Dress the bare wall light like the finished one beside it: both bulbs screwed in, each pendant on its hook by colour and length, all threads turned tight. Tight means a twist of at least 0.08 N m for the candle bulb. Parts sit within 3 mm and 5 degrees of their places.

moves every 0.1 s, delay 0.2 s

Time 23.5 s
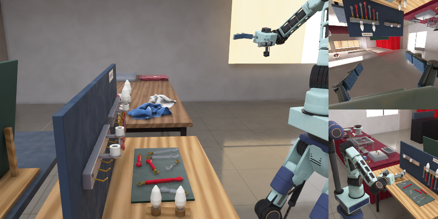C514 R598503591420507440559521423138e680454561

hold
R500497500
R500490500e500491500
R500482500e500482500
R500477500e499478499
R500476500e499478498
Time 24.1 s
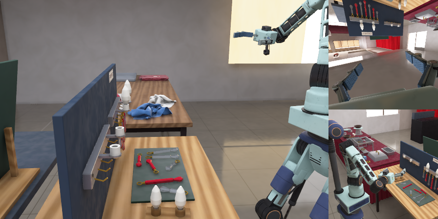C514 R598499591420507440559522423138e680450560

R500477500e499479499
R500479500e500480500
R500485500e502481503
R500493500e503488505
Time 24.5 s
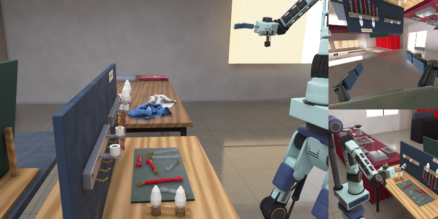C514 R598488591420507440559522423138e679441560

hold
hold
R500500500
hold
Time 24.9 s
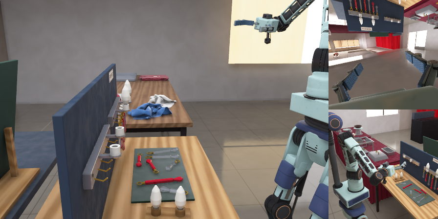C514 R598487591420506440559521423138e680438561

hold
B505502498
B515505493
B527509487
B538513482
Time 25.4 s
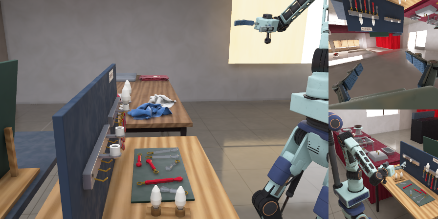C514 R598487591420506441559521422138e678438559

B546516479
B553518475
B557519473
B560520472
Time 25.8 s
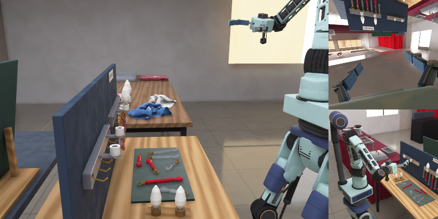C514 R586487584416506446554522419138e662438547

B561521472
B558520473
B554518475
B547515478
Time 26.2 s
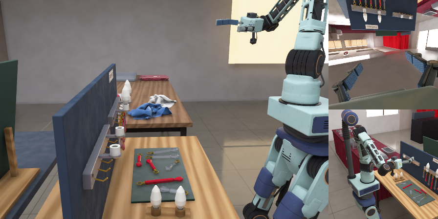C514 R566487576412507453547522415138e640438533

B539513481
B528510486
B517506491
B507502496
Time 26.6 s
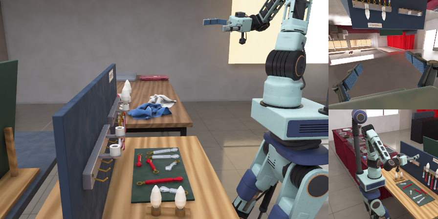C514 R552487571409507459542521412138e625438524

hold
hold
hold
hold
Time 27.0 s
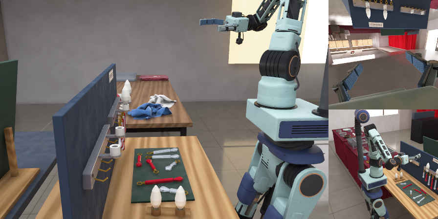C514 R550487571409507460541521411138e623438524

hold
hold
R498504494498499500500
R494508487496497500496
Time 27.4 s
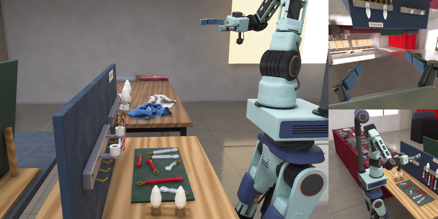C514 R550487571409507460541521411138e623438524

R489515476494495499500
R485522466491493499485
R482527458490490500500
R480529454491487501480e509510524
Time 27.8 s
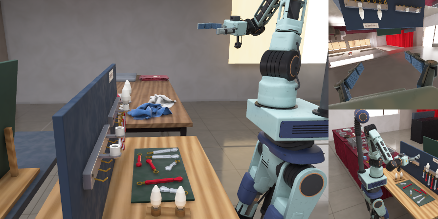C514 R546493561412503453547513413128e623438525

R479531452494485503500e512516534
R480531452497484504475e509521542
R480531451501483503500e500522542
R479531451506482502476e489520537
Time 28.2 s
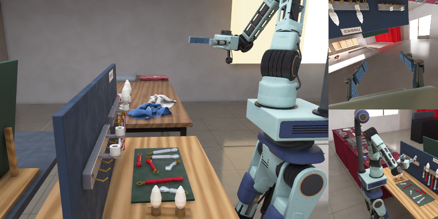C514 R537506540424493435565507424102e627445540

R479532451513481502500
R479533452519481502482
R480532454525480502500
R482530457530479503493
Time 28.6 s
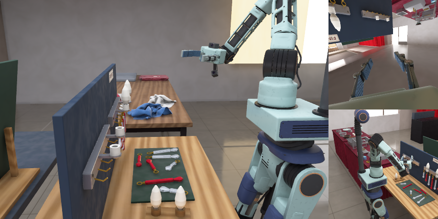C514 R528521518446503416583520448072e619452554

R484526464533480504500
R487522470534482504500e473474458
R490519476534483504500
R490518478534483504500
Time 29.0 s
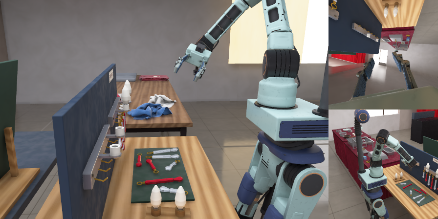C514 R521532501472542414591540490066e604444543

R487520473530480506500
R485523466525476508500
R482526462519473509500
R480529458516470510500e458514519
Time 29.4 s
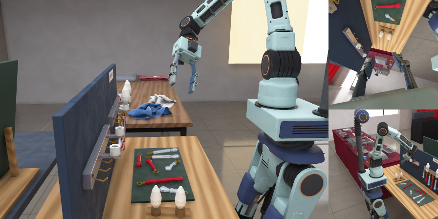C514 R516541489490575435582543538066e594437527

R479530456514470511500e452517512
R479531455514470512500e448515495
R479531455516470513500e449513480
R479531456516470514500
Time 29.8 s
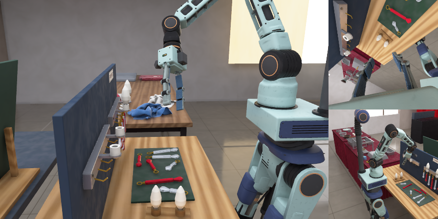C514 R508554469504588453547540579066e573444530

R480535457516471513500
R481540460517472512500
R483547465517475510500
R487552473516479506500
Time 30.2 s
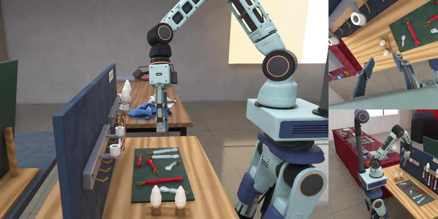C514 R499570450502597478500522597066e552451514

R491553483514484503500
R495549492511490501500e472531468
R498539499506495500500
R500527502
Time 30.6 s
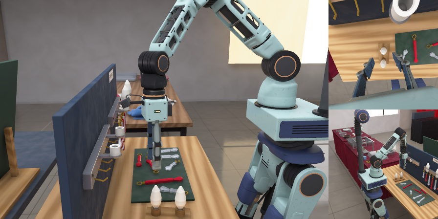C514 R495591440500600498474502596066e536464495

R500514502
hold
hold
hold
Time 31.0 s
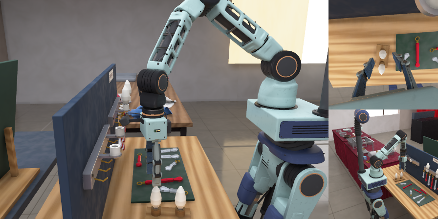C514 R495599441500600500473500596066e533469492

hold
R504504499
R508508498500500500496
R507518498
R503526499501500500483
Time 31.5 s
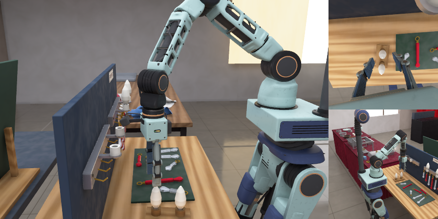C514 R496600440500600499473500596066e533469492

R501530500
R501529500500500500490
R501523500
R500516500
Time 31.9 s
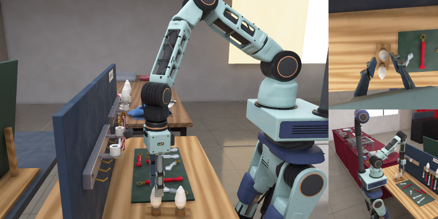C514 R497611440500600500473500596047e529476487

R500508500
hold
hold
R500499500500500500483
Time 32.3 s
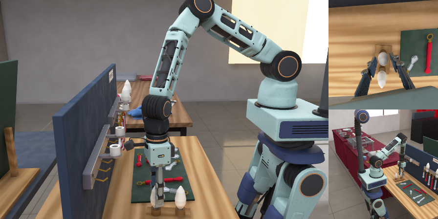C514 R497617440500600500473500596046e528478486

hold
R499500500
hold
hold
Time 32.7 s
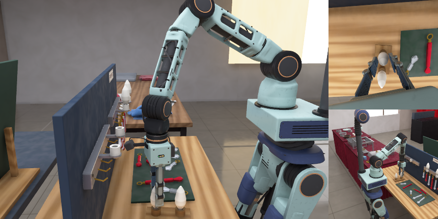C514 R497617440500600500473500596033e528478486

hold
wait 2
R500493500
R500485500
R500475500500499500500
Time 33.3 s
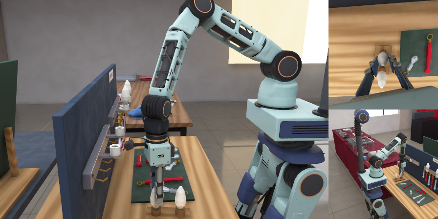C514 R497616440500600500473500596033e528477486

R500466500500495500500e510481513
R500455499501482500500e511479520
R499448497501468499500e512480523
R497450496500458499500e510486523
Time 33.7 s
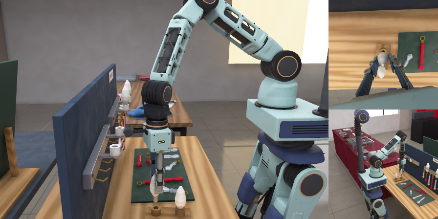C514 R497601440499600500461499592034e532469492

R496456495500452499500e507492521
R496458494500449499500e504495518
R497459493501449499500e502498516
R496459492501449499500
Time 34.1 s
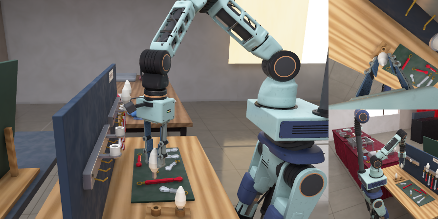C514 R496581438500600500411500546033e536464501

R495460492500449499500
R495460492500450499500
R494461492500450500500e497505508
R493461490500449500500e494508504
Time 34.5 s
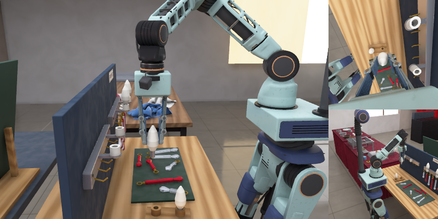C514 R494562434500600500404500471033e537464506

R491461489501448500500e492509499
R488464486501450499500
R483468482500450499500
R474478476500449500500
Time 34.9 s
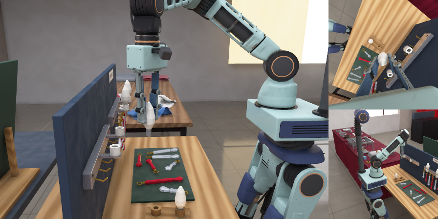C514 R490545430500600500451500413033e534467506

R468489472500451500500
R466503471500463500500
R468514474500476501500
R479518483500488502500
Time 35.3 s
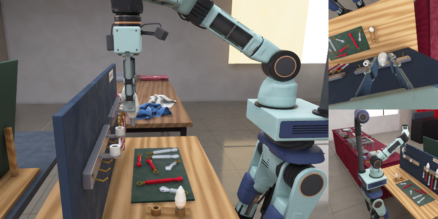C514 R478539419501600500518500402033e527478491

R490518492500496501500e494514491
R497511498e496508499
Re499503501
hold
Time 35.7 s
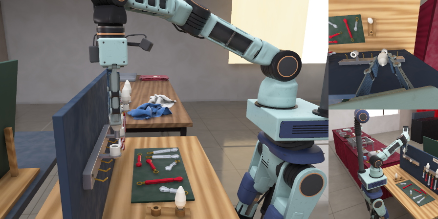C514 R472545414500600500529500404033e525484484

hold
hold
R499501498
R498503496
R497504496
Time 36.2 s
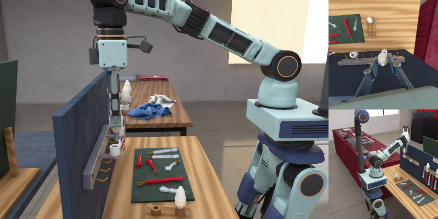C514 R472546414500600500528500404033e524485484

R497504498
R499504500
R500504500
R500505500
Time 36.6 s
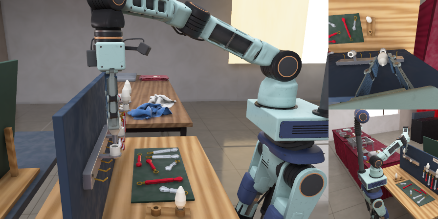C514 R471547413500600500528500404033e524486483

R500505500
R500505500
R500505500
R499505500
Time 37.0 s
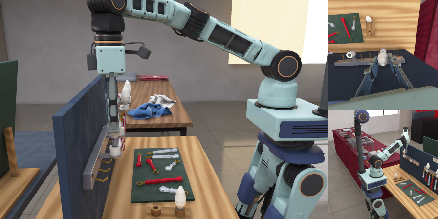C514 R471549413500600500528500404033e524487483

R500505500
R500504500
R500504500
R500505500
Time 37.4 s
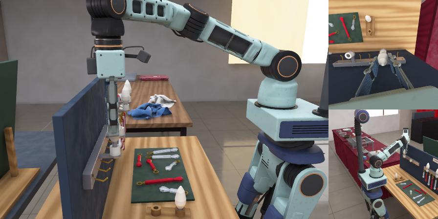C514 R471552413500600500528500404033e523487483

R500500500
hold
hold
hold
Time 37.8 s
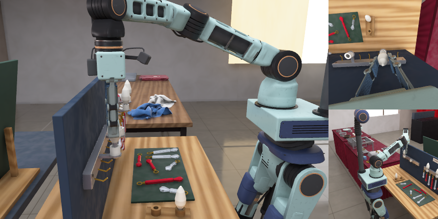C514 R471552413500600500528500404033e523487483

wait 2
R501500500500522500500
R501501500500545500500
R501501500500553500500
R501501499500554501500e503494499
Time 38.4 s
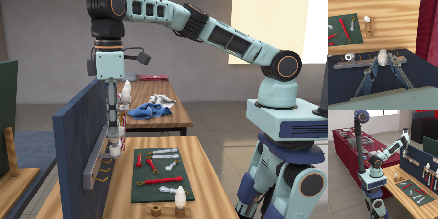C514 R471552413500600500506500400033e524486483

R501501498500554501500
R501501498499554500500
R500501497499554500500
R500501497499554501500e503494497
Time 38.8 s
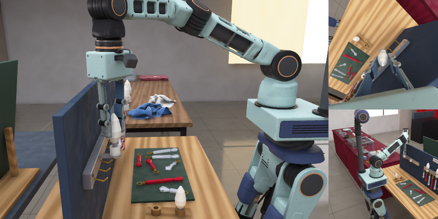C514 R471552413500600501431501427033e526483482

R499501496500554501500
R499501496499553501500
R498501496499554502500
R498501496499553502500e503494496
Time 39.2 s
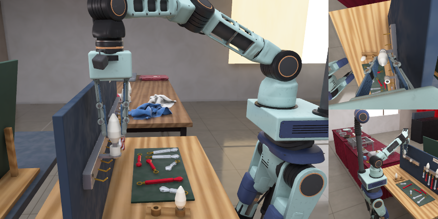C514 R472552414501600501400501500033e528480481

R497501496500553502500e504496496
R496501496500554502500
R496501497499554502500
R495501497499554502500
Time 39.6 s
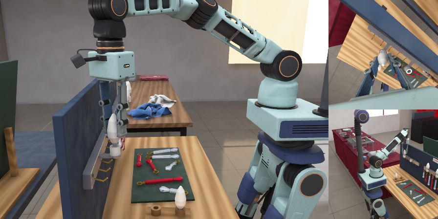C514 R473552413501600501431500573033e530478479

R495501498500554502500
R495501498500553502500e504496495
R495500499500553502500
R495500500500554501500
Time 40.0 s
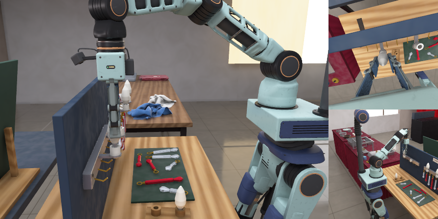C514 R473552413501600500506500600033e532475476

R495500500500554501500
R496500501500554501500
R496500501501555502500
R497500502501553501500e504496495
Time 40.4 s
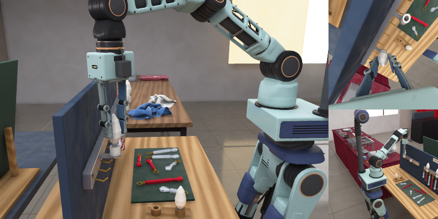C514 R472553412501600499577499564033e535473473

R497500502501553501500
R498500502500551501500
R498500502501541501500
R499500502501527501512
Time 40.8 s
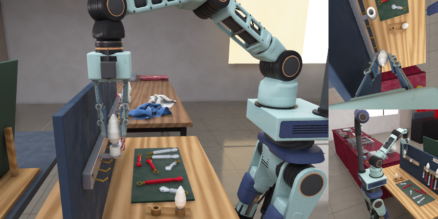C514 R472553412501600499599499489033e537471470

R499500502501514501500
hold
hold
hold
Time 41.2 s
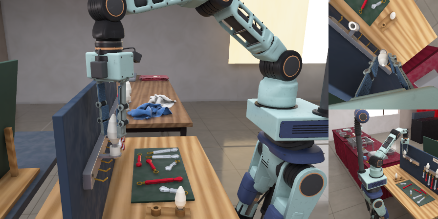C514 R471553413500600500589500455044e538471469

hold
hold
R500500500500477500500
R500500500500454500500e494503509
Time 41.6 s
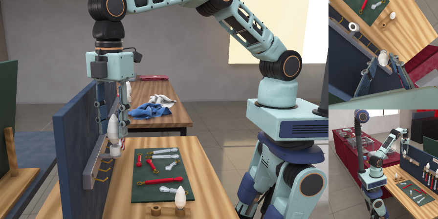C514 R471553413500600500589500455045e538471469

R500501501500446500500
R500500501500446499500
R500500499500446499500
R500500499500445500500
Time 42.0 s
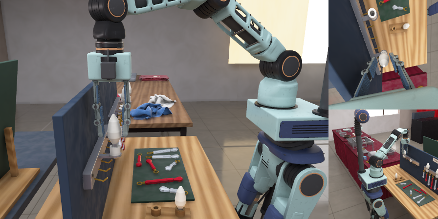C514 R472553413500600500596500529045e535472472

R500500500500445500500e493506508
R500500500500446500500
R499500500500446499500
R500500500500446499500
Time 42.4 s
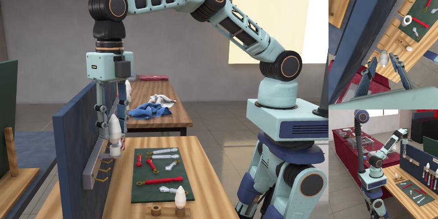C514 R471553413500600500543500590045e533474476

R500501500500445500500
R500500501500445500500e493506507
R500500500501445500500
R500500500501446500500
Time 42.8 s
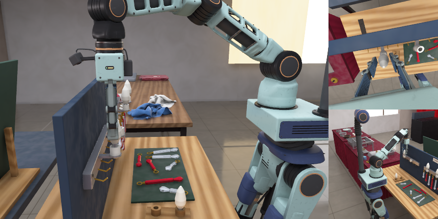C514 R472553413500600500463500593045e530476478

R500500499500446500500
R500500500500446499500e493509506
R500501501500446499500
R500500500500446500500
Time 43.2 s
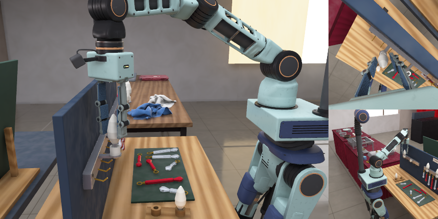C514 R472553413500600500406500535045e528479480

R501500499500445500500
R500500500501446500500e495509503
R499500500501446500500
R500500500500445500500
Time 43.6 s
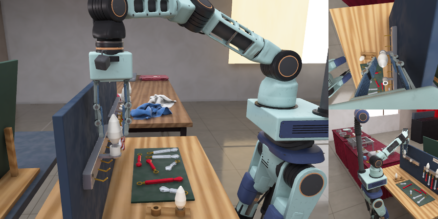C514 R472553413500600500411500455045e526482482

R500500500500445500500
R500500500500445499500e496509503
R500501500500446499500
R500500500500447500500
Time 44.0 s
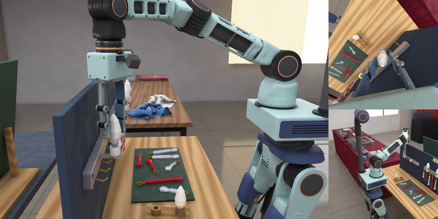C514 R472553413500600500472500404045e524485483

R500500500500459500500
R500500500500473500500e497505501
R500500500500486500500
R500500500
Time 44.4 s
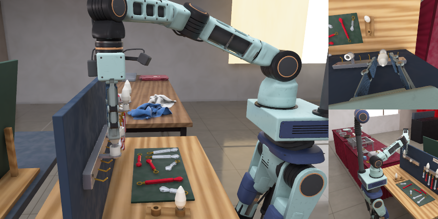C514 R471553413500600500534500406045e523487484

hold
R500500499500500500484
R500500500
hold
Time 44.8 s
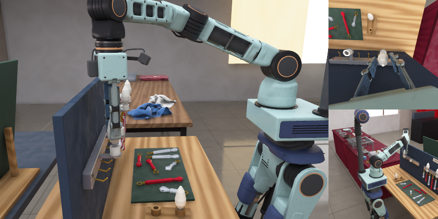C514 R471553413500600500538500407045e523488484

hold
R500500500500504500500
R500500500500523500500
R500500500500544500500
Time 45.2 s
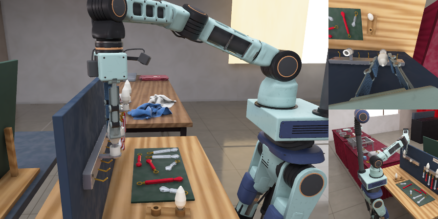C514 R471553413500600500536500407033e523488484

R500500500500553501500e502495498
R500500499500555501500
R500501499500554500500
R500500498500555500500
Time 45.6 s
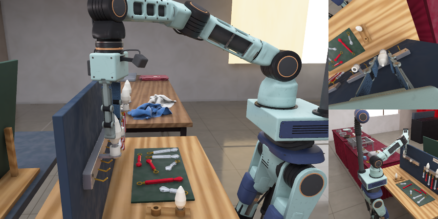C514 R471553413500600500464500407033e524485483

R500500498500554501500
R499500498500555501500e503495496
R499500497499554501500
R499500497499555501500
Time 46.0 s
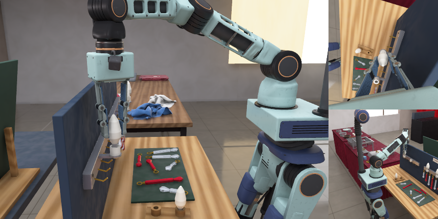C514 R472553413500600501407501464033e526482482

R498500497499555501500
R498500497499555501500
R497500497499554502500e503494496
R497500497500554502500
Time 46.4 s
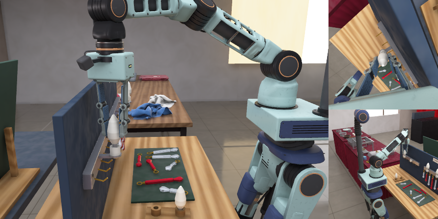C514 R472553413501600500410501545033e529479480

R497500497500555502500
R496500498500555502500
R496500498500555502500e505495495
R496500499500555502500
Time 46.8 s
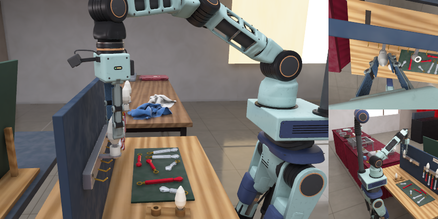C514 R473553413501600500471500596033e531476477

R496500499500555502500
R496500499500555501500
R496500500500555501500
R496500500500555502500e505495495
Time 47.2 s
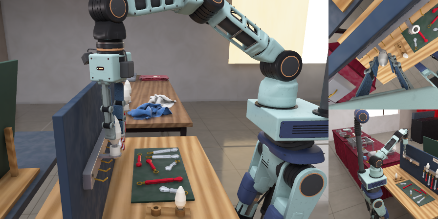C514 R472553413501600500552499586033e533474475

R497500501500554502500
R497500501500554501500
R497500501500555501500
R498500501500552501500
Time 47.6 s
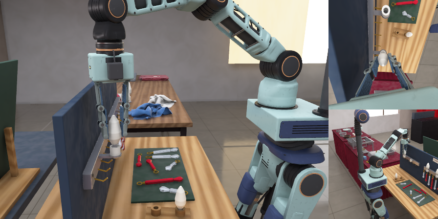C514 R472553412501600500598499520033e535472472

R498500501501541501500
R499500501501528501512
R499500501501514501500
hold
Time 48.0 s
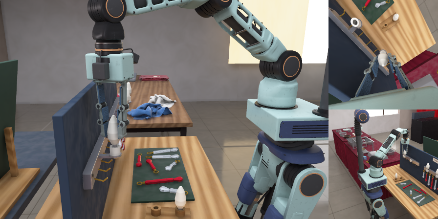C514 R471553412501600500591499459036e537471469

hold
hold
hold
R500500500500477500500e496502507
R500500500500454500500
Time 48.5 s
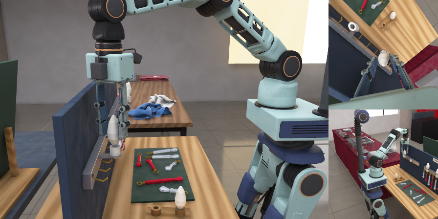C514 R471553413500600500590500455045e538471469

R500500501500446500500
R500500500500446499500
R500500500500445499500
R499501500500445500500e493505509
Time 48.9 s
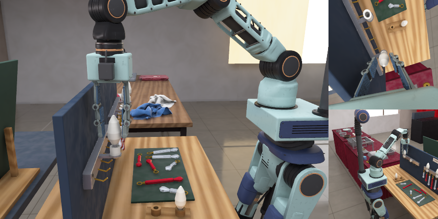C514 R472553413500600500598500518045e535472472

R500500500500445500500
R500500500500446500500
R500500500500445499500
R500500500501445499500e493508506
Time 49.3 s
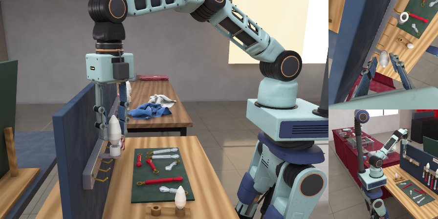C514 R471553413500600500553500585045e533474476

R500500500500446500500
R500500500500446500500
R500500500500446500500
R500501500501445500500e494509505
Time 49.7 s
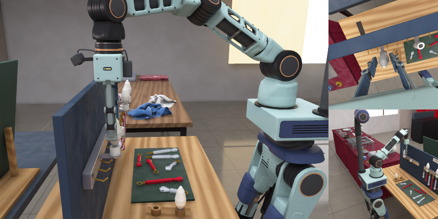C514 R471553413500600500473500596045e530476478

R500500500501445500500
R500500500500445499500
R500500500500445499500
R500500500500445500500
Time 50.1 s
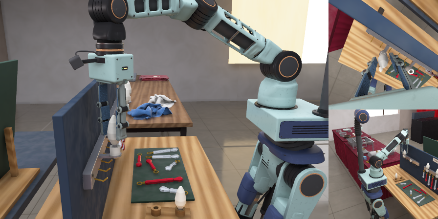C514 R471553413500600500411500545045e528480480

R500500500500446500500e494508505
R500500500501445500500
R499501500501446500500
R500500500500446500500
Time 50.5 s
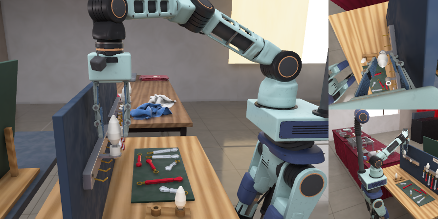C514 R472553413500600500407500464045e526483482

R500500500500445500500e495508505
R500500500500445500500
R500501500500445499500
R500500500501448500500
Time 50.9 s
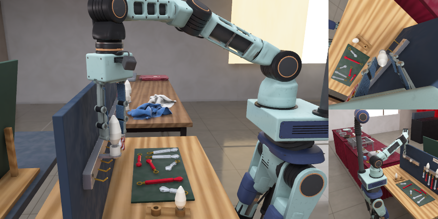C514 R471553413500600500463500407045e524486484

R500500500500459500500e497505502
R500500500500472500500
R500500500500486500500
hold
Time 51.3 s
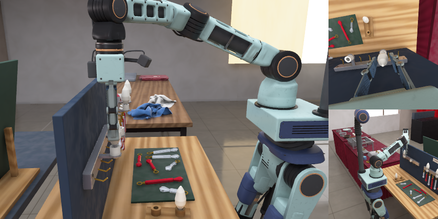C514 R471553413500600500530500405045e523488484

hold
R500500500500501500484
hold
R500500500500500500500
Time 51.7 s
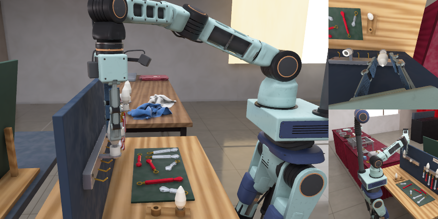C514 R472553413500600500538500407045e523488484

hold
R500500500500504500500
R500500500500523500500
R500500500500543500500e502497498
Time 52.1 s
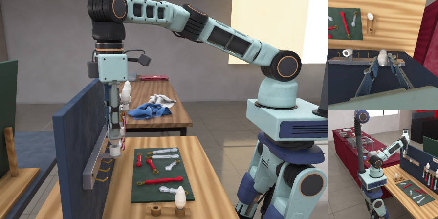C514 R471553413500600500537500407033e523488484

R500500500500553500500
R500500499500555500500
R500500499500555500500
R500500498500554501500e503494498
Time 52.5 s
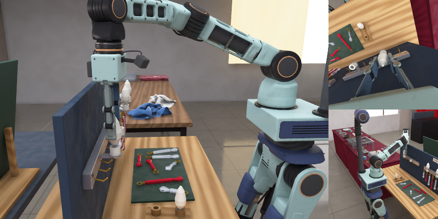C514 R471553413500600500473500404033e524485483

R500500498500554501500
R499500498499554501500
R499500497499555501500
R499500497499555501500e503495497
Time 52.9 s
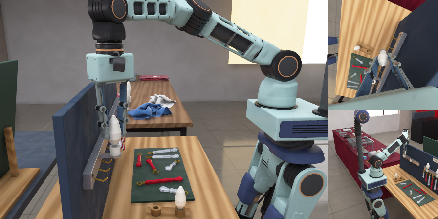C514 R472554413500600501411501454033e526482482

R498500497499555501500
R498500497499554501500
R497500497500554502500
R497500497500555502500
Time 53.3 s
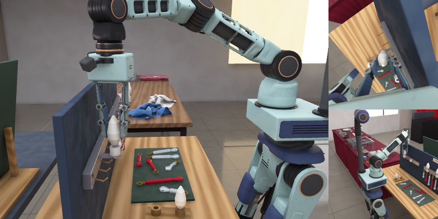C514 R472554413501600500406501535033e528479480

R496500497500554502500e504495495
R496500498500555502500
R496500498500555502500
R496500499500554502500
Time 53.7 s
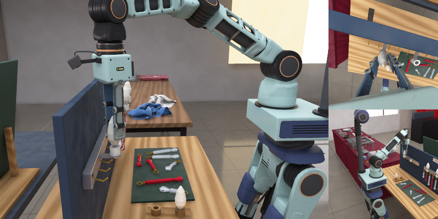C514 R473554413501600500462500593033e530477478

R496500499500555502500
R496500499500556501500e505496494
R496500500500555501500e504497495
R496500500500554501500e505496494
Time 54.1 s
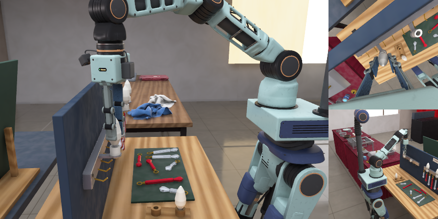C514 R472554413501600500543500590033e533474475

R497500501500554501500e506495493
R497500501501555501500
R497500501501555501500
R498500501501553501500
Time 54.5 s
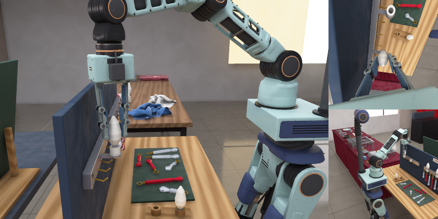C514 R472554412501600499595499530033e535473472

R498500501500542501500e504496497
R499500501501528501512
R499500501501514501500
hold
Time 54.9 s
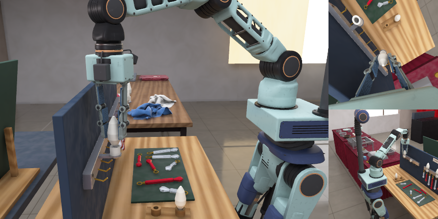C514 R472554412501600499593499462033e537471470

hold
hold
R500500500
hold
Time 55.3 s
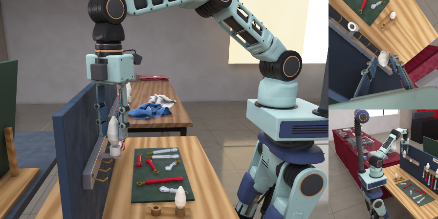C514 R471554413500600500589500455045e537471469

hold
R500500500500480500500
R500500500500459500500
R500501500500451500500
R500500500500451499500e493505509
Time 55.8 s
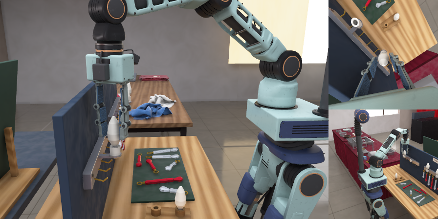C514 R471554413500600500599500484045e537471470

R500500500500451499500
R499500501500452500500
R500500500500452500500
R500500500500452500500
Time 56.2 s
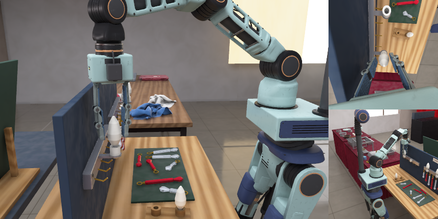C514 R471554413500600500583500555045e534473474

R500501500500451500500e493506507
R500500500500451499500
R500500500501451499500
R500500500500451500500
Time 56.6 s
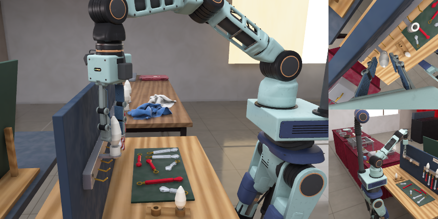C514 R471554413500600500525500597045e532475476

R500500500500451500500
R500500500500454500500e494507506
R500501500500463500500
R500500500500474500500
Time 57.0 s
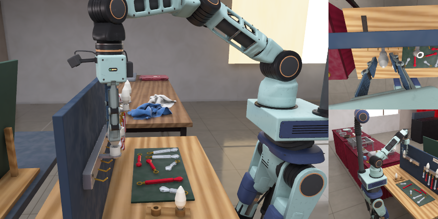C514 R471554413500600500453500589045e530477479

R501500500500487500500
R500500500501496500500
hold
R500500500500500500483
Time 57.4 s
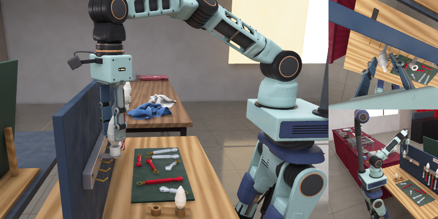C514 R471554413500600500433500574045e529478479

hold
R500500500
hold
R499500500500504500500
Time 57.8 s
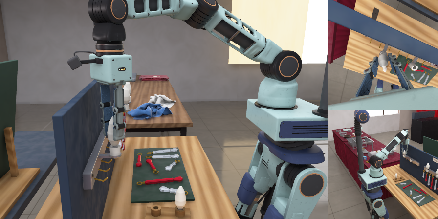C514 R472554412500600500433500574033e529478479

R499500500500522500500
R499500500500541500495
R500501500500550500500
R500501500500552500500e504495497
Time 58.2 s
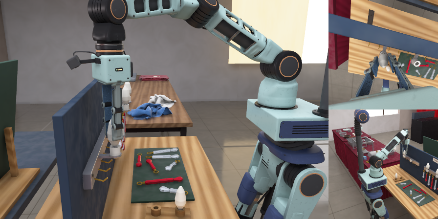C514 R472554413500600500460500592033e530477478

R500501500500552501500
R500500499500551501500
R500500499500552501500
R500501499500551501500e505496495
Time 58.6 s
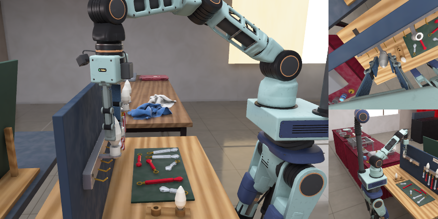C514 R472554413500600500537500593033e532475476

R500501498499552501500
R499501498499551501500
R499500498500541501500
R499500498500531501500
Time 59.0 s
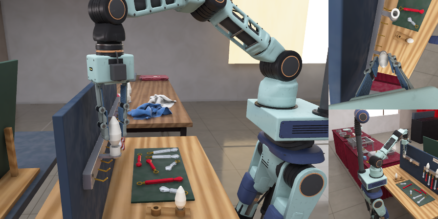C514 R472554413501600500592499540033e534473473

R499500497499527501500
R499500497499526501500
R498500497499526501500
R498500497500526501500e502499499
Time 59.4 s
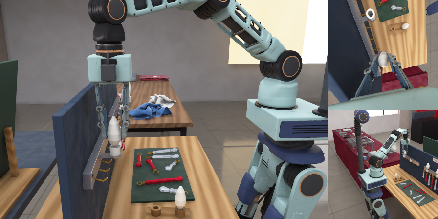C514 R472554413501600500600499497033e536472471

R498500497500526501500
R498500499499525501500
R498500500499517501500
R499500500500507500500
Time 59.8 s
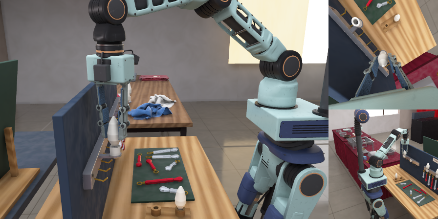C514 R472554412500600500592500461033e537471470

hold
hold
R499500500500500500517
hold
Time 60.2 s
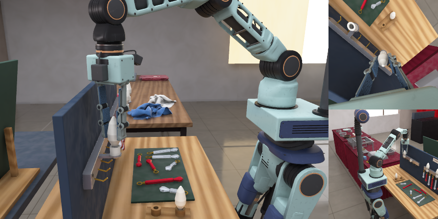C514 R472554413500600500590500455033e537471470

hold
hold
R500499500
R500492500
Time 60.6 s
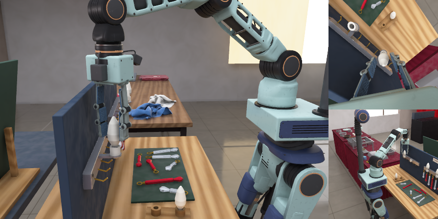C514 R471554413500600500589500455050e537471470

R500483500
R501469500
R504459501
R518459507500498500500
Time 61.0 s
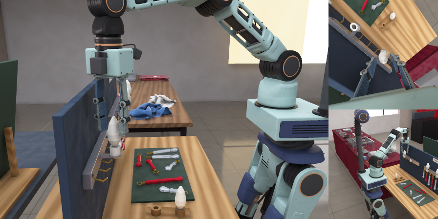C514 R471547413500600500590500455050e538470469

R534469514500496500500
R545492520500494500500e532459529
R549514522500492500507e533464530
R544533522500491499500
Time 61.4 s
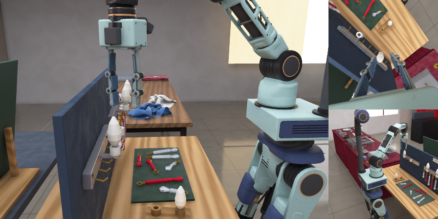C514 R484535418499600500592500460050e549455477

R536545521501492499514
R529552519501492499500
R525554518500492499500
R524554518500492499500
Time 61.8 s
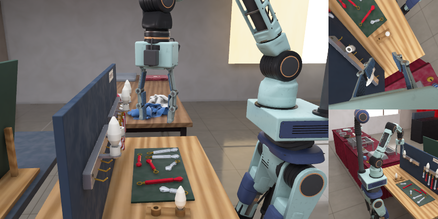C514 R501553427499600500596501472064e558447484

R524556518500492500500e491505503
R522557517500492500500e486509501
R520555515500494500500e483512496
R515552511500496500500
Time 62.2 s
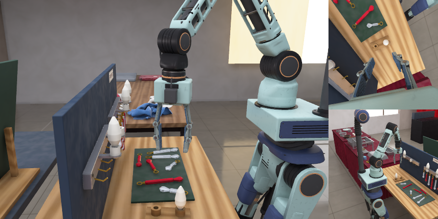C514 R511578435499600500599501484064e554450485

R509547507500497500500
R504535503
R501521501
R500510500
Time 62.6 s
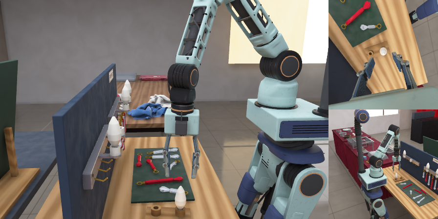C514 R515598439500600500599500489064e546457480

hold
hold
R500499500
R500501500
R500508500
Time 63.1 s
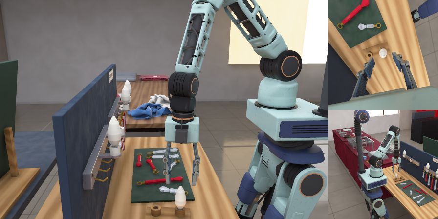C514 R515600439499600500599501489064e545458479

R499516500500500500487e495509489
R499526500e492515482
R499533499500500499483e490520478
R499530500
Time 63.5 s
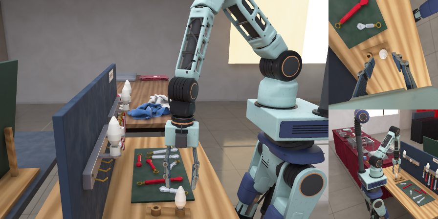C514 R515607439500600500599500489053e543462475

R500521500
R501510500
hold
R500500500
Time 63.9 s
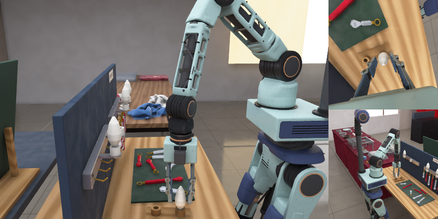C514 R515617439501600500599500489046e540468469

R500500501500500500483
hold
R500500500
hold
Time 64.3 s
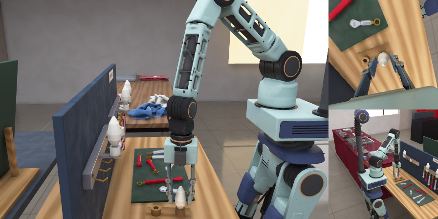C514 R515617439500600500599500489034e540468469

hold
hold
R500493500
R500484500
R500474500
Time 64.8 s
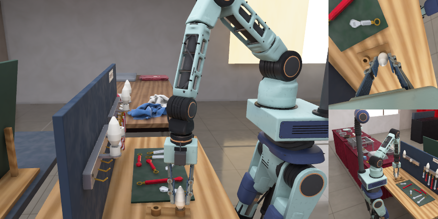C514 R515616439500600500599500489033e540468470

R500465500
R500453500
R500444501e526468524
R500440501e529470525
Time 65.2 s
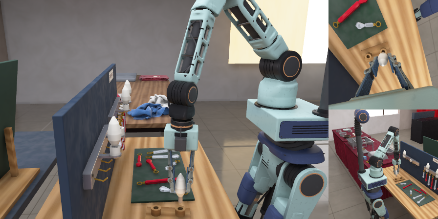C514 R515601439500600500599500489033e547458476

R498440500500499500500e530473522
R495440500500494500500
R491443501500486499500
R489456502501470499500
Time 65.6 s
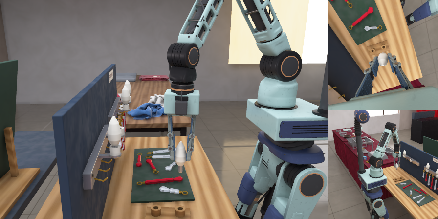C514 R514574439499600500600501493033e561445485

R489469502501456499500
R490478501500450499500
R490482501500449500500e495502514
R490484501500449500500
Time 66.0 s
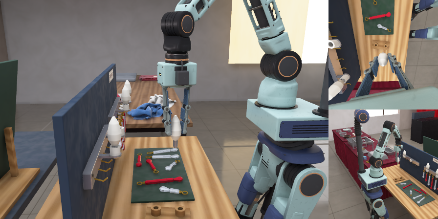C514 R510559439500600500587500549033e564442491

R491485501500450500500
R491485501500450500500
R490485502501450500500
R489485502501449500500
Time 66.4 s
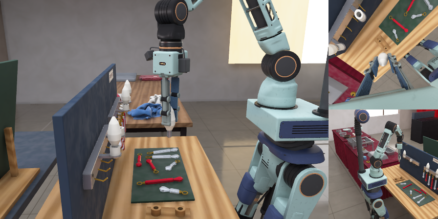C514 R506552440500600499529501596033e562443496

R488486502500450499500e488507514
R487486502500449499500e486509516
R487488503500450500500e486509514
R487489503500450500500e486509513
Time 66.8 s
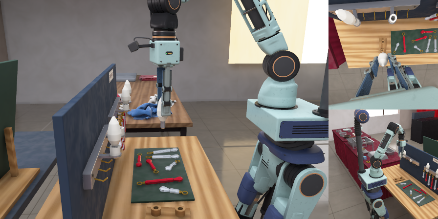C514 R501545441500600500454500589033e557446502

R486489503500450500500e485511512
R484491504500449500500e483514512
R484493504501449500500e482515512
R483494504501450501500e482516511
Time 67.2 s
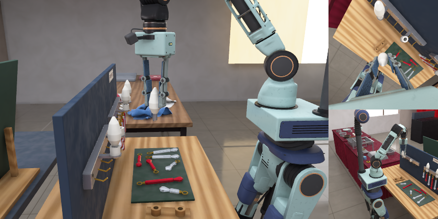C514 R495540442500600499405501532033e551451508

R483495504500450501500
R483497504500449500500
R482498505500450500500
R482500505501450500500e481521508
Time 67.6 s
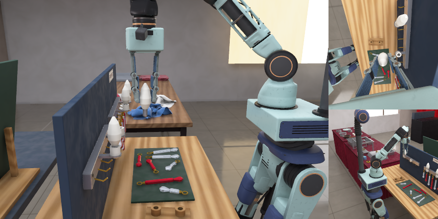C514 R487538444500600500410500457033e543459512

R482501505501450500500
R481502506500449500500
R480504506500451500500
R476508507500457501500
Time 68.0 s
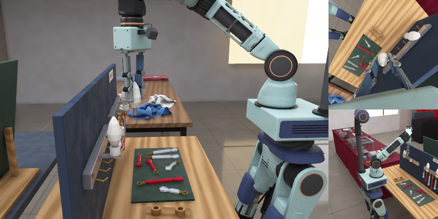C514 R479538446500600500465500406033e535468515

R475513507500464501500e483524499
R482515505500478500500
R491515502
R498509501
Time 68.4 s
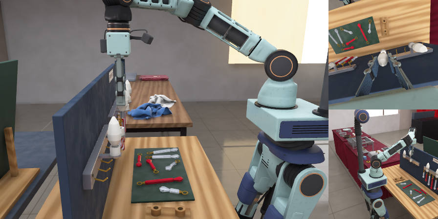C514 R470543449501600499516499401033e528477515

hold
hold
hold
R500500499
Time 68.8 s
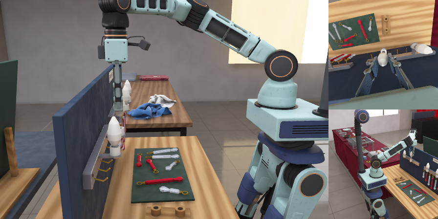C514 R469546449500600499516499401033e528478515

R500502499
R499504498
R499505499
R500505500
R500504500
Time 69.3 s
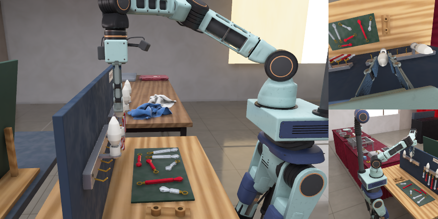C514 R469547449500600499516499401033e528479515

R500504500
R500505500
R500506500
R500505500
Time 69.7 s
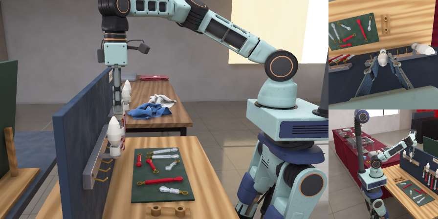C514 R469549449500600499516499401033e527479515

R500505500
R500505500
R500505500
R500505500
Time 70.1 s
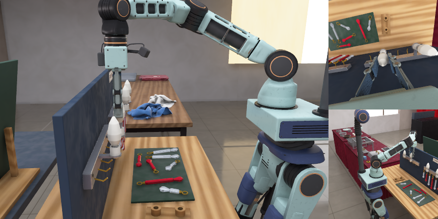C514 R469551449500600499516499401033e527480515

R500505500
R500500500
hold
hold
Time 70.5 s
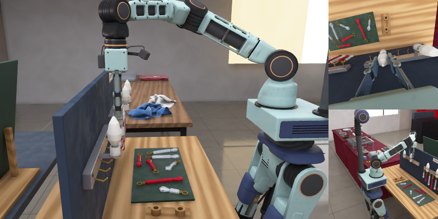C514 R469552449500600499516500401033e527480515

hold
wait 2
R500500500500522500500
R500501500500544500500
R501501500500553500500e504490493
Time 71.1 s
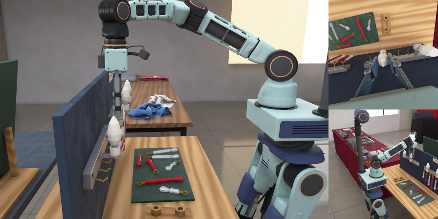C514 R469552449500600500513500401033e527479515

R500501499500553500500
R500501499500553500500
R500501499500554500500
R500501499500554500500e505490493
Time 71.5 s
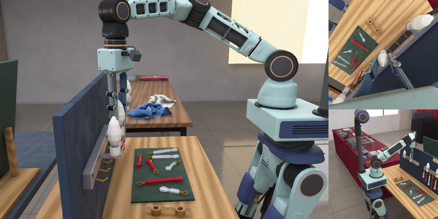C514 R469552449500600500439500421033e530474512

R500501498500553501500
R500501498500552501500
R499501498500553501500e506492491
R499501498500553501500
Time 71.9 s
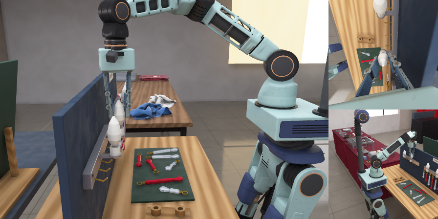C514 R469552449500600500400500490033e533469508

R498501498500554501500
R498501498500553501500
R498501498500553501500e506491490
R498501498500554501500
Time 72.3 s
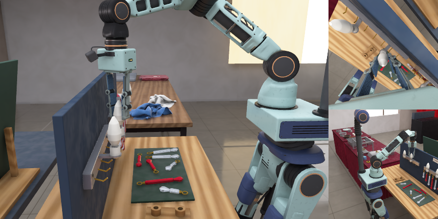C514 R469552449501600500424501565033e535466504

R497501499500553501500
R497501499501554501500e506494489
R497501499501553501500
R497501500501553501500
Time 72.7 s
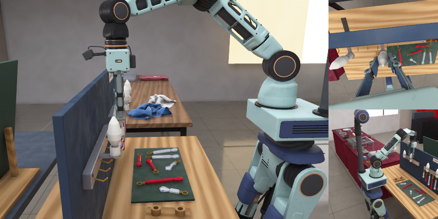C514 R469552449501600499495501600033e538462499

R497501500501553501500
R498501501501553501500e505495490
R498501501501553501500
R498501501501553501500
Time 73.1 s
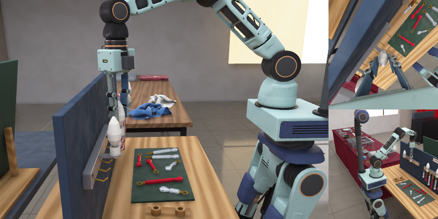C514 R469553448501600499569500572033e540460495

R498501501501553500500
R499501502501552500500
R499501502501551501500
R500500502501541500500e503498494
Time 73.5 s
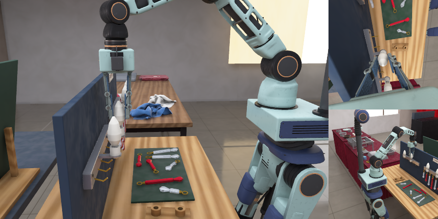C514 R469553448501600499600499500033e543458489

R500500502501527500512
R500500501501514500500
hold
hold
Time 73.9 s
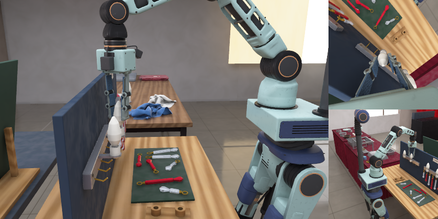C514 R469553449500600500586500449039e544458487

hold
hold
R500500500500477500500
R500501500500454500500
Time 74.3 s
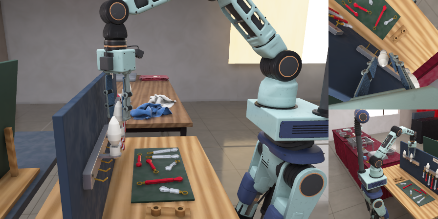C514 R469553449500600500586500448045e543458487

R500501501500446500500
R500500500499446500500e495504514
R500499500500445499500
R500500500500445499500
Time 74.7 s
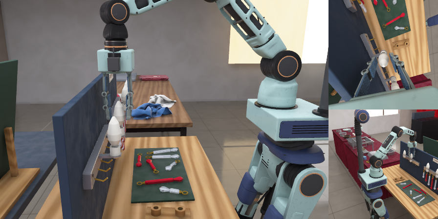C514 R469553449500600500598500521045e542459491

R500500499500445500500
R500500500500446500500e494505514
R500500501500445499500
R499501501500447499500
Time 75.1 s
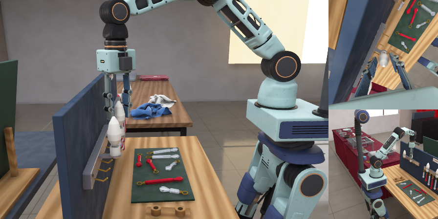C514 R469553448500600500550500587045e539461496

R500501499500446500500
R501499499500446500500e494507512
R500500500500445499500
R499501501500445499500
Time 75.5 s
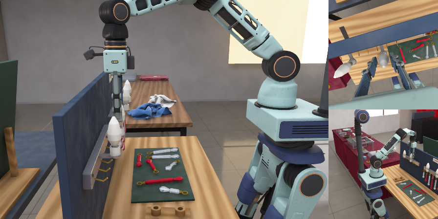C514 R469553448500600500471500596045e537464501

R500501500500445500500
R500499500500446500500e493509512
R500500500500445500500
R500501500500445499500
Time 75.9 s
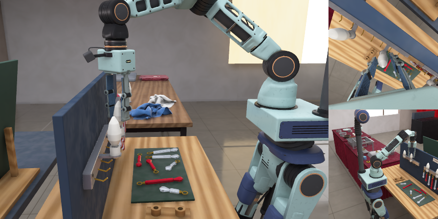C514 R469553449500600500410500543045e534468506

R501500500500446499500
R500500500500446500500e493512510
R499500500500445500500
R500500500500445500500
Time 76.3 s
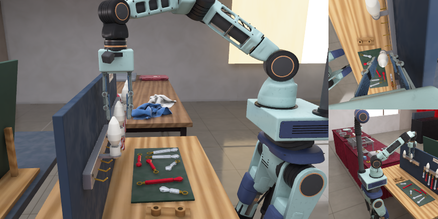C514 R469553449500600500407500463045e531472510

R500500499500446500500e494511507
R501501500500445500500
R499501500500445500500
R500500500500448500500e494512505
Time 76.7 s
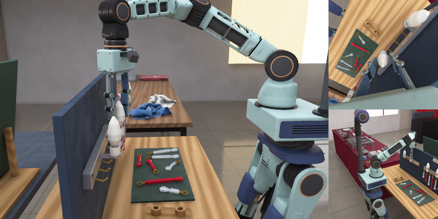C514 R469553449500600500465500406045e528477514

R500500500500460500500
R500500501501473500500
R500500500500486500500
R500500499
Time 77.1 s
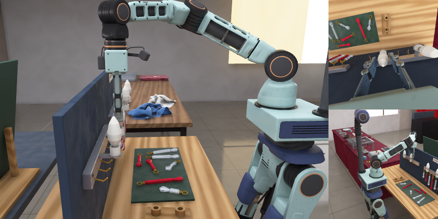C514 R469553449500600500526500404045e527481515

hold
R500500500500500500484
hold
hold
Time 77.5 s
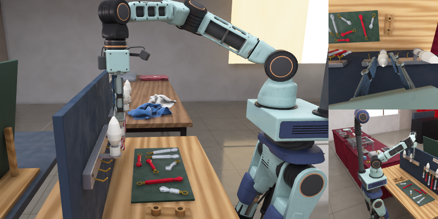C514 R469553449500600500530500405045e527481516

hold
hold
hold
R500500500500504500500
R500500500500523500500e501497498
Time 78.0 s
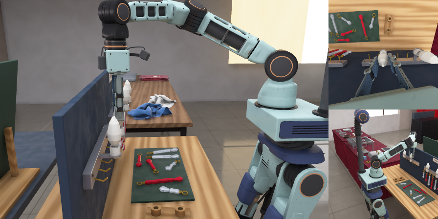C514 R469553449500600500530500405033e527481515

R500500500500544500500
R500500500500553500500
R500500500500554500500e505489494
R500500499500554500500
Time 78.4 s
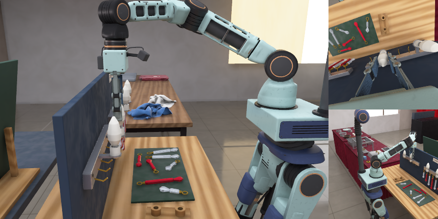C514 R469553449500600500486500401033e528478514

R500500499500554500500
R500500499500555501500e506489493
R500500499500555501500
R500500498500554500500
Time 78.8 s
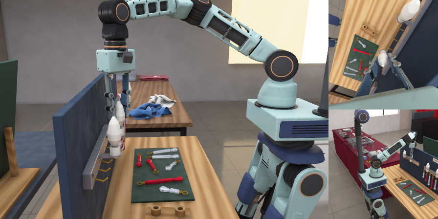C514 R469553449501600500418500443033e531473511

R499500498500554501500
R499500498500554501500e506491491
R499500498500555501500
R498500498500555501500
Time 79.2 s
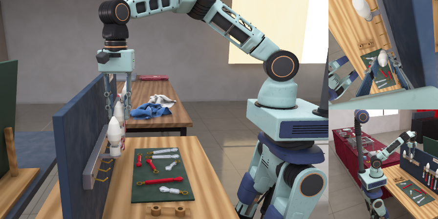C514 R469553449501600500402501522033e533468507

R498500498500555501500
R498500498500555501500e506492490
R498500499500555501500
R498500499501554501500
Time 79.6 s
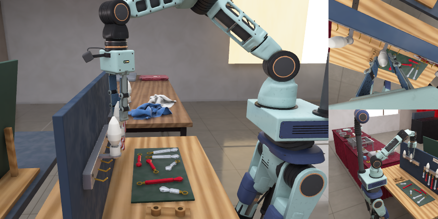C514 R469553449501600500451501587033e536465502

R497500499501555501500
R497500500501555501500e505494489
R498500500501554501500
R498500500501554501500
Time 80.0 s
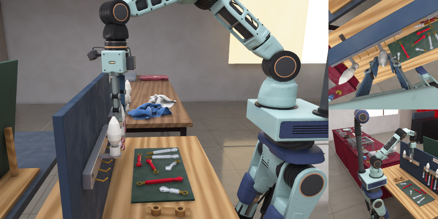C514 R469553449501600499532500595033e539461497

R498500501501554501500
R498500501501554501500e505496489
R498500501501554501500
R499500501500555501500
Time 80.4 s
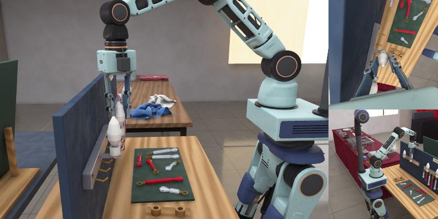C514 R469553448500600500591500542033e541459492

R499500501500553501500
R499500501501542500500
R500500501501528500512
R500500501501514501500
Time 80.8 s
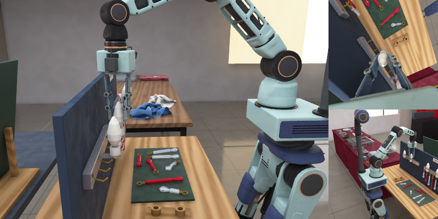C514 R469553448500600499593499464033e543458487

hold
R501500500500500500500
hold
R500500500
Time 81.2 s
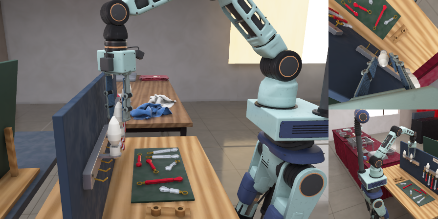C514 R469553449500600500585500448045e544457486

hold
hold
hold
R500500500500477500500e496502508
R500500500500454500500
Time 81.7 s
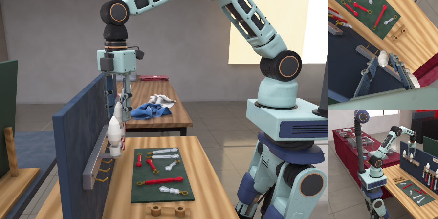C514 R469553449500600500585500448045e544457486

R500501501500446499500
R500500500500445499500
R500500500500445500500
R500500500500446500500e494505514
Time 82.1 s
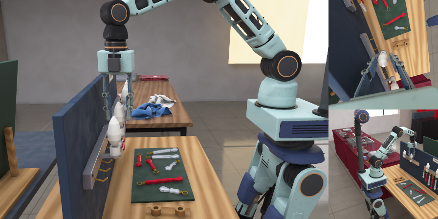C514 R469554449500600500598500521045e542459491

R500500500500446499500
R499500500500445499500
R500500500500446500500
R500500500500446500500
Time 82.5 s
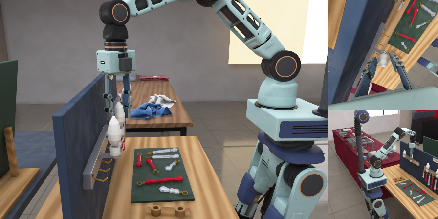C514 R469553449500600500550500586045e539461496

R500500500500445499500e493508513
R500500500500446499500
R500501500500447500500
R500500499500446500500e493509512
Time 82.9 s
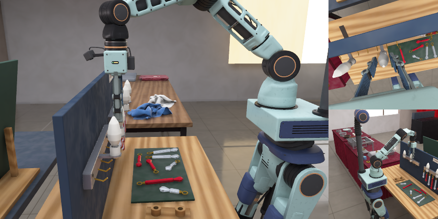C514 R469553449500600500470500596045e536464501

R500500500500445499500
R499500501500446499500
R500500500500445500500
R500500499500445500500e493511510
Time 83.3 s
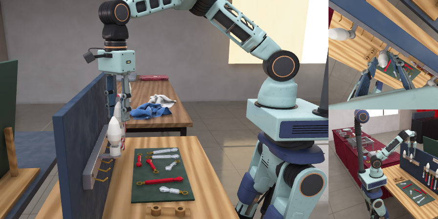C514 R469553449500600500410500544045e534468506

R500501500500446500500
R500501501500445500500
R500500500500444500500e493512508
R500500500501445499500
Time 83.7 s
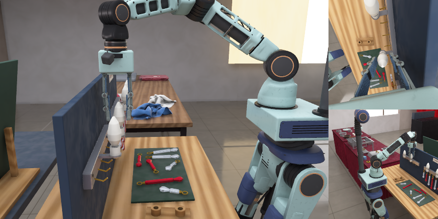C514 R469553449500600500407500463045e531472511

R500500500500446500500
R500500499500445500500e494512508
R500500500500446500500
R500501500500449499500
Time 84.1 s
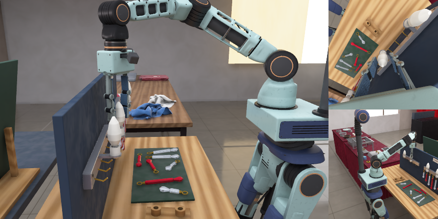C514 R469553449500600500466500406045e528477514

R500500500500459500500e495510504
R500500500500472500500
R500500500500486500500
R500500500500496500500
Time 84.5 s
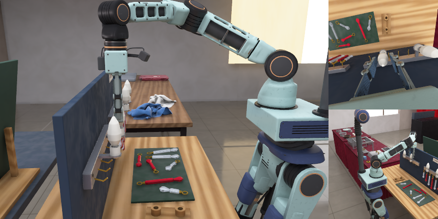C514 R469553449500600500526500404045e526482516

hold
R500500500500500500484
R500500500
hold
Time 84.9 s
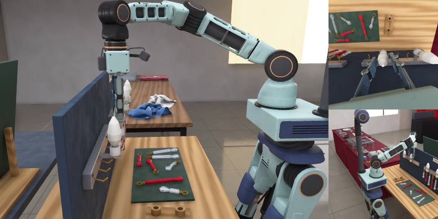C514 R469553449500600500530500405043e526482516

hold
R500500500500504500500
R500500500500523500500
R500500500500544500500
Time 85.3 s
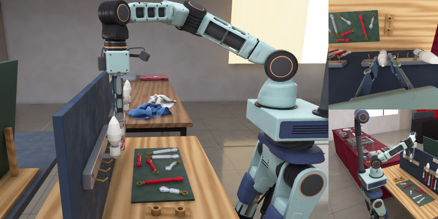C514 R469553449500600500528500404033e526481516

R500500500500553500500e504490495
R500500500500554500500
R500500499500554500500
R500500499500554501500e506489493
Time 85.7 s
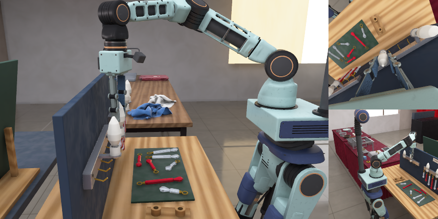C514 R469554449500600500456500410033e528477514

R500500499500555501500
R500500498500554500500
R500500498500554500500
R499500498500555501500e506490492
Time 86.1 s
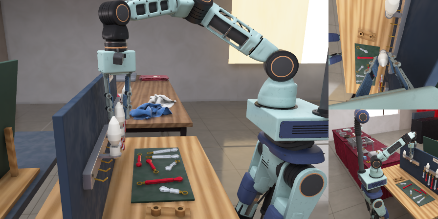C514 R469554449501600500404501471033e531472510

R499500498500555501500
R499500498500555501500
R498500498500554501500
R498500498500554501500e506492490
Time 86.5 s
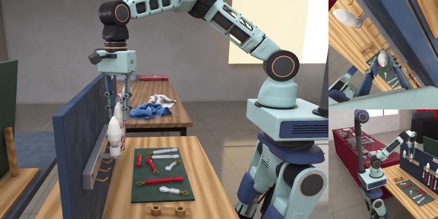C514 R469554449501600500409501542033e533469507

R498500498500554501500
R498500499500555501500
R497500499501555501500
R497500499501555501500e505494489
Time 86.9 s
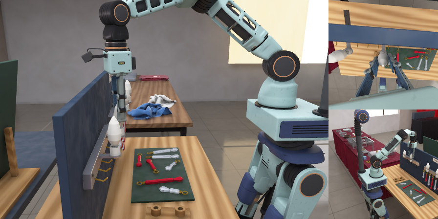C514 R469554449501600499480501598033e537464501

R497500500501554501500
R497500500501555501500
R498500500501555501500
R498500501501555501500
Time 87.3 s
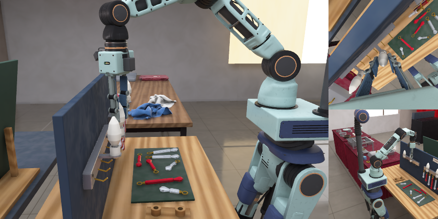C514 R469554448501600499558500581033e539461496

R498500501501554501500e505496490
R498500501501555501500
R499500501501555501500
R499500501501552501500
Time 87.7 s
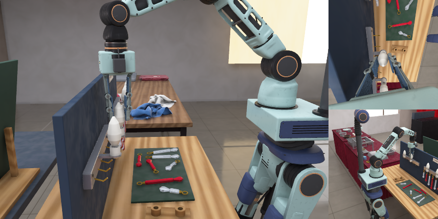C514 R469554448501600499599500511033e541459491

R500500502501540500500
R500500502500528500512
R500500501500514501500
hold
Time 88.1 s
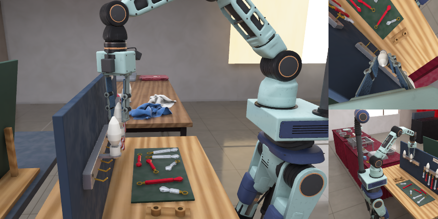C514 R469554448501600499587499451033e543458487

R501500500501500500500
hold
hold
hold
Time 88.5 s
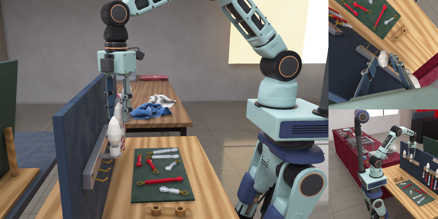C514 R469554449500600500585500448045e544458486

R500501500500479500500e496503508
R500501500500458499500
R499500501500451499500
R499499500500451500500
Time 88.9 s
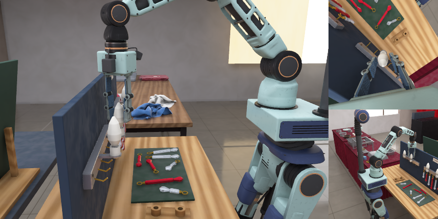C514 R469554449500600500597500477045e542459489

R500500499500451500500
R501500500500450499500
R500500500500450499500e494505513
R500500500500450500500
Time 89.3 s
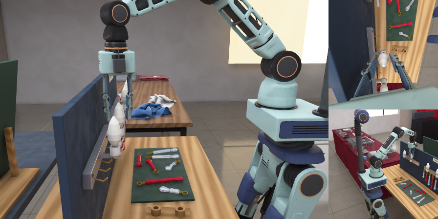C514 R469554449500600500587500549045e541460493

R500500500500450500500
R500500500500451499500
R499501500500451499500e493508512
R500501500500450499500
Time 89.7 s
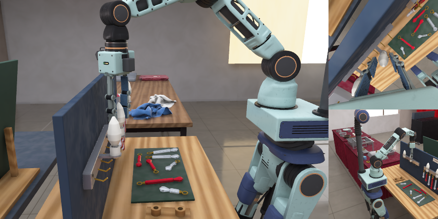C514 R469554449500600500530500595045e538462498

R500500500500450500500
R500499500500453500500
R500500500500462500500
R500501500500473499500e495506508
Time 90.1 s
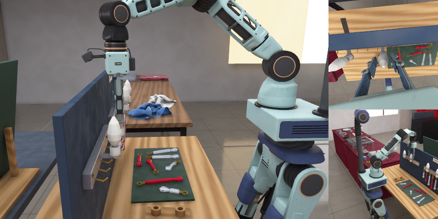C514 R469554449500600500458500591045e536465502

R500500500500486499500
hold
hold
R500501499500500500483
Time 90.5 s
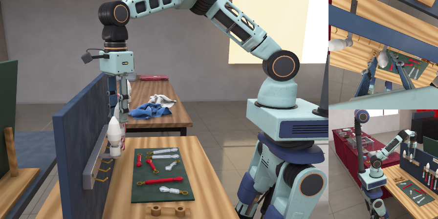C514 R469554449501600500436500577045e535466504

R500501500
R500500500
hold
hold
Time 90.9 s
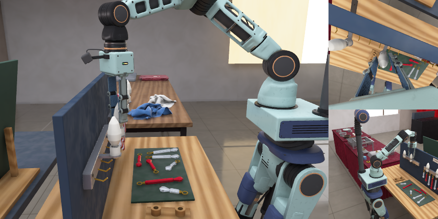C514 R469554449501600500436500577033e535466504

hold
R500499500500504501500
R500499500500523501500
R500500500500542500500
R500500500500551500500
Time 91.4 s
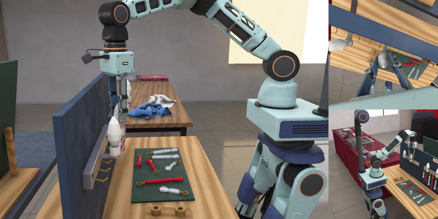C514 R469554449500600500441500581033e535465503

R500500500500553501500e506494490
R500500500500554501500
R500500500500553500500
R500500499500553500500
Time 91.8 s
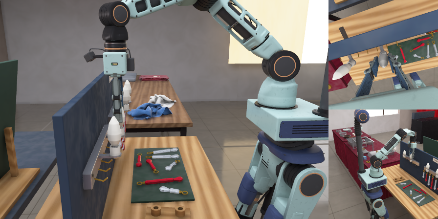C514 R469554449500600500514500599033e538462499

R500500499500553500500
R500500499500552501500e505495490
R500500499501551501500
R500500499500542500500
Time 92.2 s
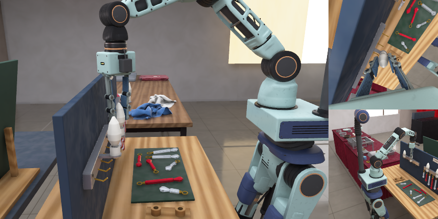C514 R469554449501600499581500559033e540460494

R500500499500532500500
R500499499500527500500
R499499499500526500500
R499499499500526501500
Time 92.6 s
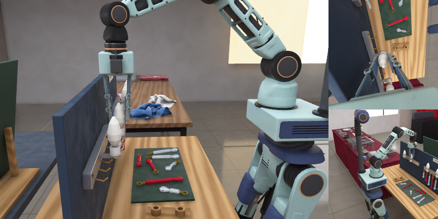C514 R469554449500600500600500504033e542459490

R499499499500526501500e501499497
R499499499500527500500
R499499500500526500500
R500499500500517500500
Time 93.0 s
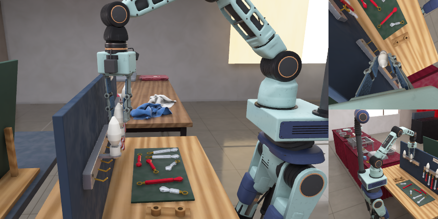C514 R469554449500600500594500466033e543458488

hold
hold
hold
hold
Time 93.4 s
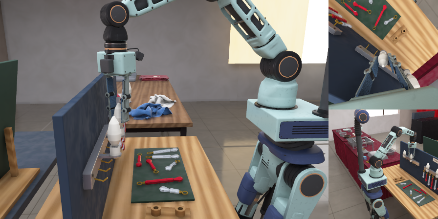C514 R469554449501600500586499449033e543458487

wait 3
R500499501500501500517
hold
R500499500
hold
hold
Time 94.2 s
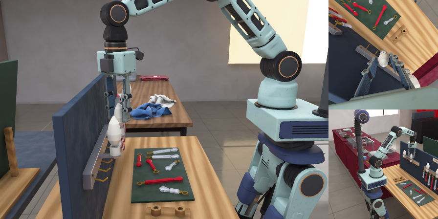C514 R469554449500600500585499448050e543458487

hold
R500496500
R500489500
R500476500
R500462500
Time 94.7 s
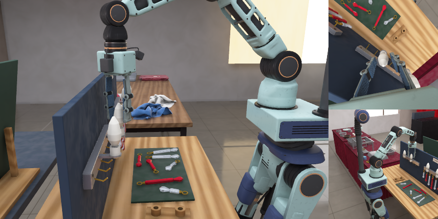C514 R469553449501600500585499448050e544458487

R510457501500498500500
R527463502499494500500
R542479507497490497500
R551500515493487493500
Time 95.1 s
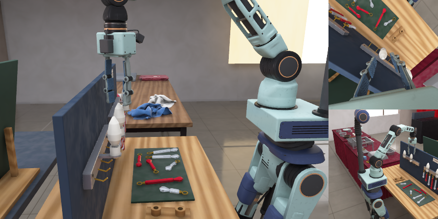C514 R472537449500600499587500450050e552451489

R546519525488487491500
R535532535484488491500e511492534
R526539541480492493497
R519542543478496495500
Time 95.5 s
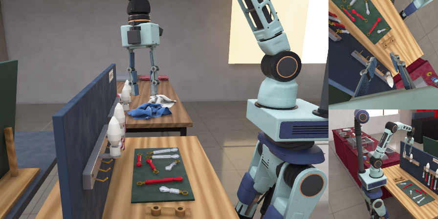C514 R492539457510599487594487468050e562443500

R516542543478500499492
R515542544479503503500
R515540543481507507495
R515540544484509509500
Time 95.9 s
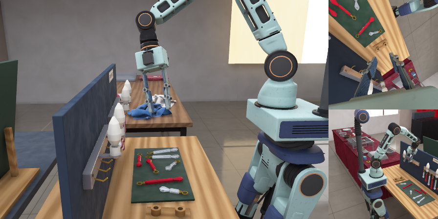C514 R499557476515589457594474478042e561446518

R515541545487511511500e509517554
R514542544491512513500e514521557
R514541544496512513500e519522554
R514540545500512513500
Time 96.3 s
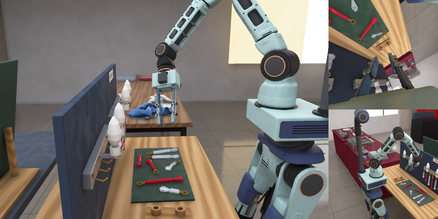C514 R506575495494577436593482469037e565454541

R513542544503512511500
R513544541505510508500
R511546535505507504500
R508546526504504500500
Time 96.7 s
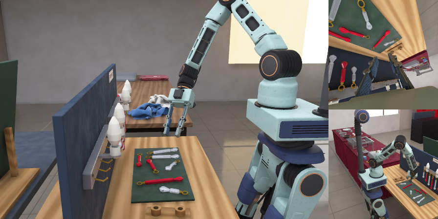C514 R511594515469574440588498453037e575467564

R504538515
R502528506501501498500
R501515502
R500506500
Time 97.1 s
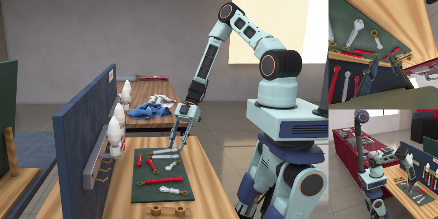C514 R514612524465575444586501448037e575481573

hold
hold
hold
R497506501
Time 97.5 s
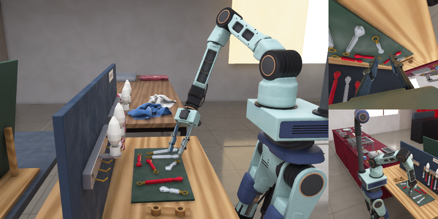C514 R514615525466576444585500448037e574482574

R495513501
R494521501
R494525501
R496521500
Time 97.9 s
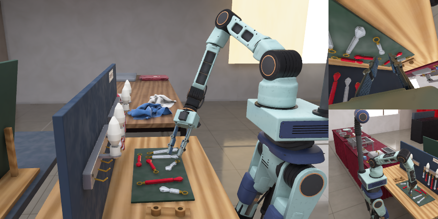C514 R513619525466576444585500448037e572487576

R498514499
R500507499
hold
hold
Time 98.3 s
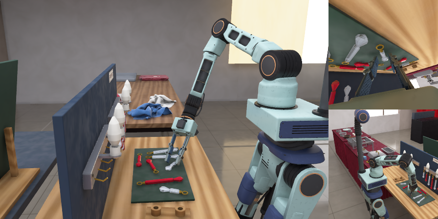C514 R512627525466576444585500448037e570494578

R500499500500500500471
hold
hold
hold
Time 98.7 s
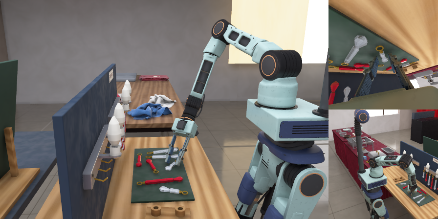C514 R512627524466576444585500448029e570494578

hold
hold
hold
hold
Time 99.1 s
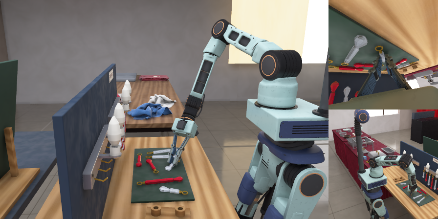C514 R512627524466576444585500448013e570494578

hold
hold
R500501500
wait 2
R499493500
R499484498
R499472489501497501500
R498464479503493504500
R496466463506487506500
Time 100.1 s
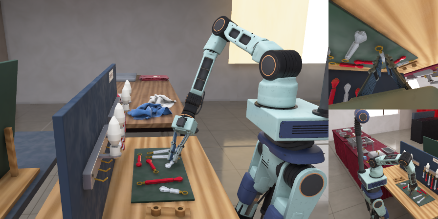C514 R511620523466576444586501449013e571487575

R494472450509480507500
R493480443516473509500
R494486440521468511500
R494488442523467513500
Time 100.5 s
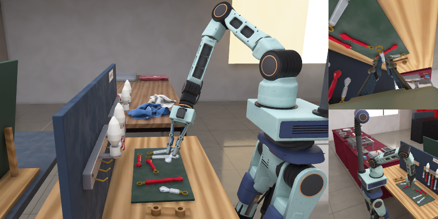C514 R509607503473581448596517477013e564474563

R494488446523467514500
R494489448522467515500
R493488446521467516500e482475419
R493488444521467517500e491480420
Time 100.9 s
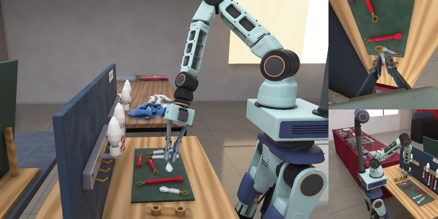C514 R507602478477591467587535535013e549460533

R493488444520469518500e497487429
R494487443520470518500e501492433
R493487442519471518500e505495434
R493487438519472519500e508500434
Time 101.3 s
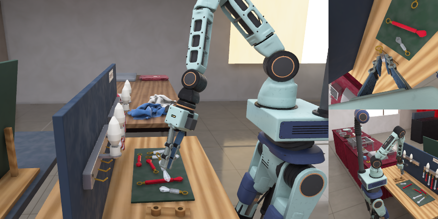C514 R504597454464592482549535580013e547454500

R493486438519475519500e509505440
R494486438518478519500e509510445
R494487438517480519500e508515448
R490487439514484518500e506518453
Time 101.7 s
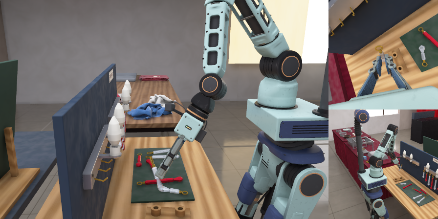C514 R501591427444583490506516599013e551455473

R485488440510490516500e503521458
R477491448505496512500
R467496461500501509500
R463500477497503506500
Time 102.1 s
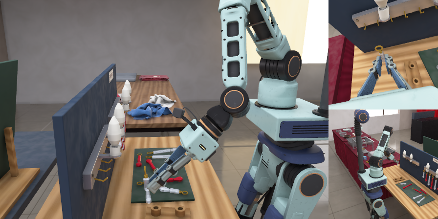C514 R495586402428569493489498599013e553464455

R470502489
R481502497
R491501500
hold
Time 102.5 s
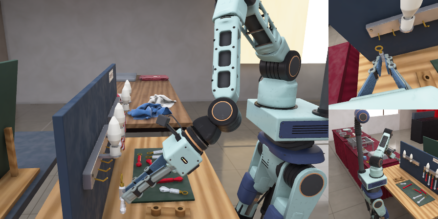C514 R482587396424565494492500600013e549471451

hold
R496500503500501501500
R491501504
R488501502
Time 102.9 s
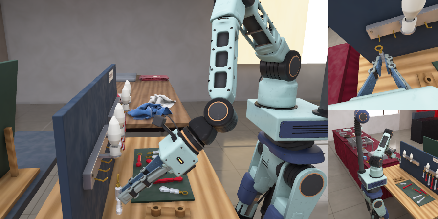C514 R481587396424565494492500600013e549471451

R487500501499500500500
R488500500
R490501499
R493504499
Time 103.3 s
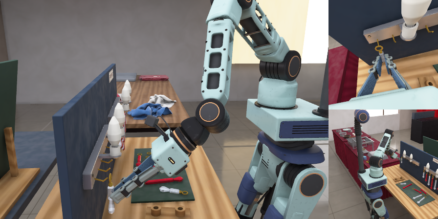C514 R476587396424564494493501600013e547473452

R495506500
R496506500
R498504500
R500503500
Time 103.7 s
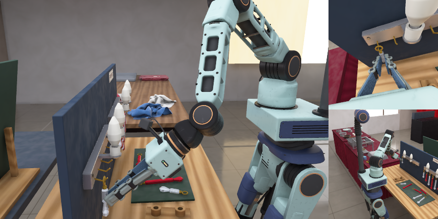C514 R473589396424564494492501600013e546474451

hold
hold
hold
hold
R501500500500500500514
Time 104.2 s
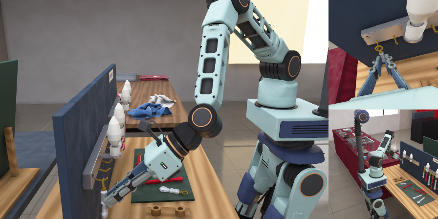C514 R473590396424564494492501600013e545475451

hold
hold
hold
R503499500
R510496501
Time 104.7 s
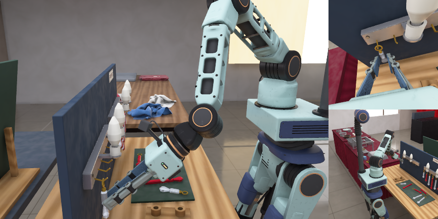C514 R473590396424564494492501600027e545475451

R522493507502498500500
R533490516504495499500
R533492530506490497500
R522498547508485495500e505471533
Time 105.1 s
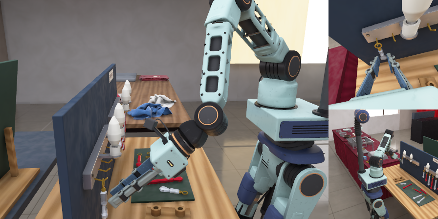C514 R480588398424565493490499599027e549469453

R511505559510481493500e499474543
R505510564510478491500e496477550
R503511565511477488500e497480551
R503511565513477487500e500483547
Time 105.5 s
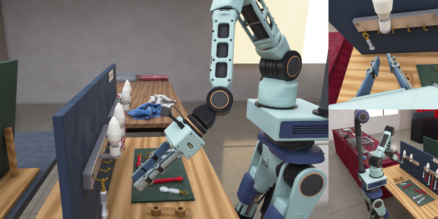C514 R488588419432572484465489593027e550458470

R502511565516477486504e506487533
R502511566520477486500e510490511
R501510562523477487507
R501509558525477488500
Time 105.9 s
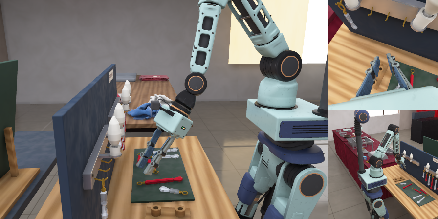C514 R489593448455587480433481571031e551452485

R500508556528477490500
R500508558532476490500
R500508557535475491500
R499507555536476492500
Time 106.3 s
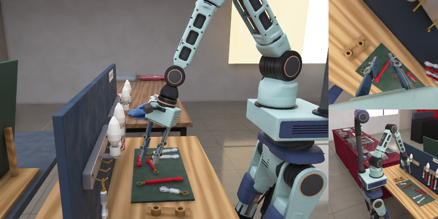C514 R490597474474597503409474533035e554455469

R498507555537476492500
R497509555535477492500
R498515553531480493500
R498525543522487494500
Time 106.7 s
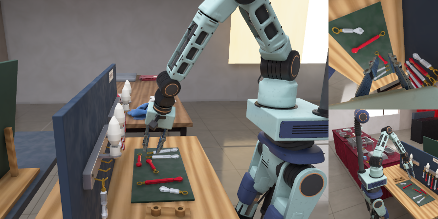C514 R491600499479587544402483486035e554472445

R498530530514494495500
R498527515507497498500
R499520504503499499500
R500509499
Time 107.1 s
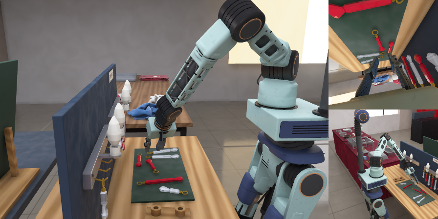C514 R490611516478574564405499468035e549494434

hold
hold
R500507500
R499515501500499500500
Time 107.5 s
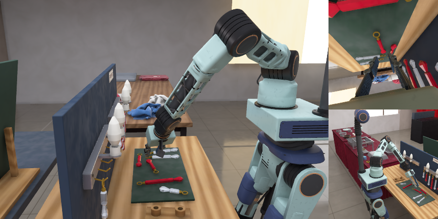C514 R490614516478573565405500467035e549496434

R499522503
R500525503
R500522502
R500514501499500501500
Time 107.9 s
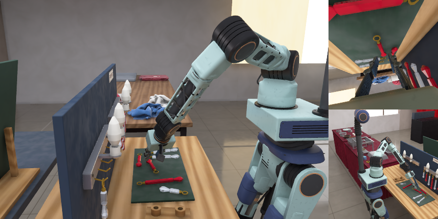C514 R490622517478573565406500467035e546505433

R500507501
hold
hold
R500500499500499500472
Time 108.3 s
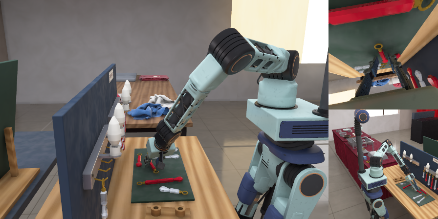C514 R490627518477573564406499467035e545508433

hold
hold
hold
hold
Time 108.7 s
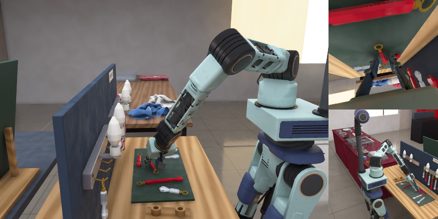C514 R490627517476573564406499466023e545508433

hold
hold
hold
R500492500
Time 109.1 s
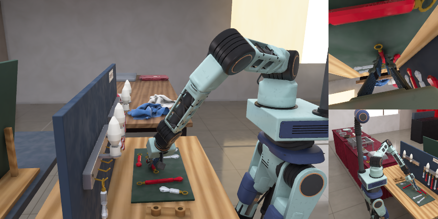C514 R490627517476573564406499466013e545508433

R500482498
R499471489498501503500
R499463478494503507500
R500465462485508513500
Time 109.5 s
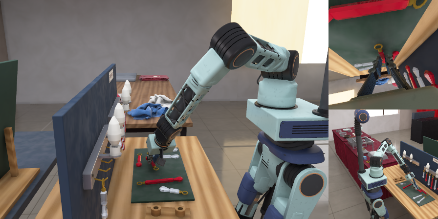C514 R490620515475574563406497466013e548501433

R500472449477514518500
R499480443471520521500
R499485441467523522500
R499487441466525521500
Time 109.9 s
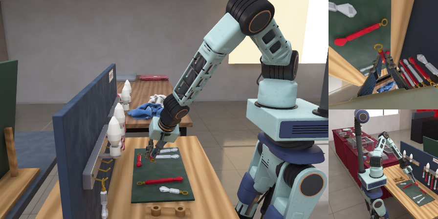C514 R490607495466583544406466491013e558478437

R499487438465526519500
R498486436466526518500
R498485436469526516500e513481511
R499485436471525514500e514489503
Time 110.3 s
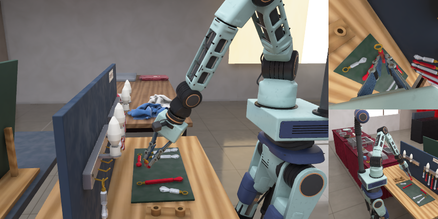C514 R490601469451586516427450547013e564464445

R499485436472524513500e518495494
R499486436473523512500e521501486
R499485437475523511500e524505481
R498485437477521509500e527508478
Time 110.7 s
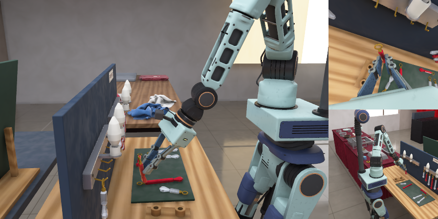C514 R489594441438578501462468587013e572461442

R496487439479518507500
R487491446483512506500
R480495457488507505500
R478499475
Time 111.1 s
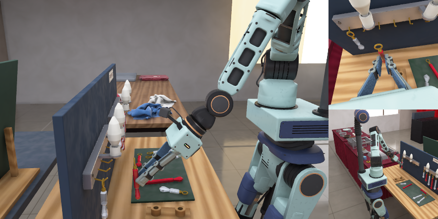C514 R487589415429570496490495599013e583467432

R482502490
R490502498
R496500500
hold
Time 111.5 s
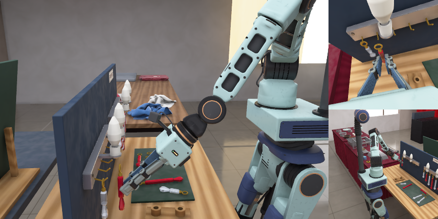C514 R480589408428569495492500600013e581472429

hold
R497500502500500501500
R494500503
R490501502
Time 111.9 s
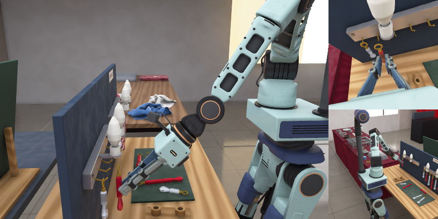C514 R479589408427568494492499600013e580471429

R489501499
R489501499500501500500
R490501500
R492503499
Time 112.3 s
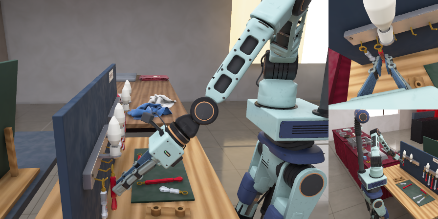C514 R474589408427568495493500600013e578474429

R494505500
R497506500
R499505499
hold
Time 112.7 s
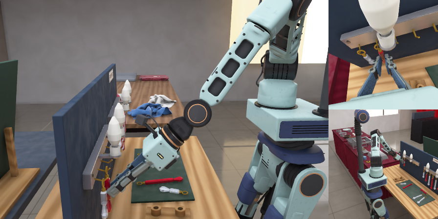C514 R472591408427568495493500600013e576476428

hold
hold
R500500501500500500514
hold
R500500500
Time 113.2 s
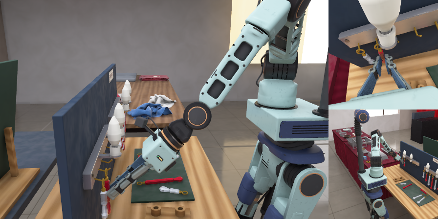C514 R472592408427568495493500600013e575476428

hold
hold
hold
R504499501
R511496501
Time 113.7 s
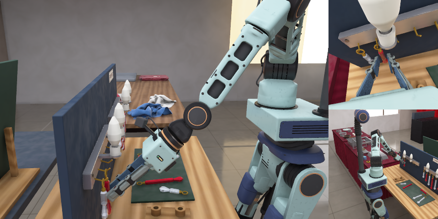C514 R472592408427568495493500600027e575476428

R521492506500500499500
R532489515500500497500
R533491530502501494500
R526497547504502492500
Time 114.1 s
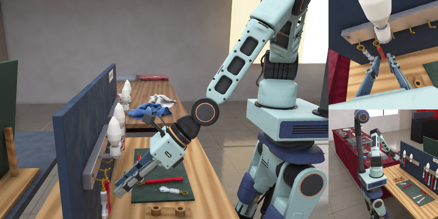C514 R480589411428569495493500600027e579469432

R516503559504502489500
R508507563504502487500
R505508565504501487500
R505509564503500487500
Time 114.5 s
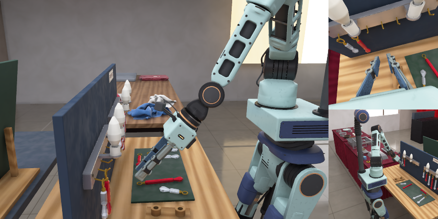C514 R488589434439579500495495600027e575458443

R505509564502499487503
R505508564502499488500
R504507564502500490505
R504508563501500490500
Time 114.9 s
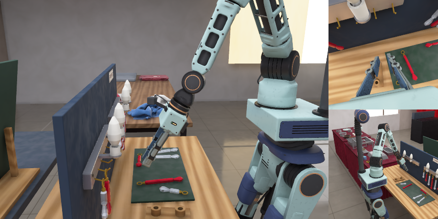C514 R490593462454589503492493599030e562452464

R505508563500499491503
R505507564499499492500
R504507564499500493500
R504507564498500495500
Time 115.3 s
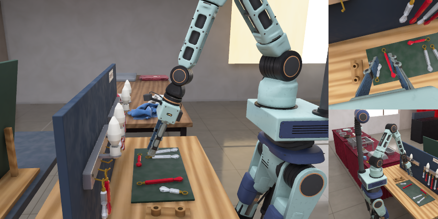C514 R492595486465594503490493599035e554450480

R504508562498499496500
R504507564498500497500
R504509562498500497500
R504511562499501498500
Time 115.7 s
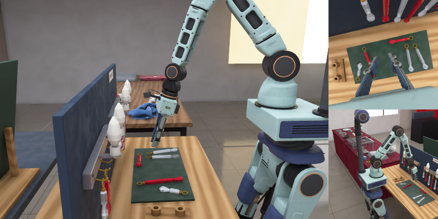C514 R494599517473596499488497599035e550452512

R504518556499503498500
R503528542499503497500
R502530525500502496500
R501524511
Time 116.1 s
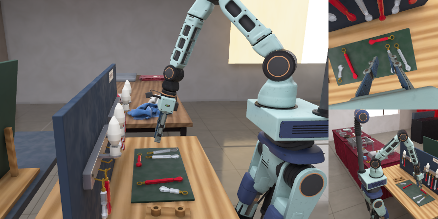C514 R495607540477597497491500600035e548460532

R500515503
R501506501500501500500
R500501500
hold
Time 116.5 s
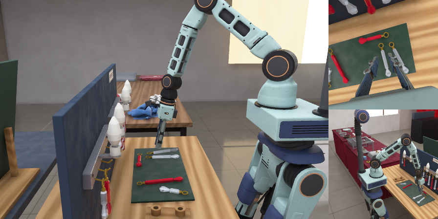C514 R495615543479598498492501600035e544466535

hold
R500506499
R500514498
R500522498501499500500
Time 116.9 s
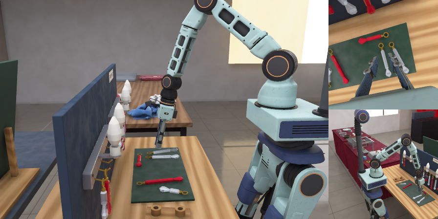C514 R495616543479598498492501600035e544467535

R500525499
R500521499
R500514500
R500506500
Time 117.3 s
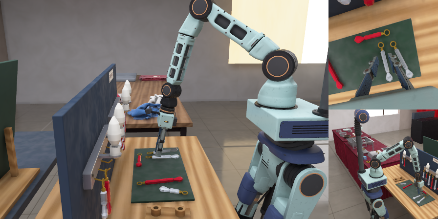C514 R495625542480598498492500600035e539474537

R500502500
hold
R500500500500500500472
hold
hold
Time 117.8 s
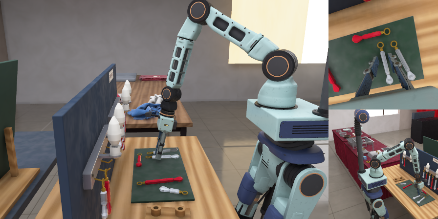C514 R495627542479598499492500600035e538476538

hold
hold
hold
hold
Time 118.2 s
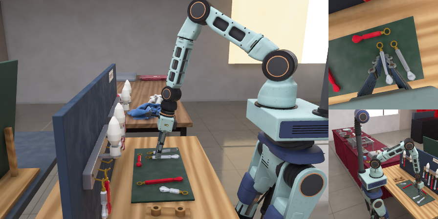C514 R495627542479598499492500600013e538476538

hold
R500492500
R500483497
R499471488501500502500
R499463477501499503500
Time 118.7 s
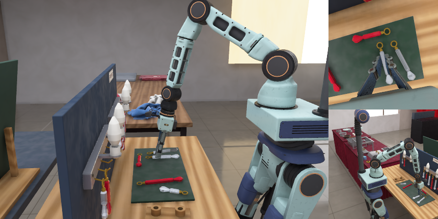C514 R495625542479598499492500600013e540473537

R498466461503500505500
R497474447504502507500
R496481439506506510500e500482445
R495486437507508512500e497489441
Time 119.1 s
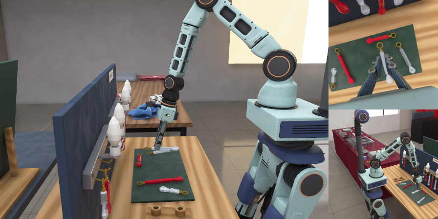C514 R495611529473596502492496600013e544460522

R496488439508507514500e495497444
R496488437508505517500e495503446
R497488438507502520500e492511448
R496488438507500523500e489519446
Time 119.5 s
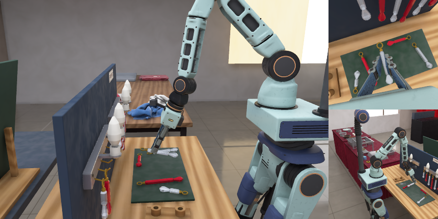C514 R493604502455588516504484599013e543457497

R495487437507497526500
R494487436507494528500
R494487437505491531500
R495487438504489534500
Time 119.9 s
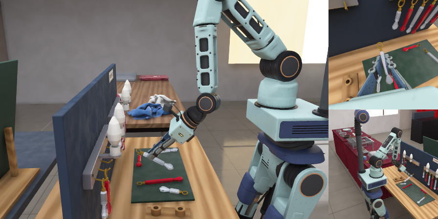C514 R492599475427565523510476597013e538469471

R496487440501486535500
R496487441497485535500
R495488442492485533500e526562443
R493489442488486529500e542554443
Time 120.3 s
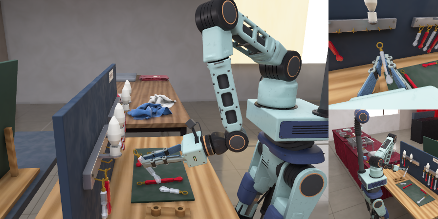C514 R490593448403521510505477597013e540496443

R486491446486489522500e542540456
R477496458486494513500e533527472
R475500475491497505500e523516483
R480502490
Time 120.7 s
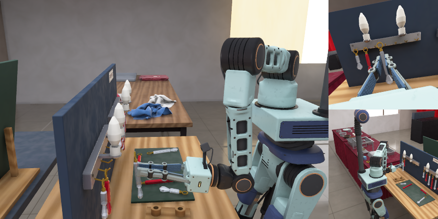C514 R486589424402482493494495600013e556515423

R488502498
hold
hold
hold
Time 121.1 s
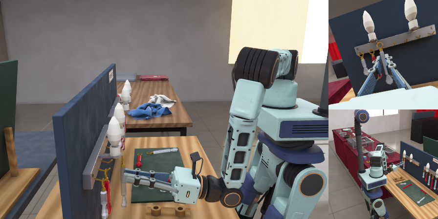C514 R480589419402479492492500600013e558517422

R498500501
hold
hold
R499500500
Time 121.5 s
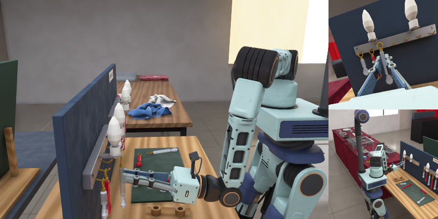C514 R479589420402479492492500600013e558517422

hold
R499500501
hold
hold
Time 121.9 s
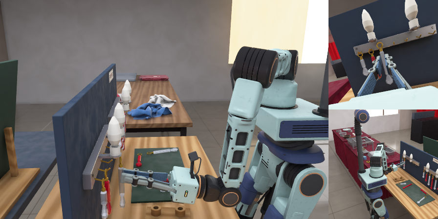C514 R479589420402479492492500600013e558517422

R497501501
R493501502500501501500
R489501501
R488501499
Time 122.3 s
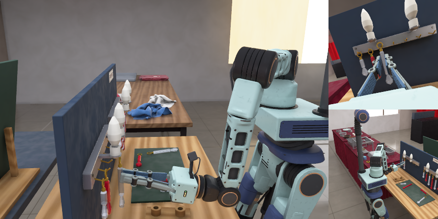C514 R477590420403479493493500600013e557517423

R489501499
R491501500
R493503500
R494505500
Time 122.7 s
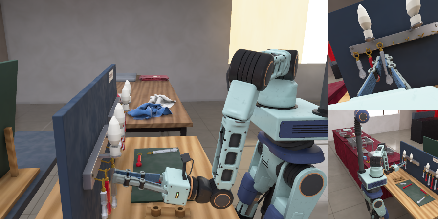C514 R473590420403479493493500600013e556519424

R496506499
R498505499
R500503500
hold
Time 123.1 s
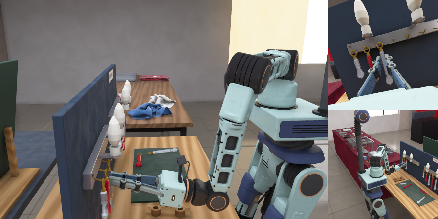C514 R471592420403479493493500600013e555521424

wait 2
R501500500
R502500499
hold
R502500500
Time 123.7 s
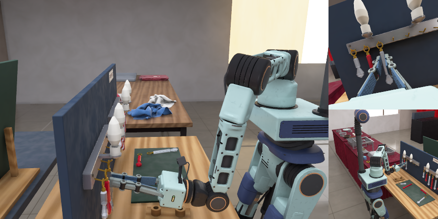C514 R471593420403479493493500600013e555521424

hold
R501501500500500500500
R501501500500500500514
hold
hold
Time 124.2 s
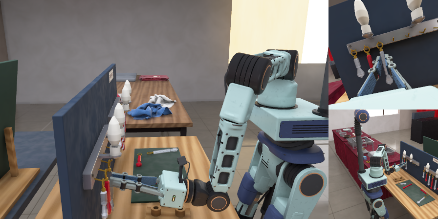C514 R471592420402479493493500600013e555521424

hold
R501499500
R506499500
R515499502
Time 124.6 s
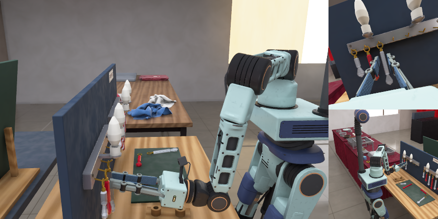C514 R471593420402479493493500600027e555521424

R527499508504500495500
R535499515509499488500
R531501525511500479500
R522504534512503471500
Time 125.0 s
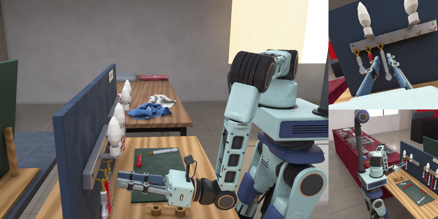C514 R480592422401485492492496600027e558513422

R512506541509505466500
R506507544505506465504
R503509549503506464500
R502509552501504463509
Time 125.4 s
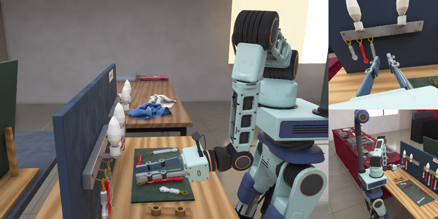C514 R488594437404529496491485598027e556482435

R503509556499503463500
R503509559499501464500
R503510555499497467500
R503511552498495470500
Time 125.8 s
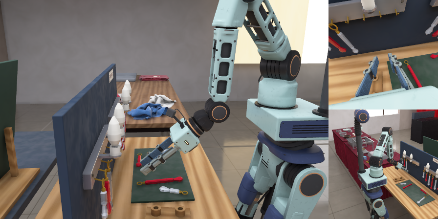C514 R489598460433574501490489599036e552458465

R503516547498496474500
R502526540499497479500
R502530526500497486500
R501526513500499492500
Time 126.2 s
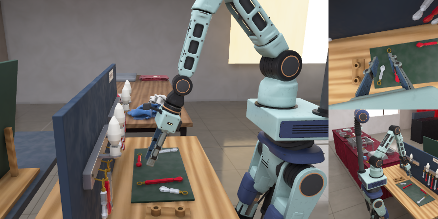C514 R490604482469595496481498598036e543458491

R500516503
R500507500
hold
hold
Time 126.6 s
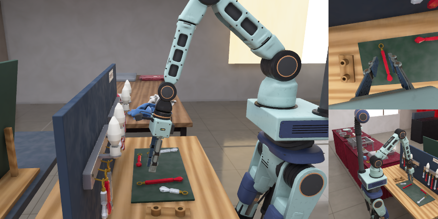C514 R491614487480598495479500598036e536464495

R501507500
R501515499
R501523499500499500500
R500525499
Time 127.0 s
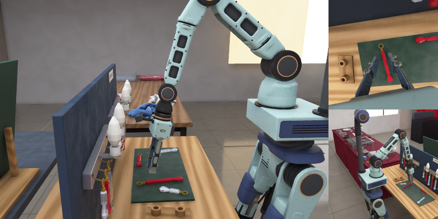C514 R491616487480598496479500598036e535466494

R501521499
R501514499
R500507500
hold
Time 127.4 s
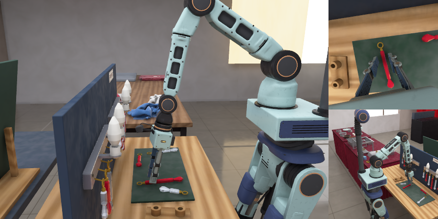C514 R491626486480598496478500598036e529473494

hold
R500500499500500500471
hold
R500500500
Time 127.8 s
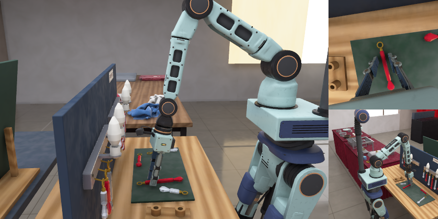C514 R491627486480598496478500598036e529474494

hold
hold
hold
hold
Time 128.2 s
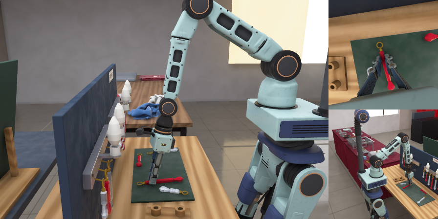C514 R491627486480598496478500598013e529474494

hold
R500492500
R500483498
R499472492500500504500
R498463483499501509500
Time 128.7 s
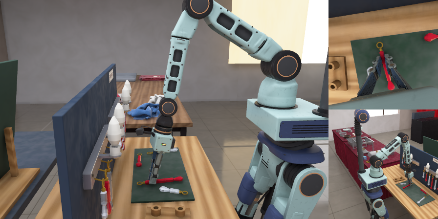C514 R491625486479598495478500598013e531471494

R498462471498505519500
R497467462497507528500e524484456
R496472456498507534500e515501444
R496476454498504535500e505519440
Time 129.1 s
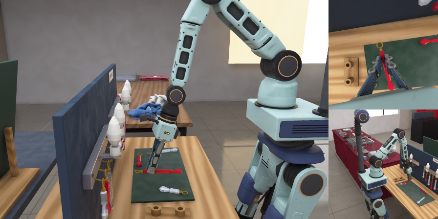C514 R490610477459591495483498599013e541461483

R496479457499501535500e498535438
R496481458500499536500e495550437
R497482461500498536500
R497483463498497536500
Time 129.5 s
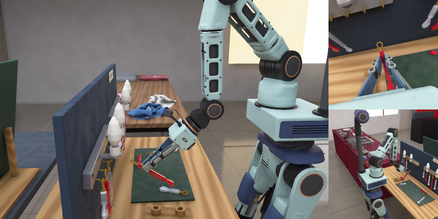C514 R489599458419558495490494599013e542473457

R496485465496497536500
R493488467495498535500e510573456
R487491469492500530500e520564461
R481494471491501524500e524549469
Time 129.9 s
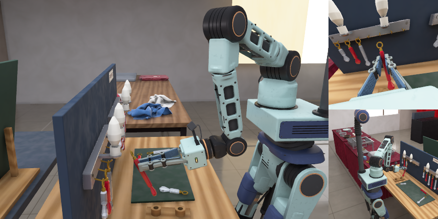C514 R487591442401509491490492599013e544503436

R480498482494501513500e517529482
R483502492e513513489
R490502499e508504494
R497502500500500499500e501500499
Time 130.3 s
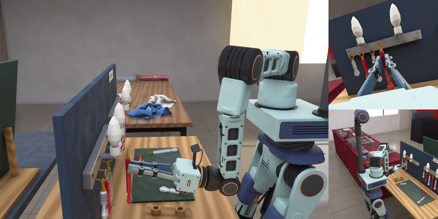C514 R480589432403478492492500600013e552517426

Re500500500
hold
R499500500
R495501501
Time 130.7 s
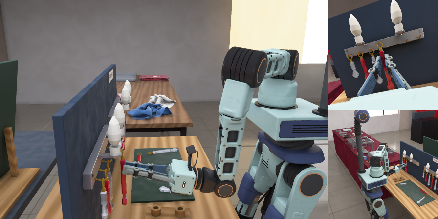C514 R478590432403479492492500600013e553517426

R491502503499501500500
R488502502
R488501500
R489501500
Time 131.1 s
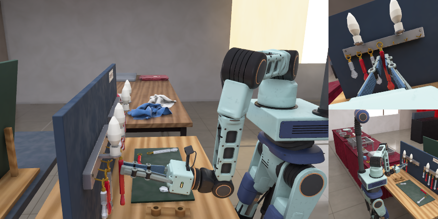C514 R476590432402479493493501600013e551518427

R490501500
R492503500
R494505499
R497506499
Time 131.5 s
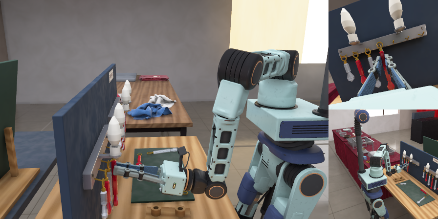C514 R471590432402479493493501600013e550519428

R499506500
hold
hold
hold
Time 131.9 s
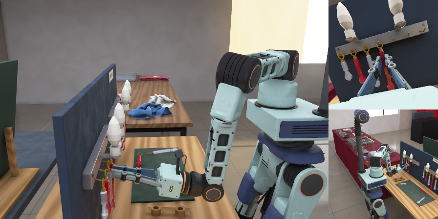C514 R469593432402479493493501600013e549521428

R500501500500500500514
hold
hold
hold
hold
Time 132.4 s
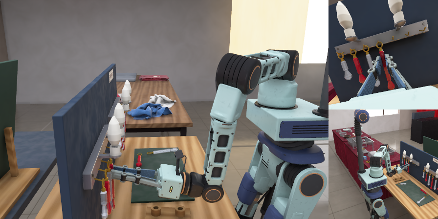C514 R469593432402479493493500600025e549521428

hold
R504499500
R511499501
R521498504503500498500
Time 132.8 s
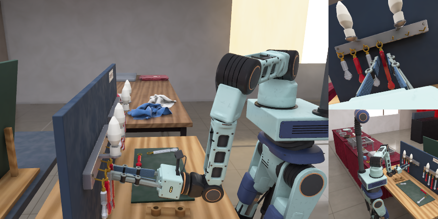C514 R470593432402479493493501600027e550521428

R532498511507500495500
R536499524513503489500
R530501540519507483500
R520503551522511478500
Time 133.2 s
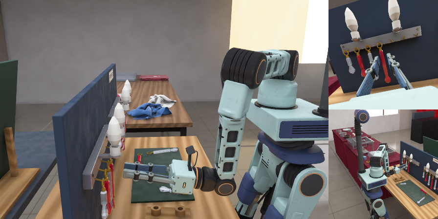C514 R483593437401489493494490599027e553514426

R511504556523514475500
R505505557521516473500
R503505557517516471500
R504505559513515469500
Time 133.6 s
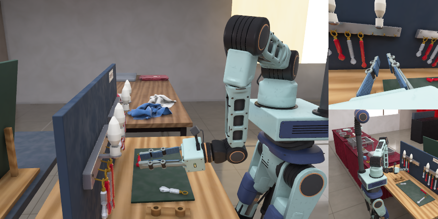C514 R488594461404524513502459591027e553491433

R505505560509514468500
R506505561504512468505
R506505561499510469500
R506505561494508471507e497467555
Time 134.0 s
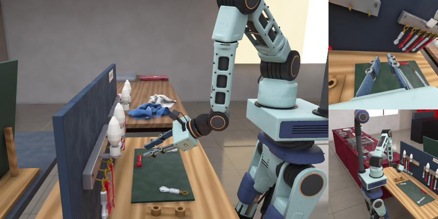C514 R490596487429561536497446584028e551467453

R506504559490506474500e495476553
R506504557488503478500e493484553
R505504549487500484500
R505504547487498487500
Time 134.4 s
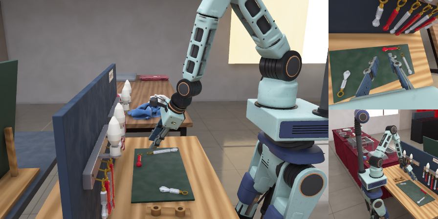C514 R492598512461587531485461591035e549456476

R505503542487497491500
R504503537488497495500
R503502534490496497500
R503504539490495497500e505506556
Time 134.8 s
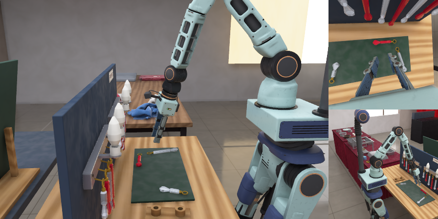C514 R494600531474596512477481596035e547454506

R504508549489495498500e506513561
R504515550490495498500
R504525542494496497500
R502529526498497497500
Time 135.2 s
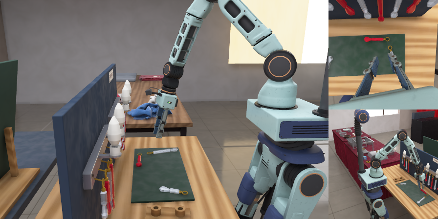C514 R495604550477597496469497595035e549459530

R501524511
R501515503
R500506500500500500500
hold
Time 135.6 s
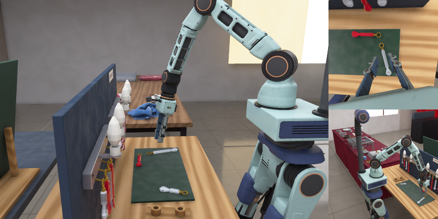C514 R496614557480598493466500594035e545468538

hold
hold
R500507500
R500515499
R500523499
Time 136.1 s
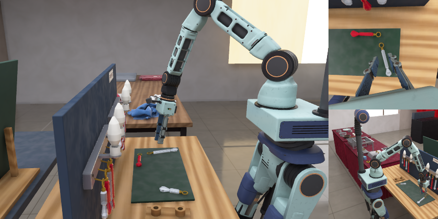C514 R496614557480598493466500594035e544469539

R499525500
R500522500
R500515500
R500507500
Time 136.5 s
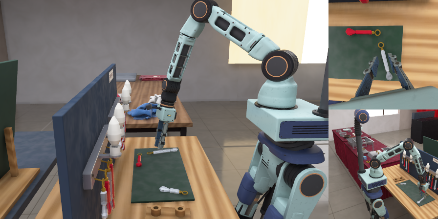C514 R496624557481598493466500594035e541477544

hold
hold
R500500500501500500472
hold
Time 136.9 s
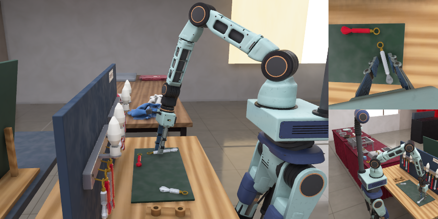C514 R496627557481598493466500594035e541478545

hold
hold
hold
hold
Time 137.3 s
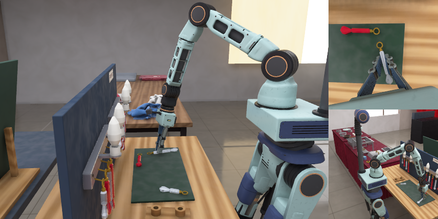C514 R496627557481598494466499594013e541478544

hold
hold
R500492500
R500483498
R499472490500500501500
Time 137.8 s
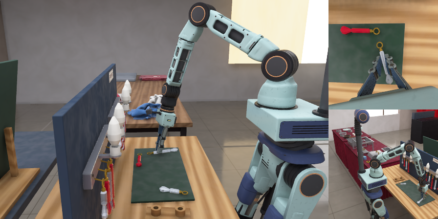C514 R496626557481598494466499594013e541477544

R499465479501501502500
R497465463505505503500
R496471449508510504500
R494480441512515508500
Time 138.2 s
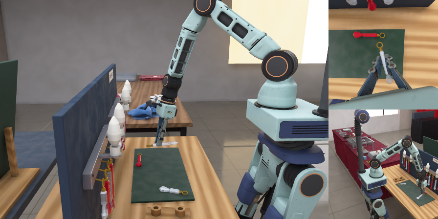C514 R495612548477597497469495595013e545465534

R494485440514517511500e496485443
R496488441513516515500e493495456
R496488441512514520500e488505462
R494486440511509525500e481516461
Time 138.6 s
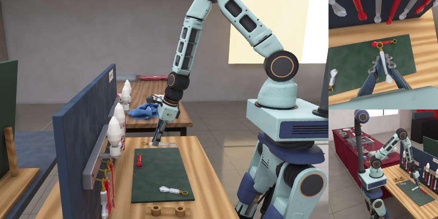C514 R493605522464590523495474596013e544457510

R493486440510504528500
R493486441508499531500
R493487441506494534500
R493487445503490535500
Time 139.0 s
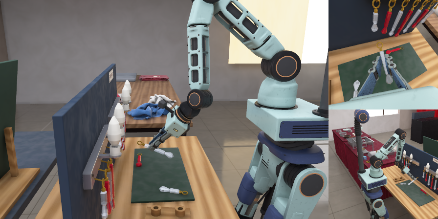C514 R491599496434565538516462591013e534468490

R494487447500486534500
R495488450496483533500e494564443
R495490452493482531500e509560437
R494490448489480530500e525554430
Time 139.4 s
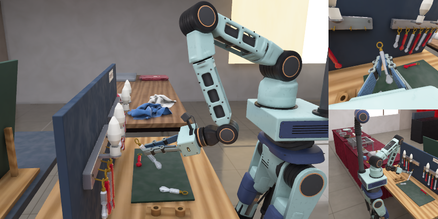C514 R489593472405523522515471595013e527494463

R491489445486480527500e535549436
R483492451485485521500e535535450
R476496462486491513500e530522465
R476500478492496506500e522513478
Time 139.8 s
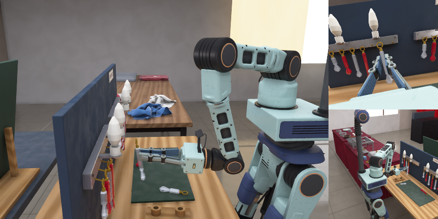C514 R485588450401485495496493600013e540514437

R481502491e514506487
R489502499500500499500e507502494
R495501501
hold
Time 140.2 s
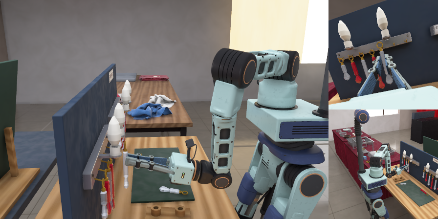C514 R478589443403479492492500600013e547518430

hold
hold
hold
R496502501500501500500
R492504502e503504497
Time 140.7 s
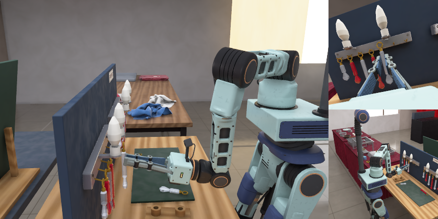C514 R477589444402479492492500600013e547518430

R489503501e507504494
R488501499e506502495
R489500500
R490501500
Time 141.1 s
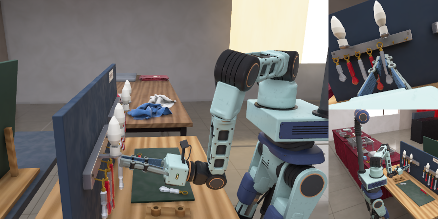C514 R473590444402479493493500600013e549520428

R492504500
R494505500
R497506500
R499505500
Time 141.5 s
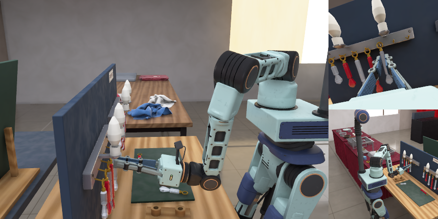C514 R469591444402479493493500600013e548521429

R500503500
hold
hold
R500500500500500500514
hold
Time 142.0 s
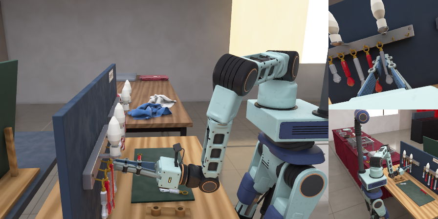C514 R469593444402479493493500600013e548522429

hold
hold
hold
hold
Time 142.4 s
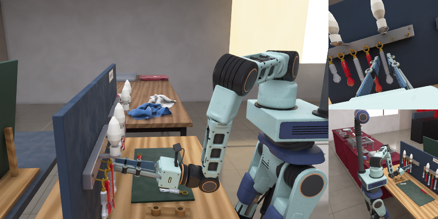C514 R469593444402479493493500600027e548522429

R504500500
R512499501
R523499506501501496500
R534499514504501491500
R533499526502503483500
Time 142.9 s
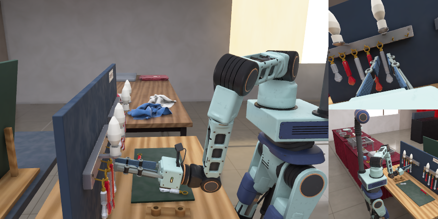C514 R473593444402480493493500600027e549520428

R522502540494508474500
R509505547486513471500
R501506546479517471500
R498506544475520472500
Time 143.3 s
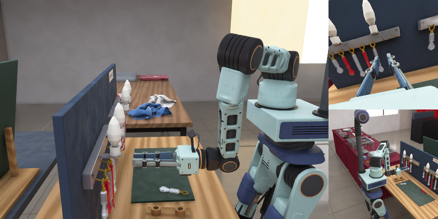C514 R484593458401511501501505600027e547498435

R497506544473521474500
R497506546472522476503
R497506548471524476500
R497506550472525476507
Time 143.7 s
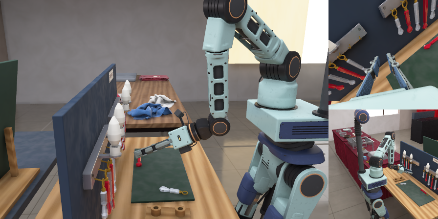C514 R483596477416552516538534586027e542469463

R497506554474525476500
R497506558476524475500
R498507562479523473500
R498509563483521472500
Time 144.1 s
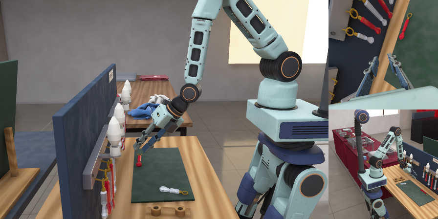C514 R481599500447583514578541548034e545456493

R497511561487519472500e471527518
R495518553491515476503e464538517
R493528543495510483500e465545516
R493531525498505491500
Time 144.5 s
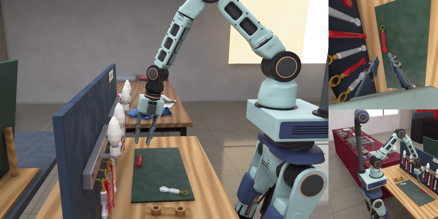C514 R479603527487599503598512513034e535466504

R494525510500502496500
R496514501
R498506499
hold
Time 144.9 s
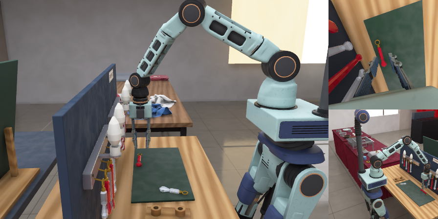C514 R476614536501600499600499505037e526479507

hold
R500500499500500500500
hold
hold
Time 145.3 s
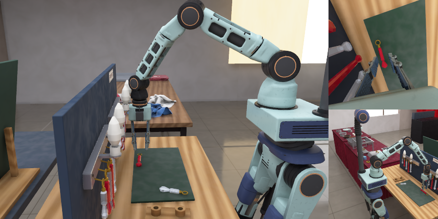C514 R476615536500600500600500506037e526480507

R497506500
R495513501
R495522501
R495525500
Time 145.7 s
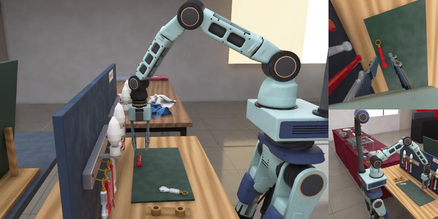C514 R475617536500600500600500506037e525482507

R497522500
R498515500
R500507500
hold
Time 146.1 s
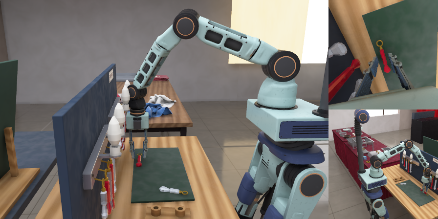C514 R473626536501600500600499506037e521489509

hold
R500500501500500501470
hold
hold
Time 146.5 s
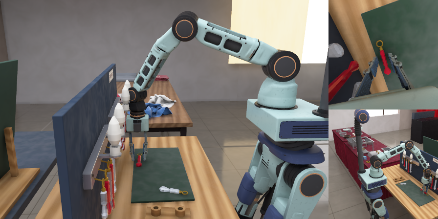C514 R473627536500600500600500506037e522490509

hold
hold
hold
hold
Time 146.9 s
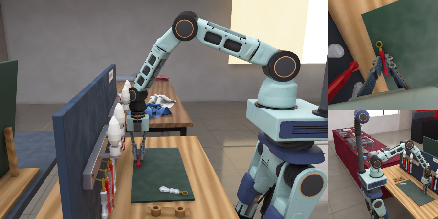C514 R473627536500600500600500506014e522489509

hold
R502493500
R504485498
R507474493500499501500
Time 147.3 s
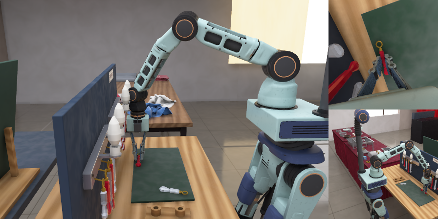C514 R473626536500600500600500506013e522488509

R510465485501497503500
R510464471506490510500
R508469460511481517500
R507476455515474520500
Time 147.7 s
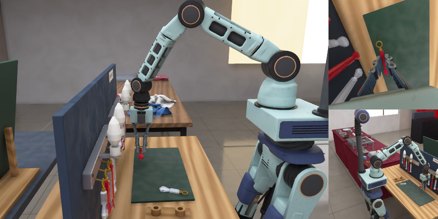C514 R477613530491600503599508513013e530473504

R505483457517472520500
R503486458519471520500
R502487457520470520500
R503487456520470521500
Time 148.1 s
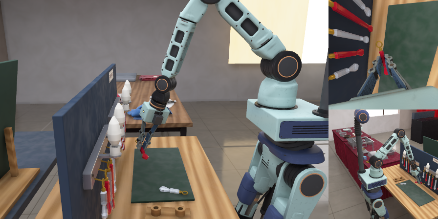C514 R480604511457589517579527555013e541460490

R503487457520471521500
R502486457520473522500
R503486456520474523500
R503486455519476525500
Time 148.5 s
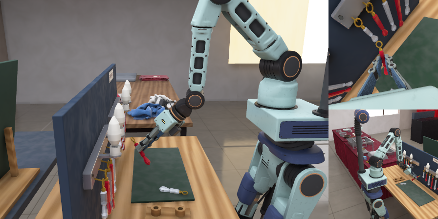C514 R482598492425565514537523590013e541466470

R502486454518479527500
R501485452515483530500
R499485451511487530500
R492490456505492525500
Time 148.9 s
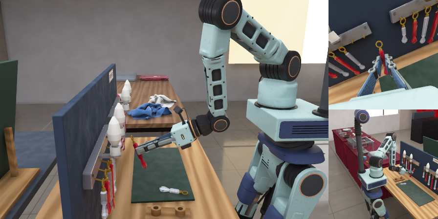C514 R483592471404528499501504600013e541488446

R483495464499496518500
R480500478498498510500
R484502492
R490502499
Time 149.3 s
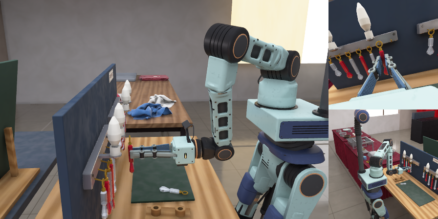C514 R478589456400501492492499600013e542504437

hold
hold
hold
R496500502
R492501504499501500500
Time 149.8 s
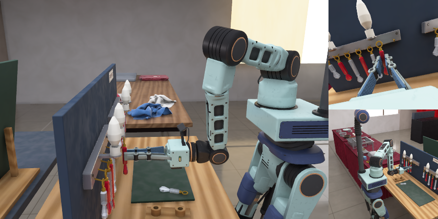C514 R476589455400501492492500600013e542504437

R489501503
R488500500
R489500499
R491502499
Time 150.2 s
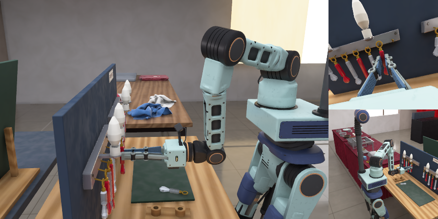C514 R472589456400500493493500600013e541504439

R493504499
R494505500
R496506500
R499505500
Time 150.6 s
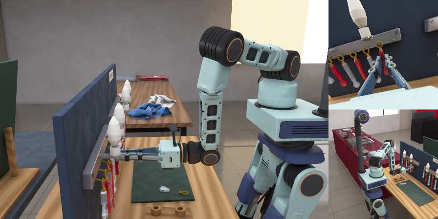C514 R468591456400500493493501600013e540506439

R500503500
hold
R500500500
hold
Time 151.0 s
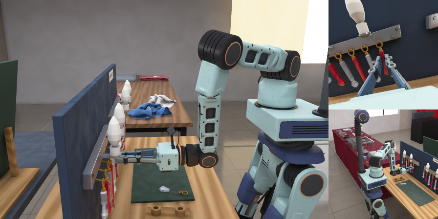C514 R467592456400500493493501600013e539507439

R500500500500500500514
hold
hold
hold
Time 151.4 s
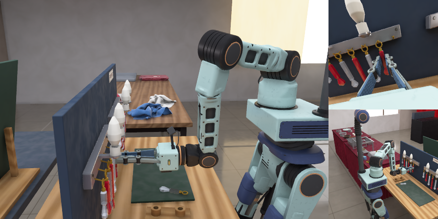C514 R467592456400501493493501600026e539507439

R502500500
R508499500
R516499501502500500500
R528499503509501499500
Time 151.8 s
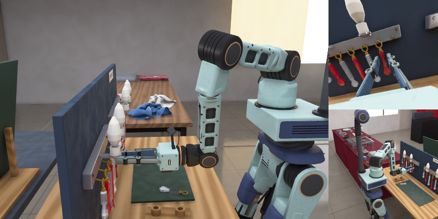C514 R469592456400501493493501600027e539507439

R538500505518501496500
R536501506531500493500
R528503506543500490500
R522504506548498488500
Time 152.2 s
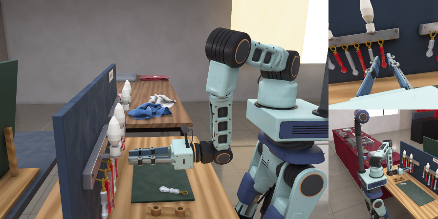C514 R483592458401508494492474596027e547504433

R521504506548496487503
R520505507547493486500
R520506507547490485506
R520506508545488484500
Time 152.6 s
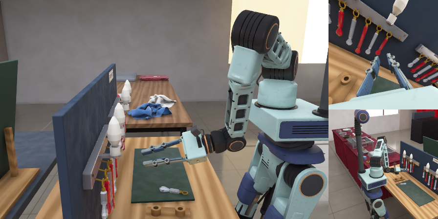C514 R492594461404529501476419554030e561493426

R520506508545486483500
R519507508543484483500
R519508508542481482500
R519509508541479481500
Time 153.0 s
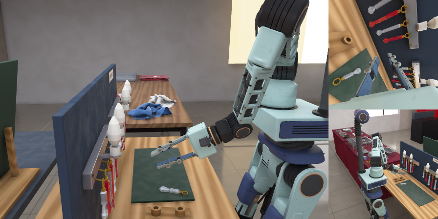C514 R501597464413549508451414486033e575484423

R519511508540477480503
R517513507538475479500
R516515507535474479500
R515520507531474480500
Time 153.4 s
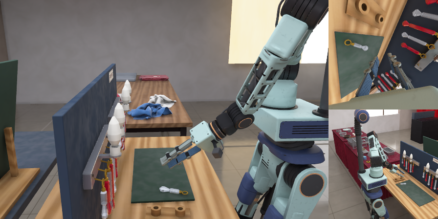C514 R509602468426566515447457427036e587480422

R512524506524478484500
R508524504514487490500
R504520501505496496500
R501511500501499499500
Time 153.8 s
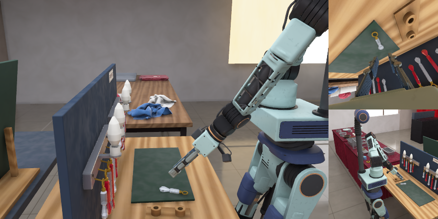C514 R514612470437576520469499405036e589486418

R500503500
hold
R500500500
R500501500
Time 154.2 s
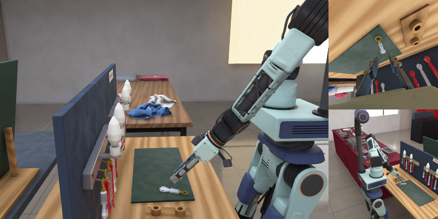C514 R514614470438576520470500405036e589489417

R498506501
R496513501
R495520502500501499500
R496524502
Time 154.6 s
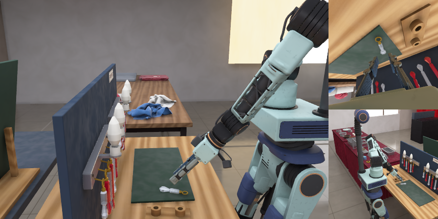C514 R513617470438576520470500405036e587492416

R497521502
R498515501499500500500e488512499
R499507500e493504500
Re496500501
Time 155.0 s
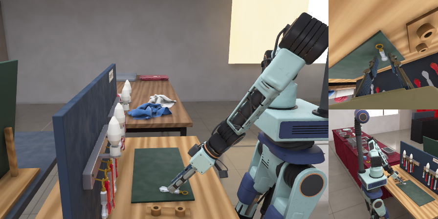C514 R512626471439576520469500405036e582501415

hold
R501500500500500500471
hold
R500500500
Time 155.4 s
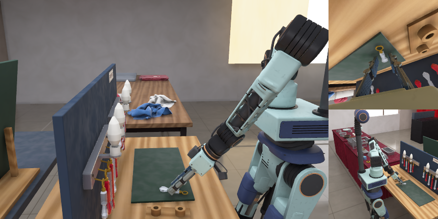C514 R512627471439576520469500405033e581501415

hold
hold
hold
hold
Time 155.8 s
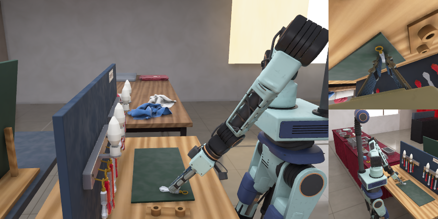C514 R512627471439576520469500405013e581501415

hold
R500492500
R499482500499501500500
R496470499493507502500
R492463499485516505500
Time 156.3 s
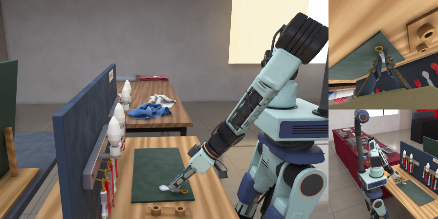C514 R512623471439577519469499405013e581497416

R490466499475526507500
R489474499467533507500
R489478499464536507500
R488479499463537506500
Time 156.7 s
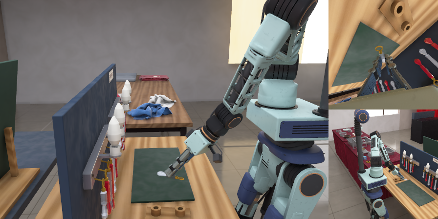C514 R508609470438577515439465429013e572475430

R487480498462537506500
R485480498462537506500
R485480498463536505500
R484480498462536505500
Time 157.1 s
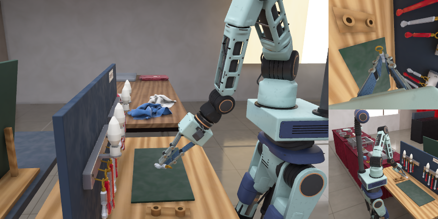C514 R502600470437577506423437501013e560460452

R482481498462536505500
R480482498462535505500
R478484497461535505500
R475485497462533505500
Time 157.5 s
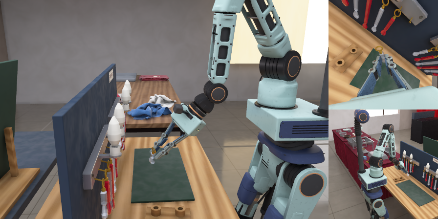C514 R495591469432573498448454572013e555453471

R468488497467528505500
R464492497474522505500
R468497498485512503500
R479500499
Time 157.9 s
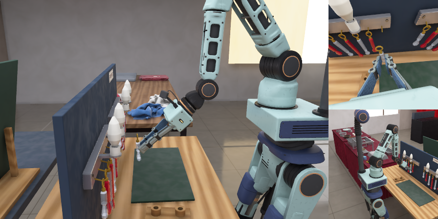C514 R481586468425566494489496599013e549454481

R490501499
hold
R500500500
R501500500500500500500
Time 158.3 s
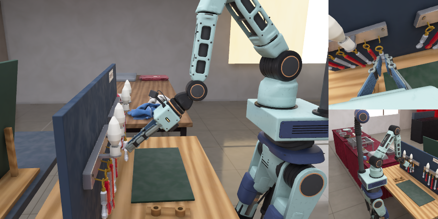C514 R475586467424565494491500600013e547455483

R500500500
R496501502499501501500
R492501503
R489501502
R488500500
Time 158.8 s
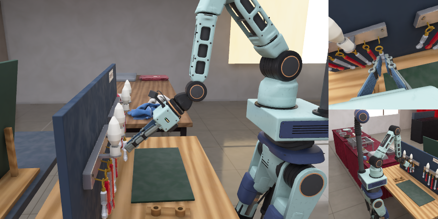C514 R474586468424564494492501600013e546456483

R489500499
R490501500
R492503500
R494505500500500501500
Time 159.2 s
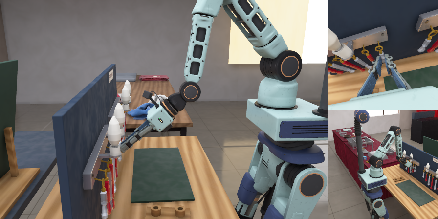C514 R469587468424564494492501600013e545458483

R497506500
R499506500
hold
hold
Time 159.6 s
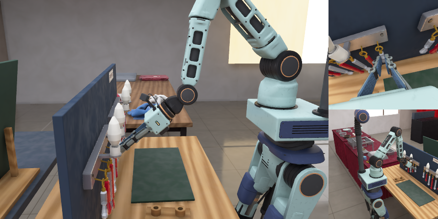C514 R467589468423564494492501600013e542460483

hold
R500500500500500500514
hold
hold
hold
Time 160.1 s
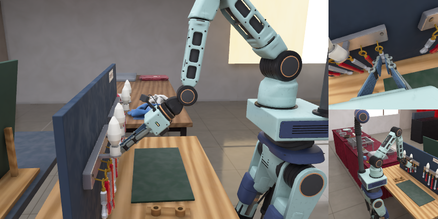C514 R467589468423564494492501600015e542460483

R501500500
R506498500
R513495500
R525492498500499499500
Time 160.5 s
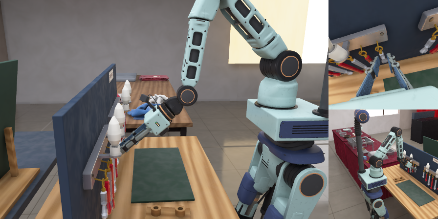C514 R467589468423564494492501600027e542460483

R534491494501496497505
R538495481502490496500
R538500467503484494539
R533507456503481493500
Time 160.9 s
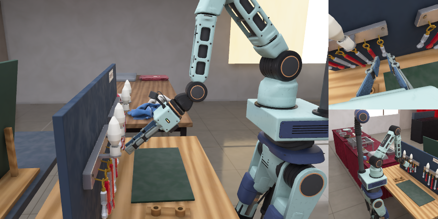C514 R479586466425566491488500599030e549454483

R527510451502480494540
R522511455501482495538
R518509462500485496527
R513506473499491498500
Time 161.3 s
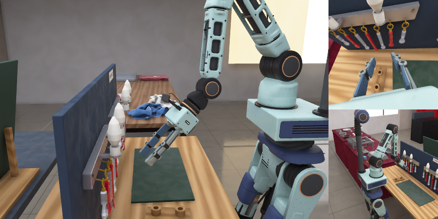C514 R493589447436573474461498592070e551453480

R508504483499495499500
R504502492
hold
hold
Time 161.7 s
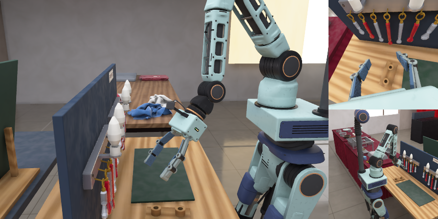C514 R498591436442574466450500586090e550454477

hold
hold
hold
hold
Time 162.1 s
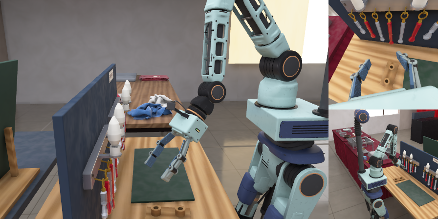C514 R498592436442574466450500586090e550454478

hold
hold
hold
hold
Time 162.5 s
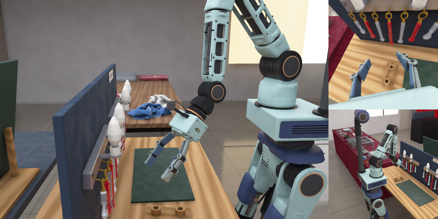C514 R498592436442574466450500586090e550454478

done
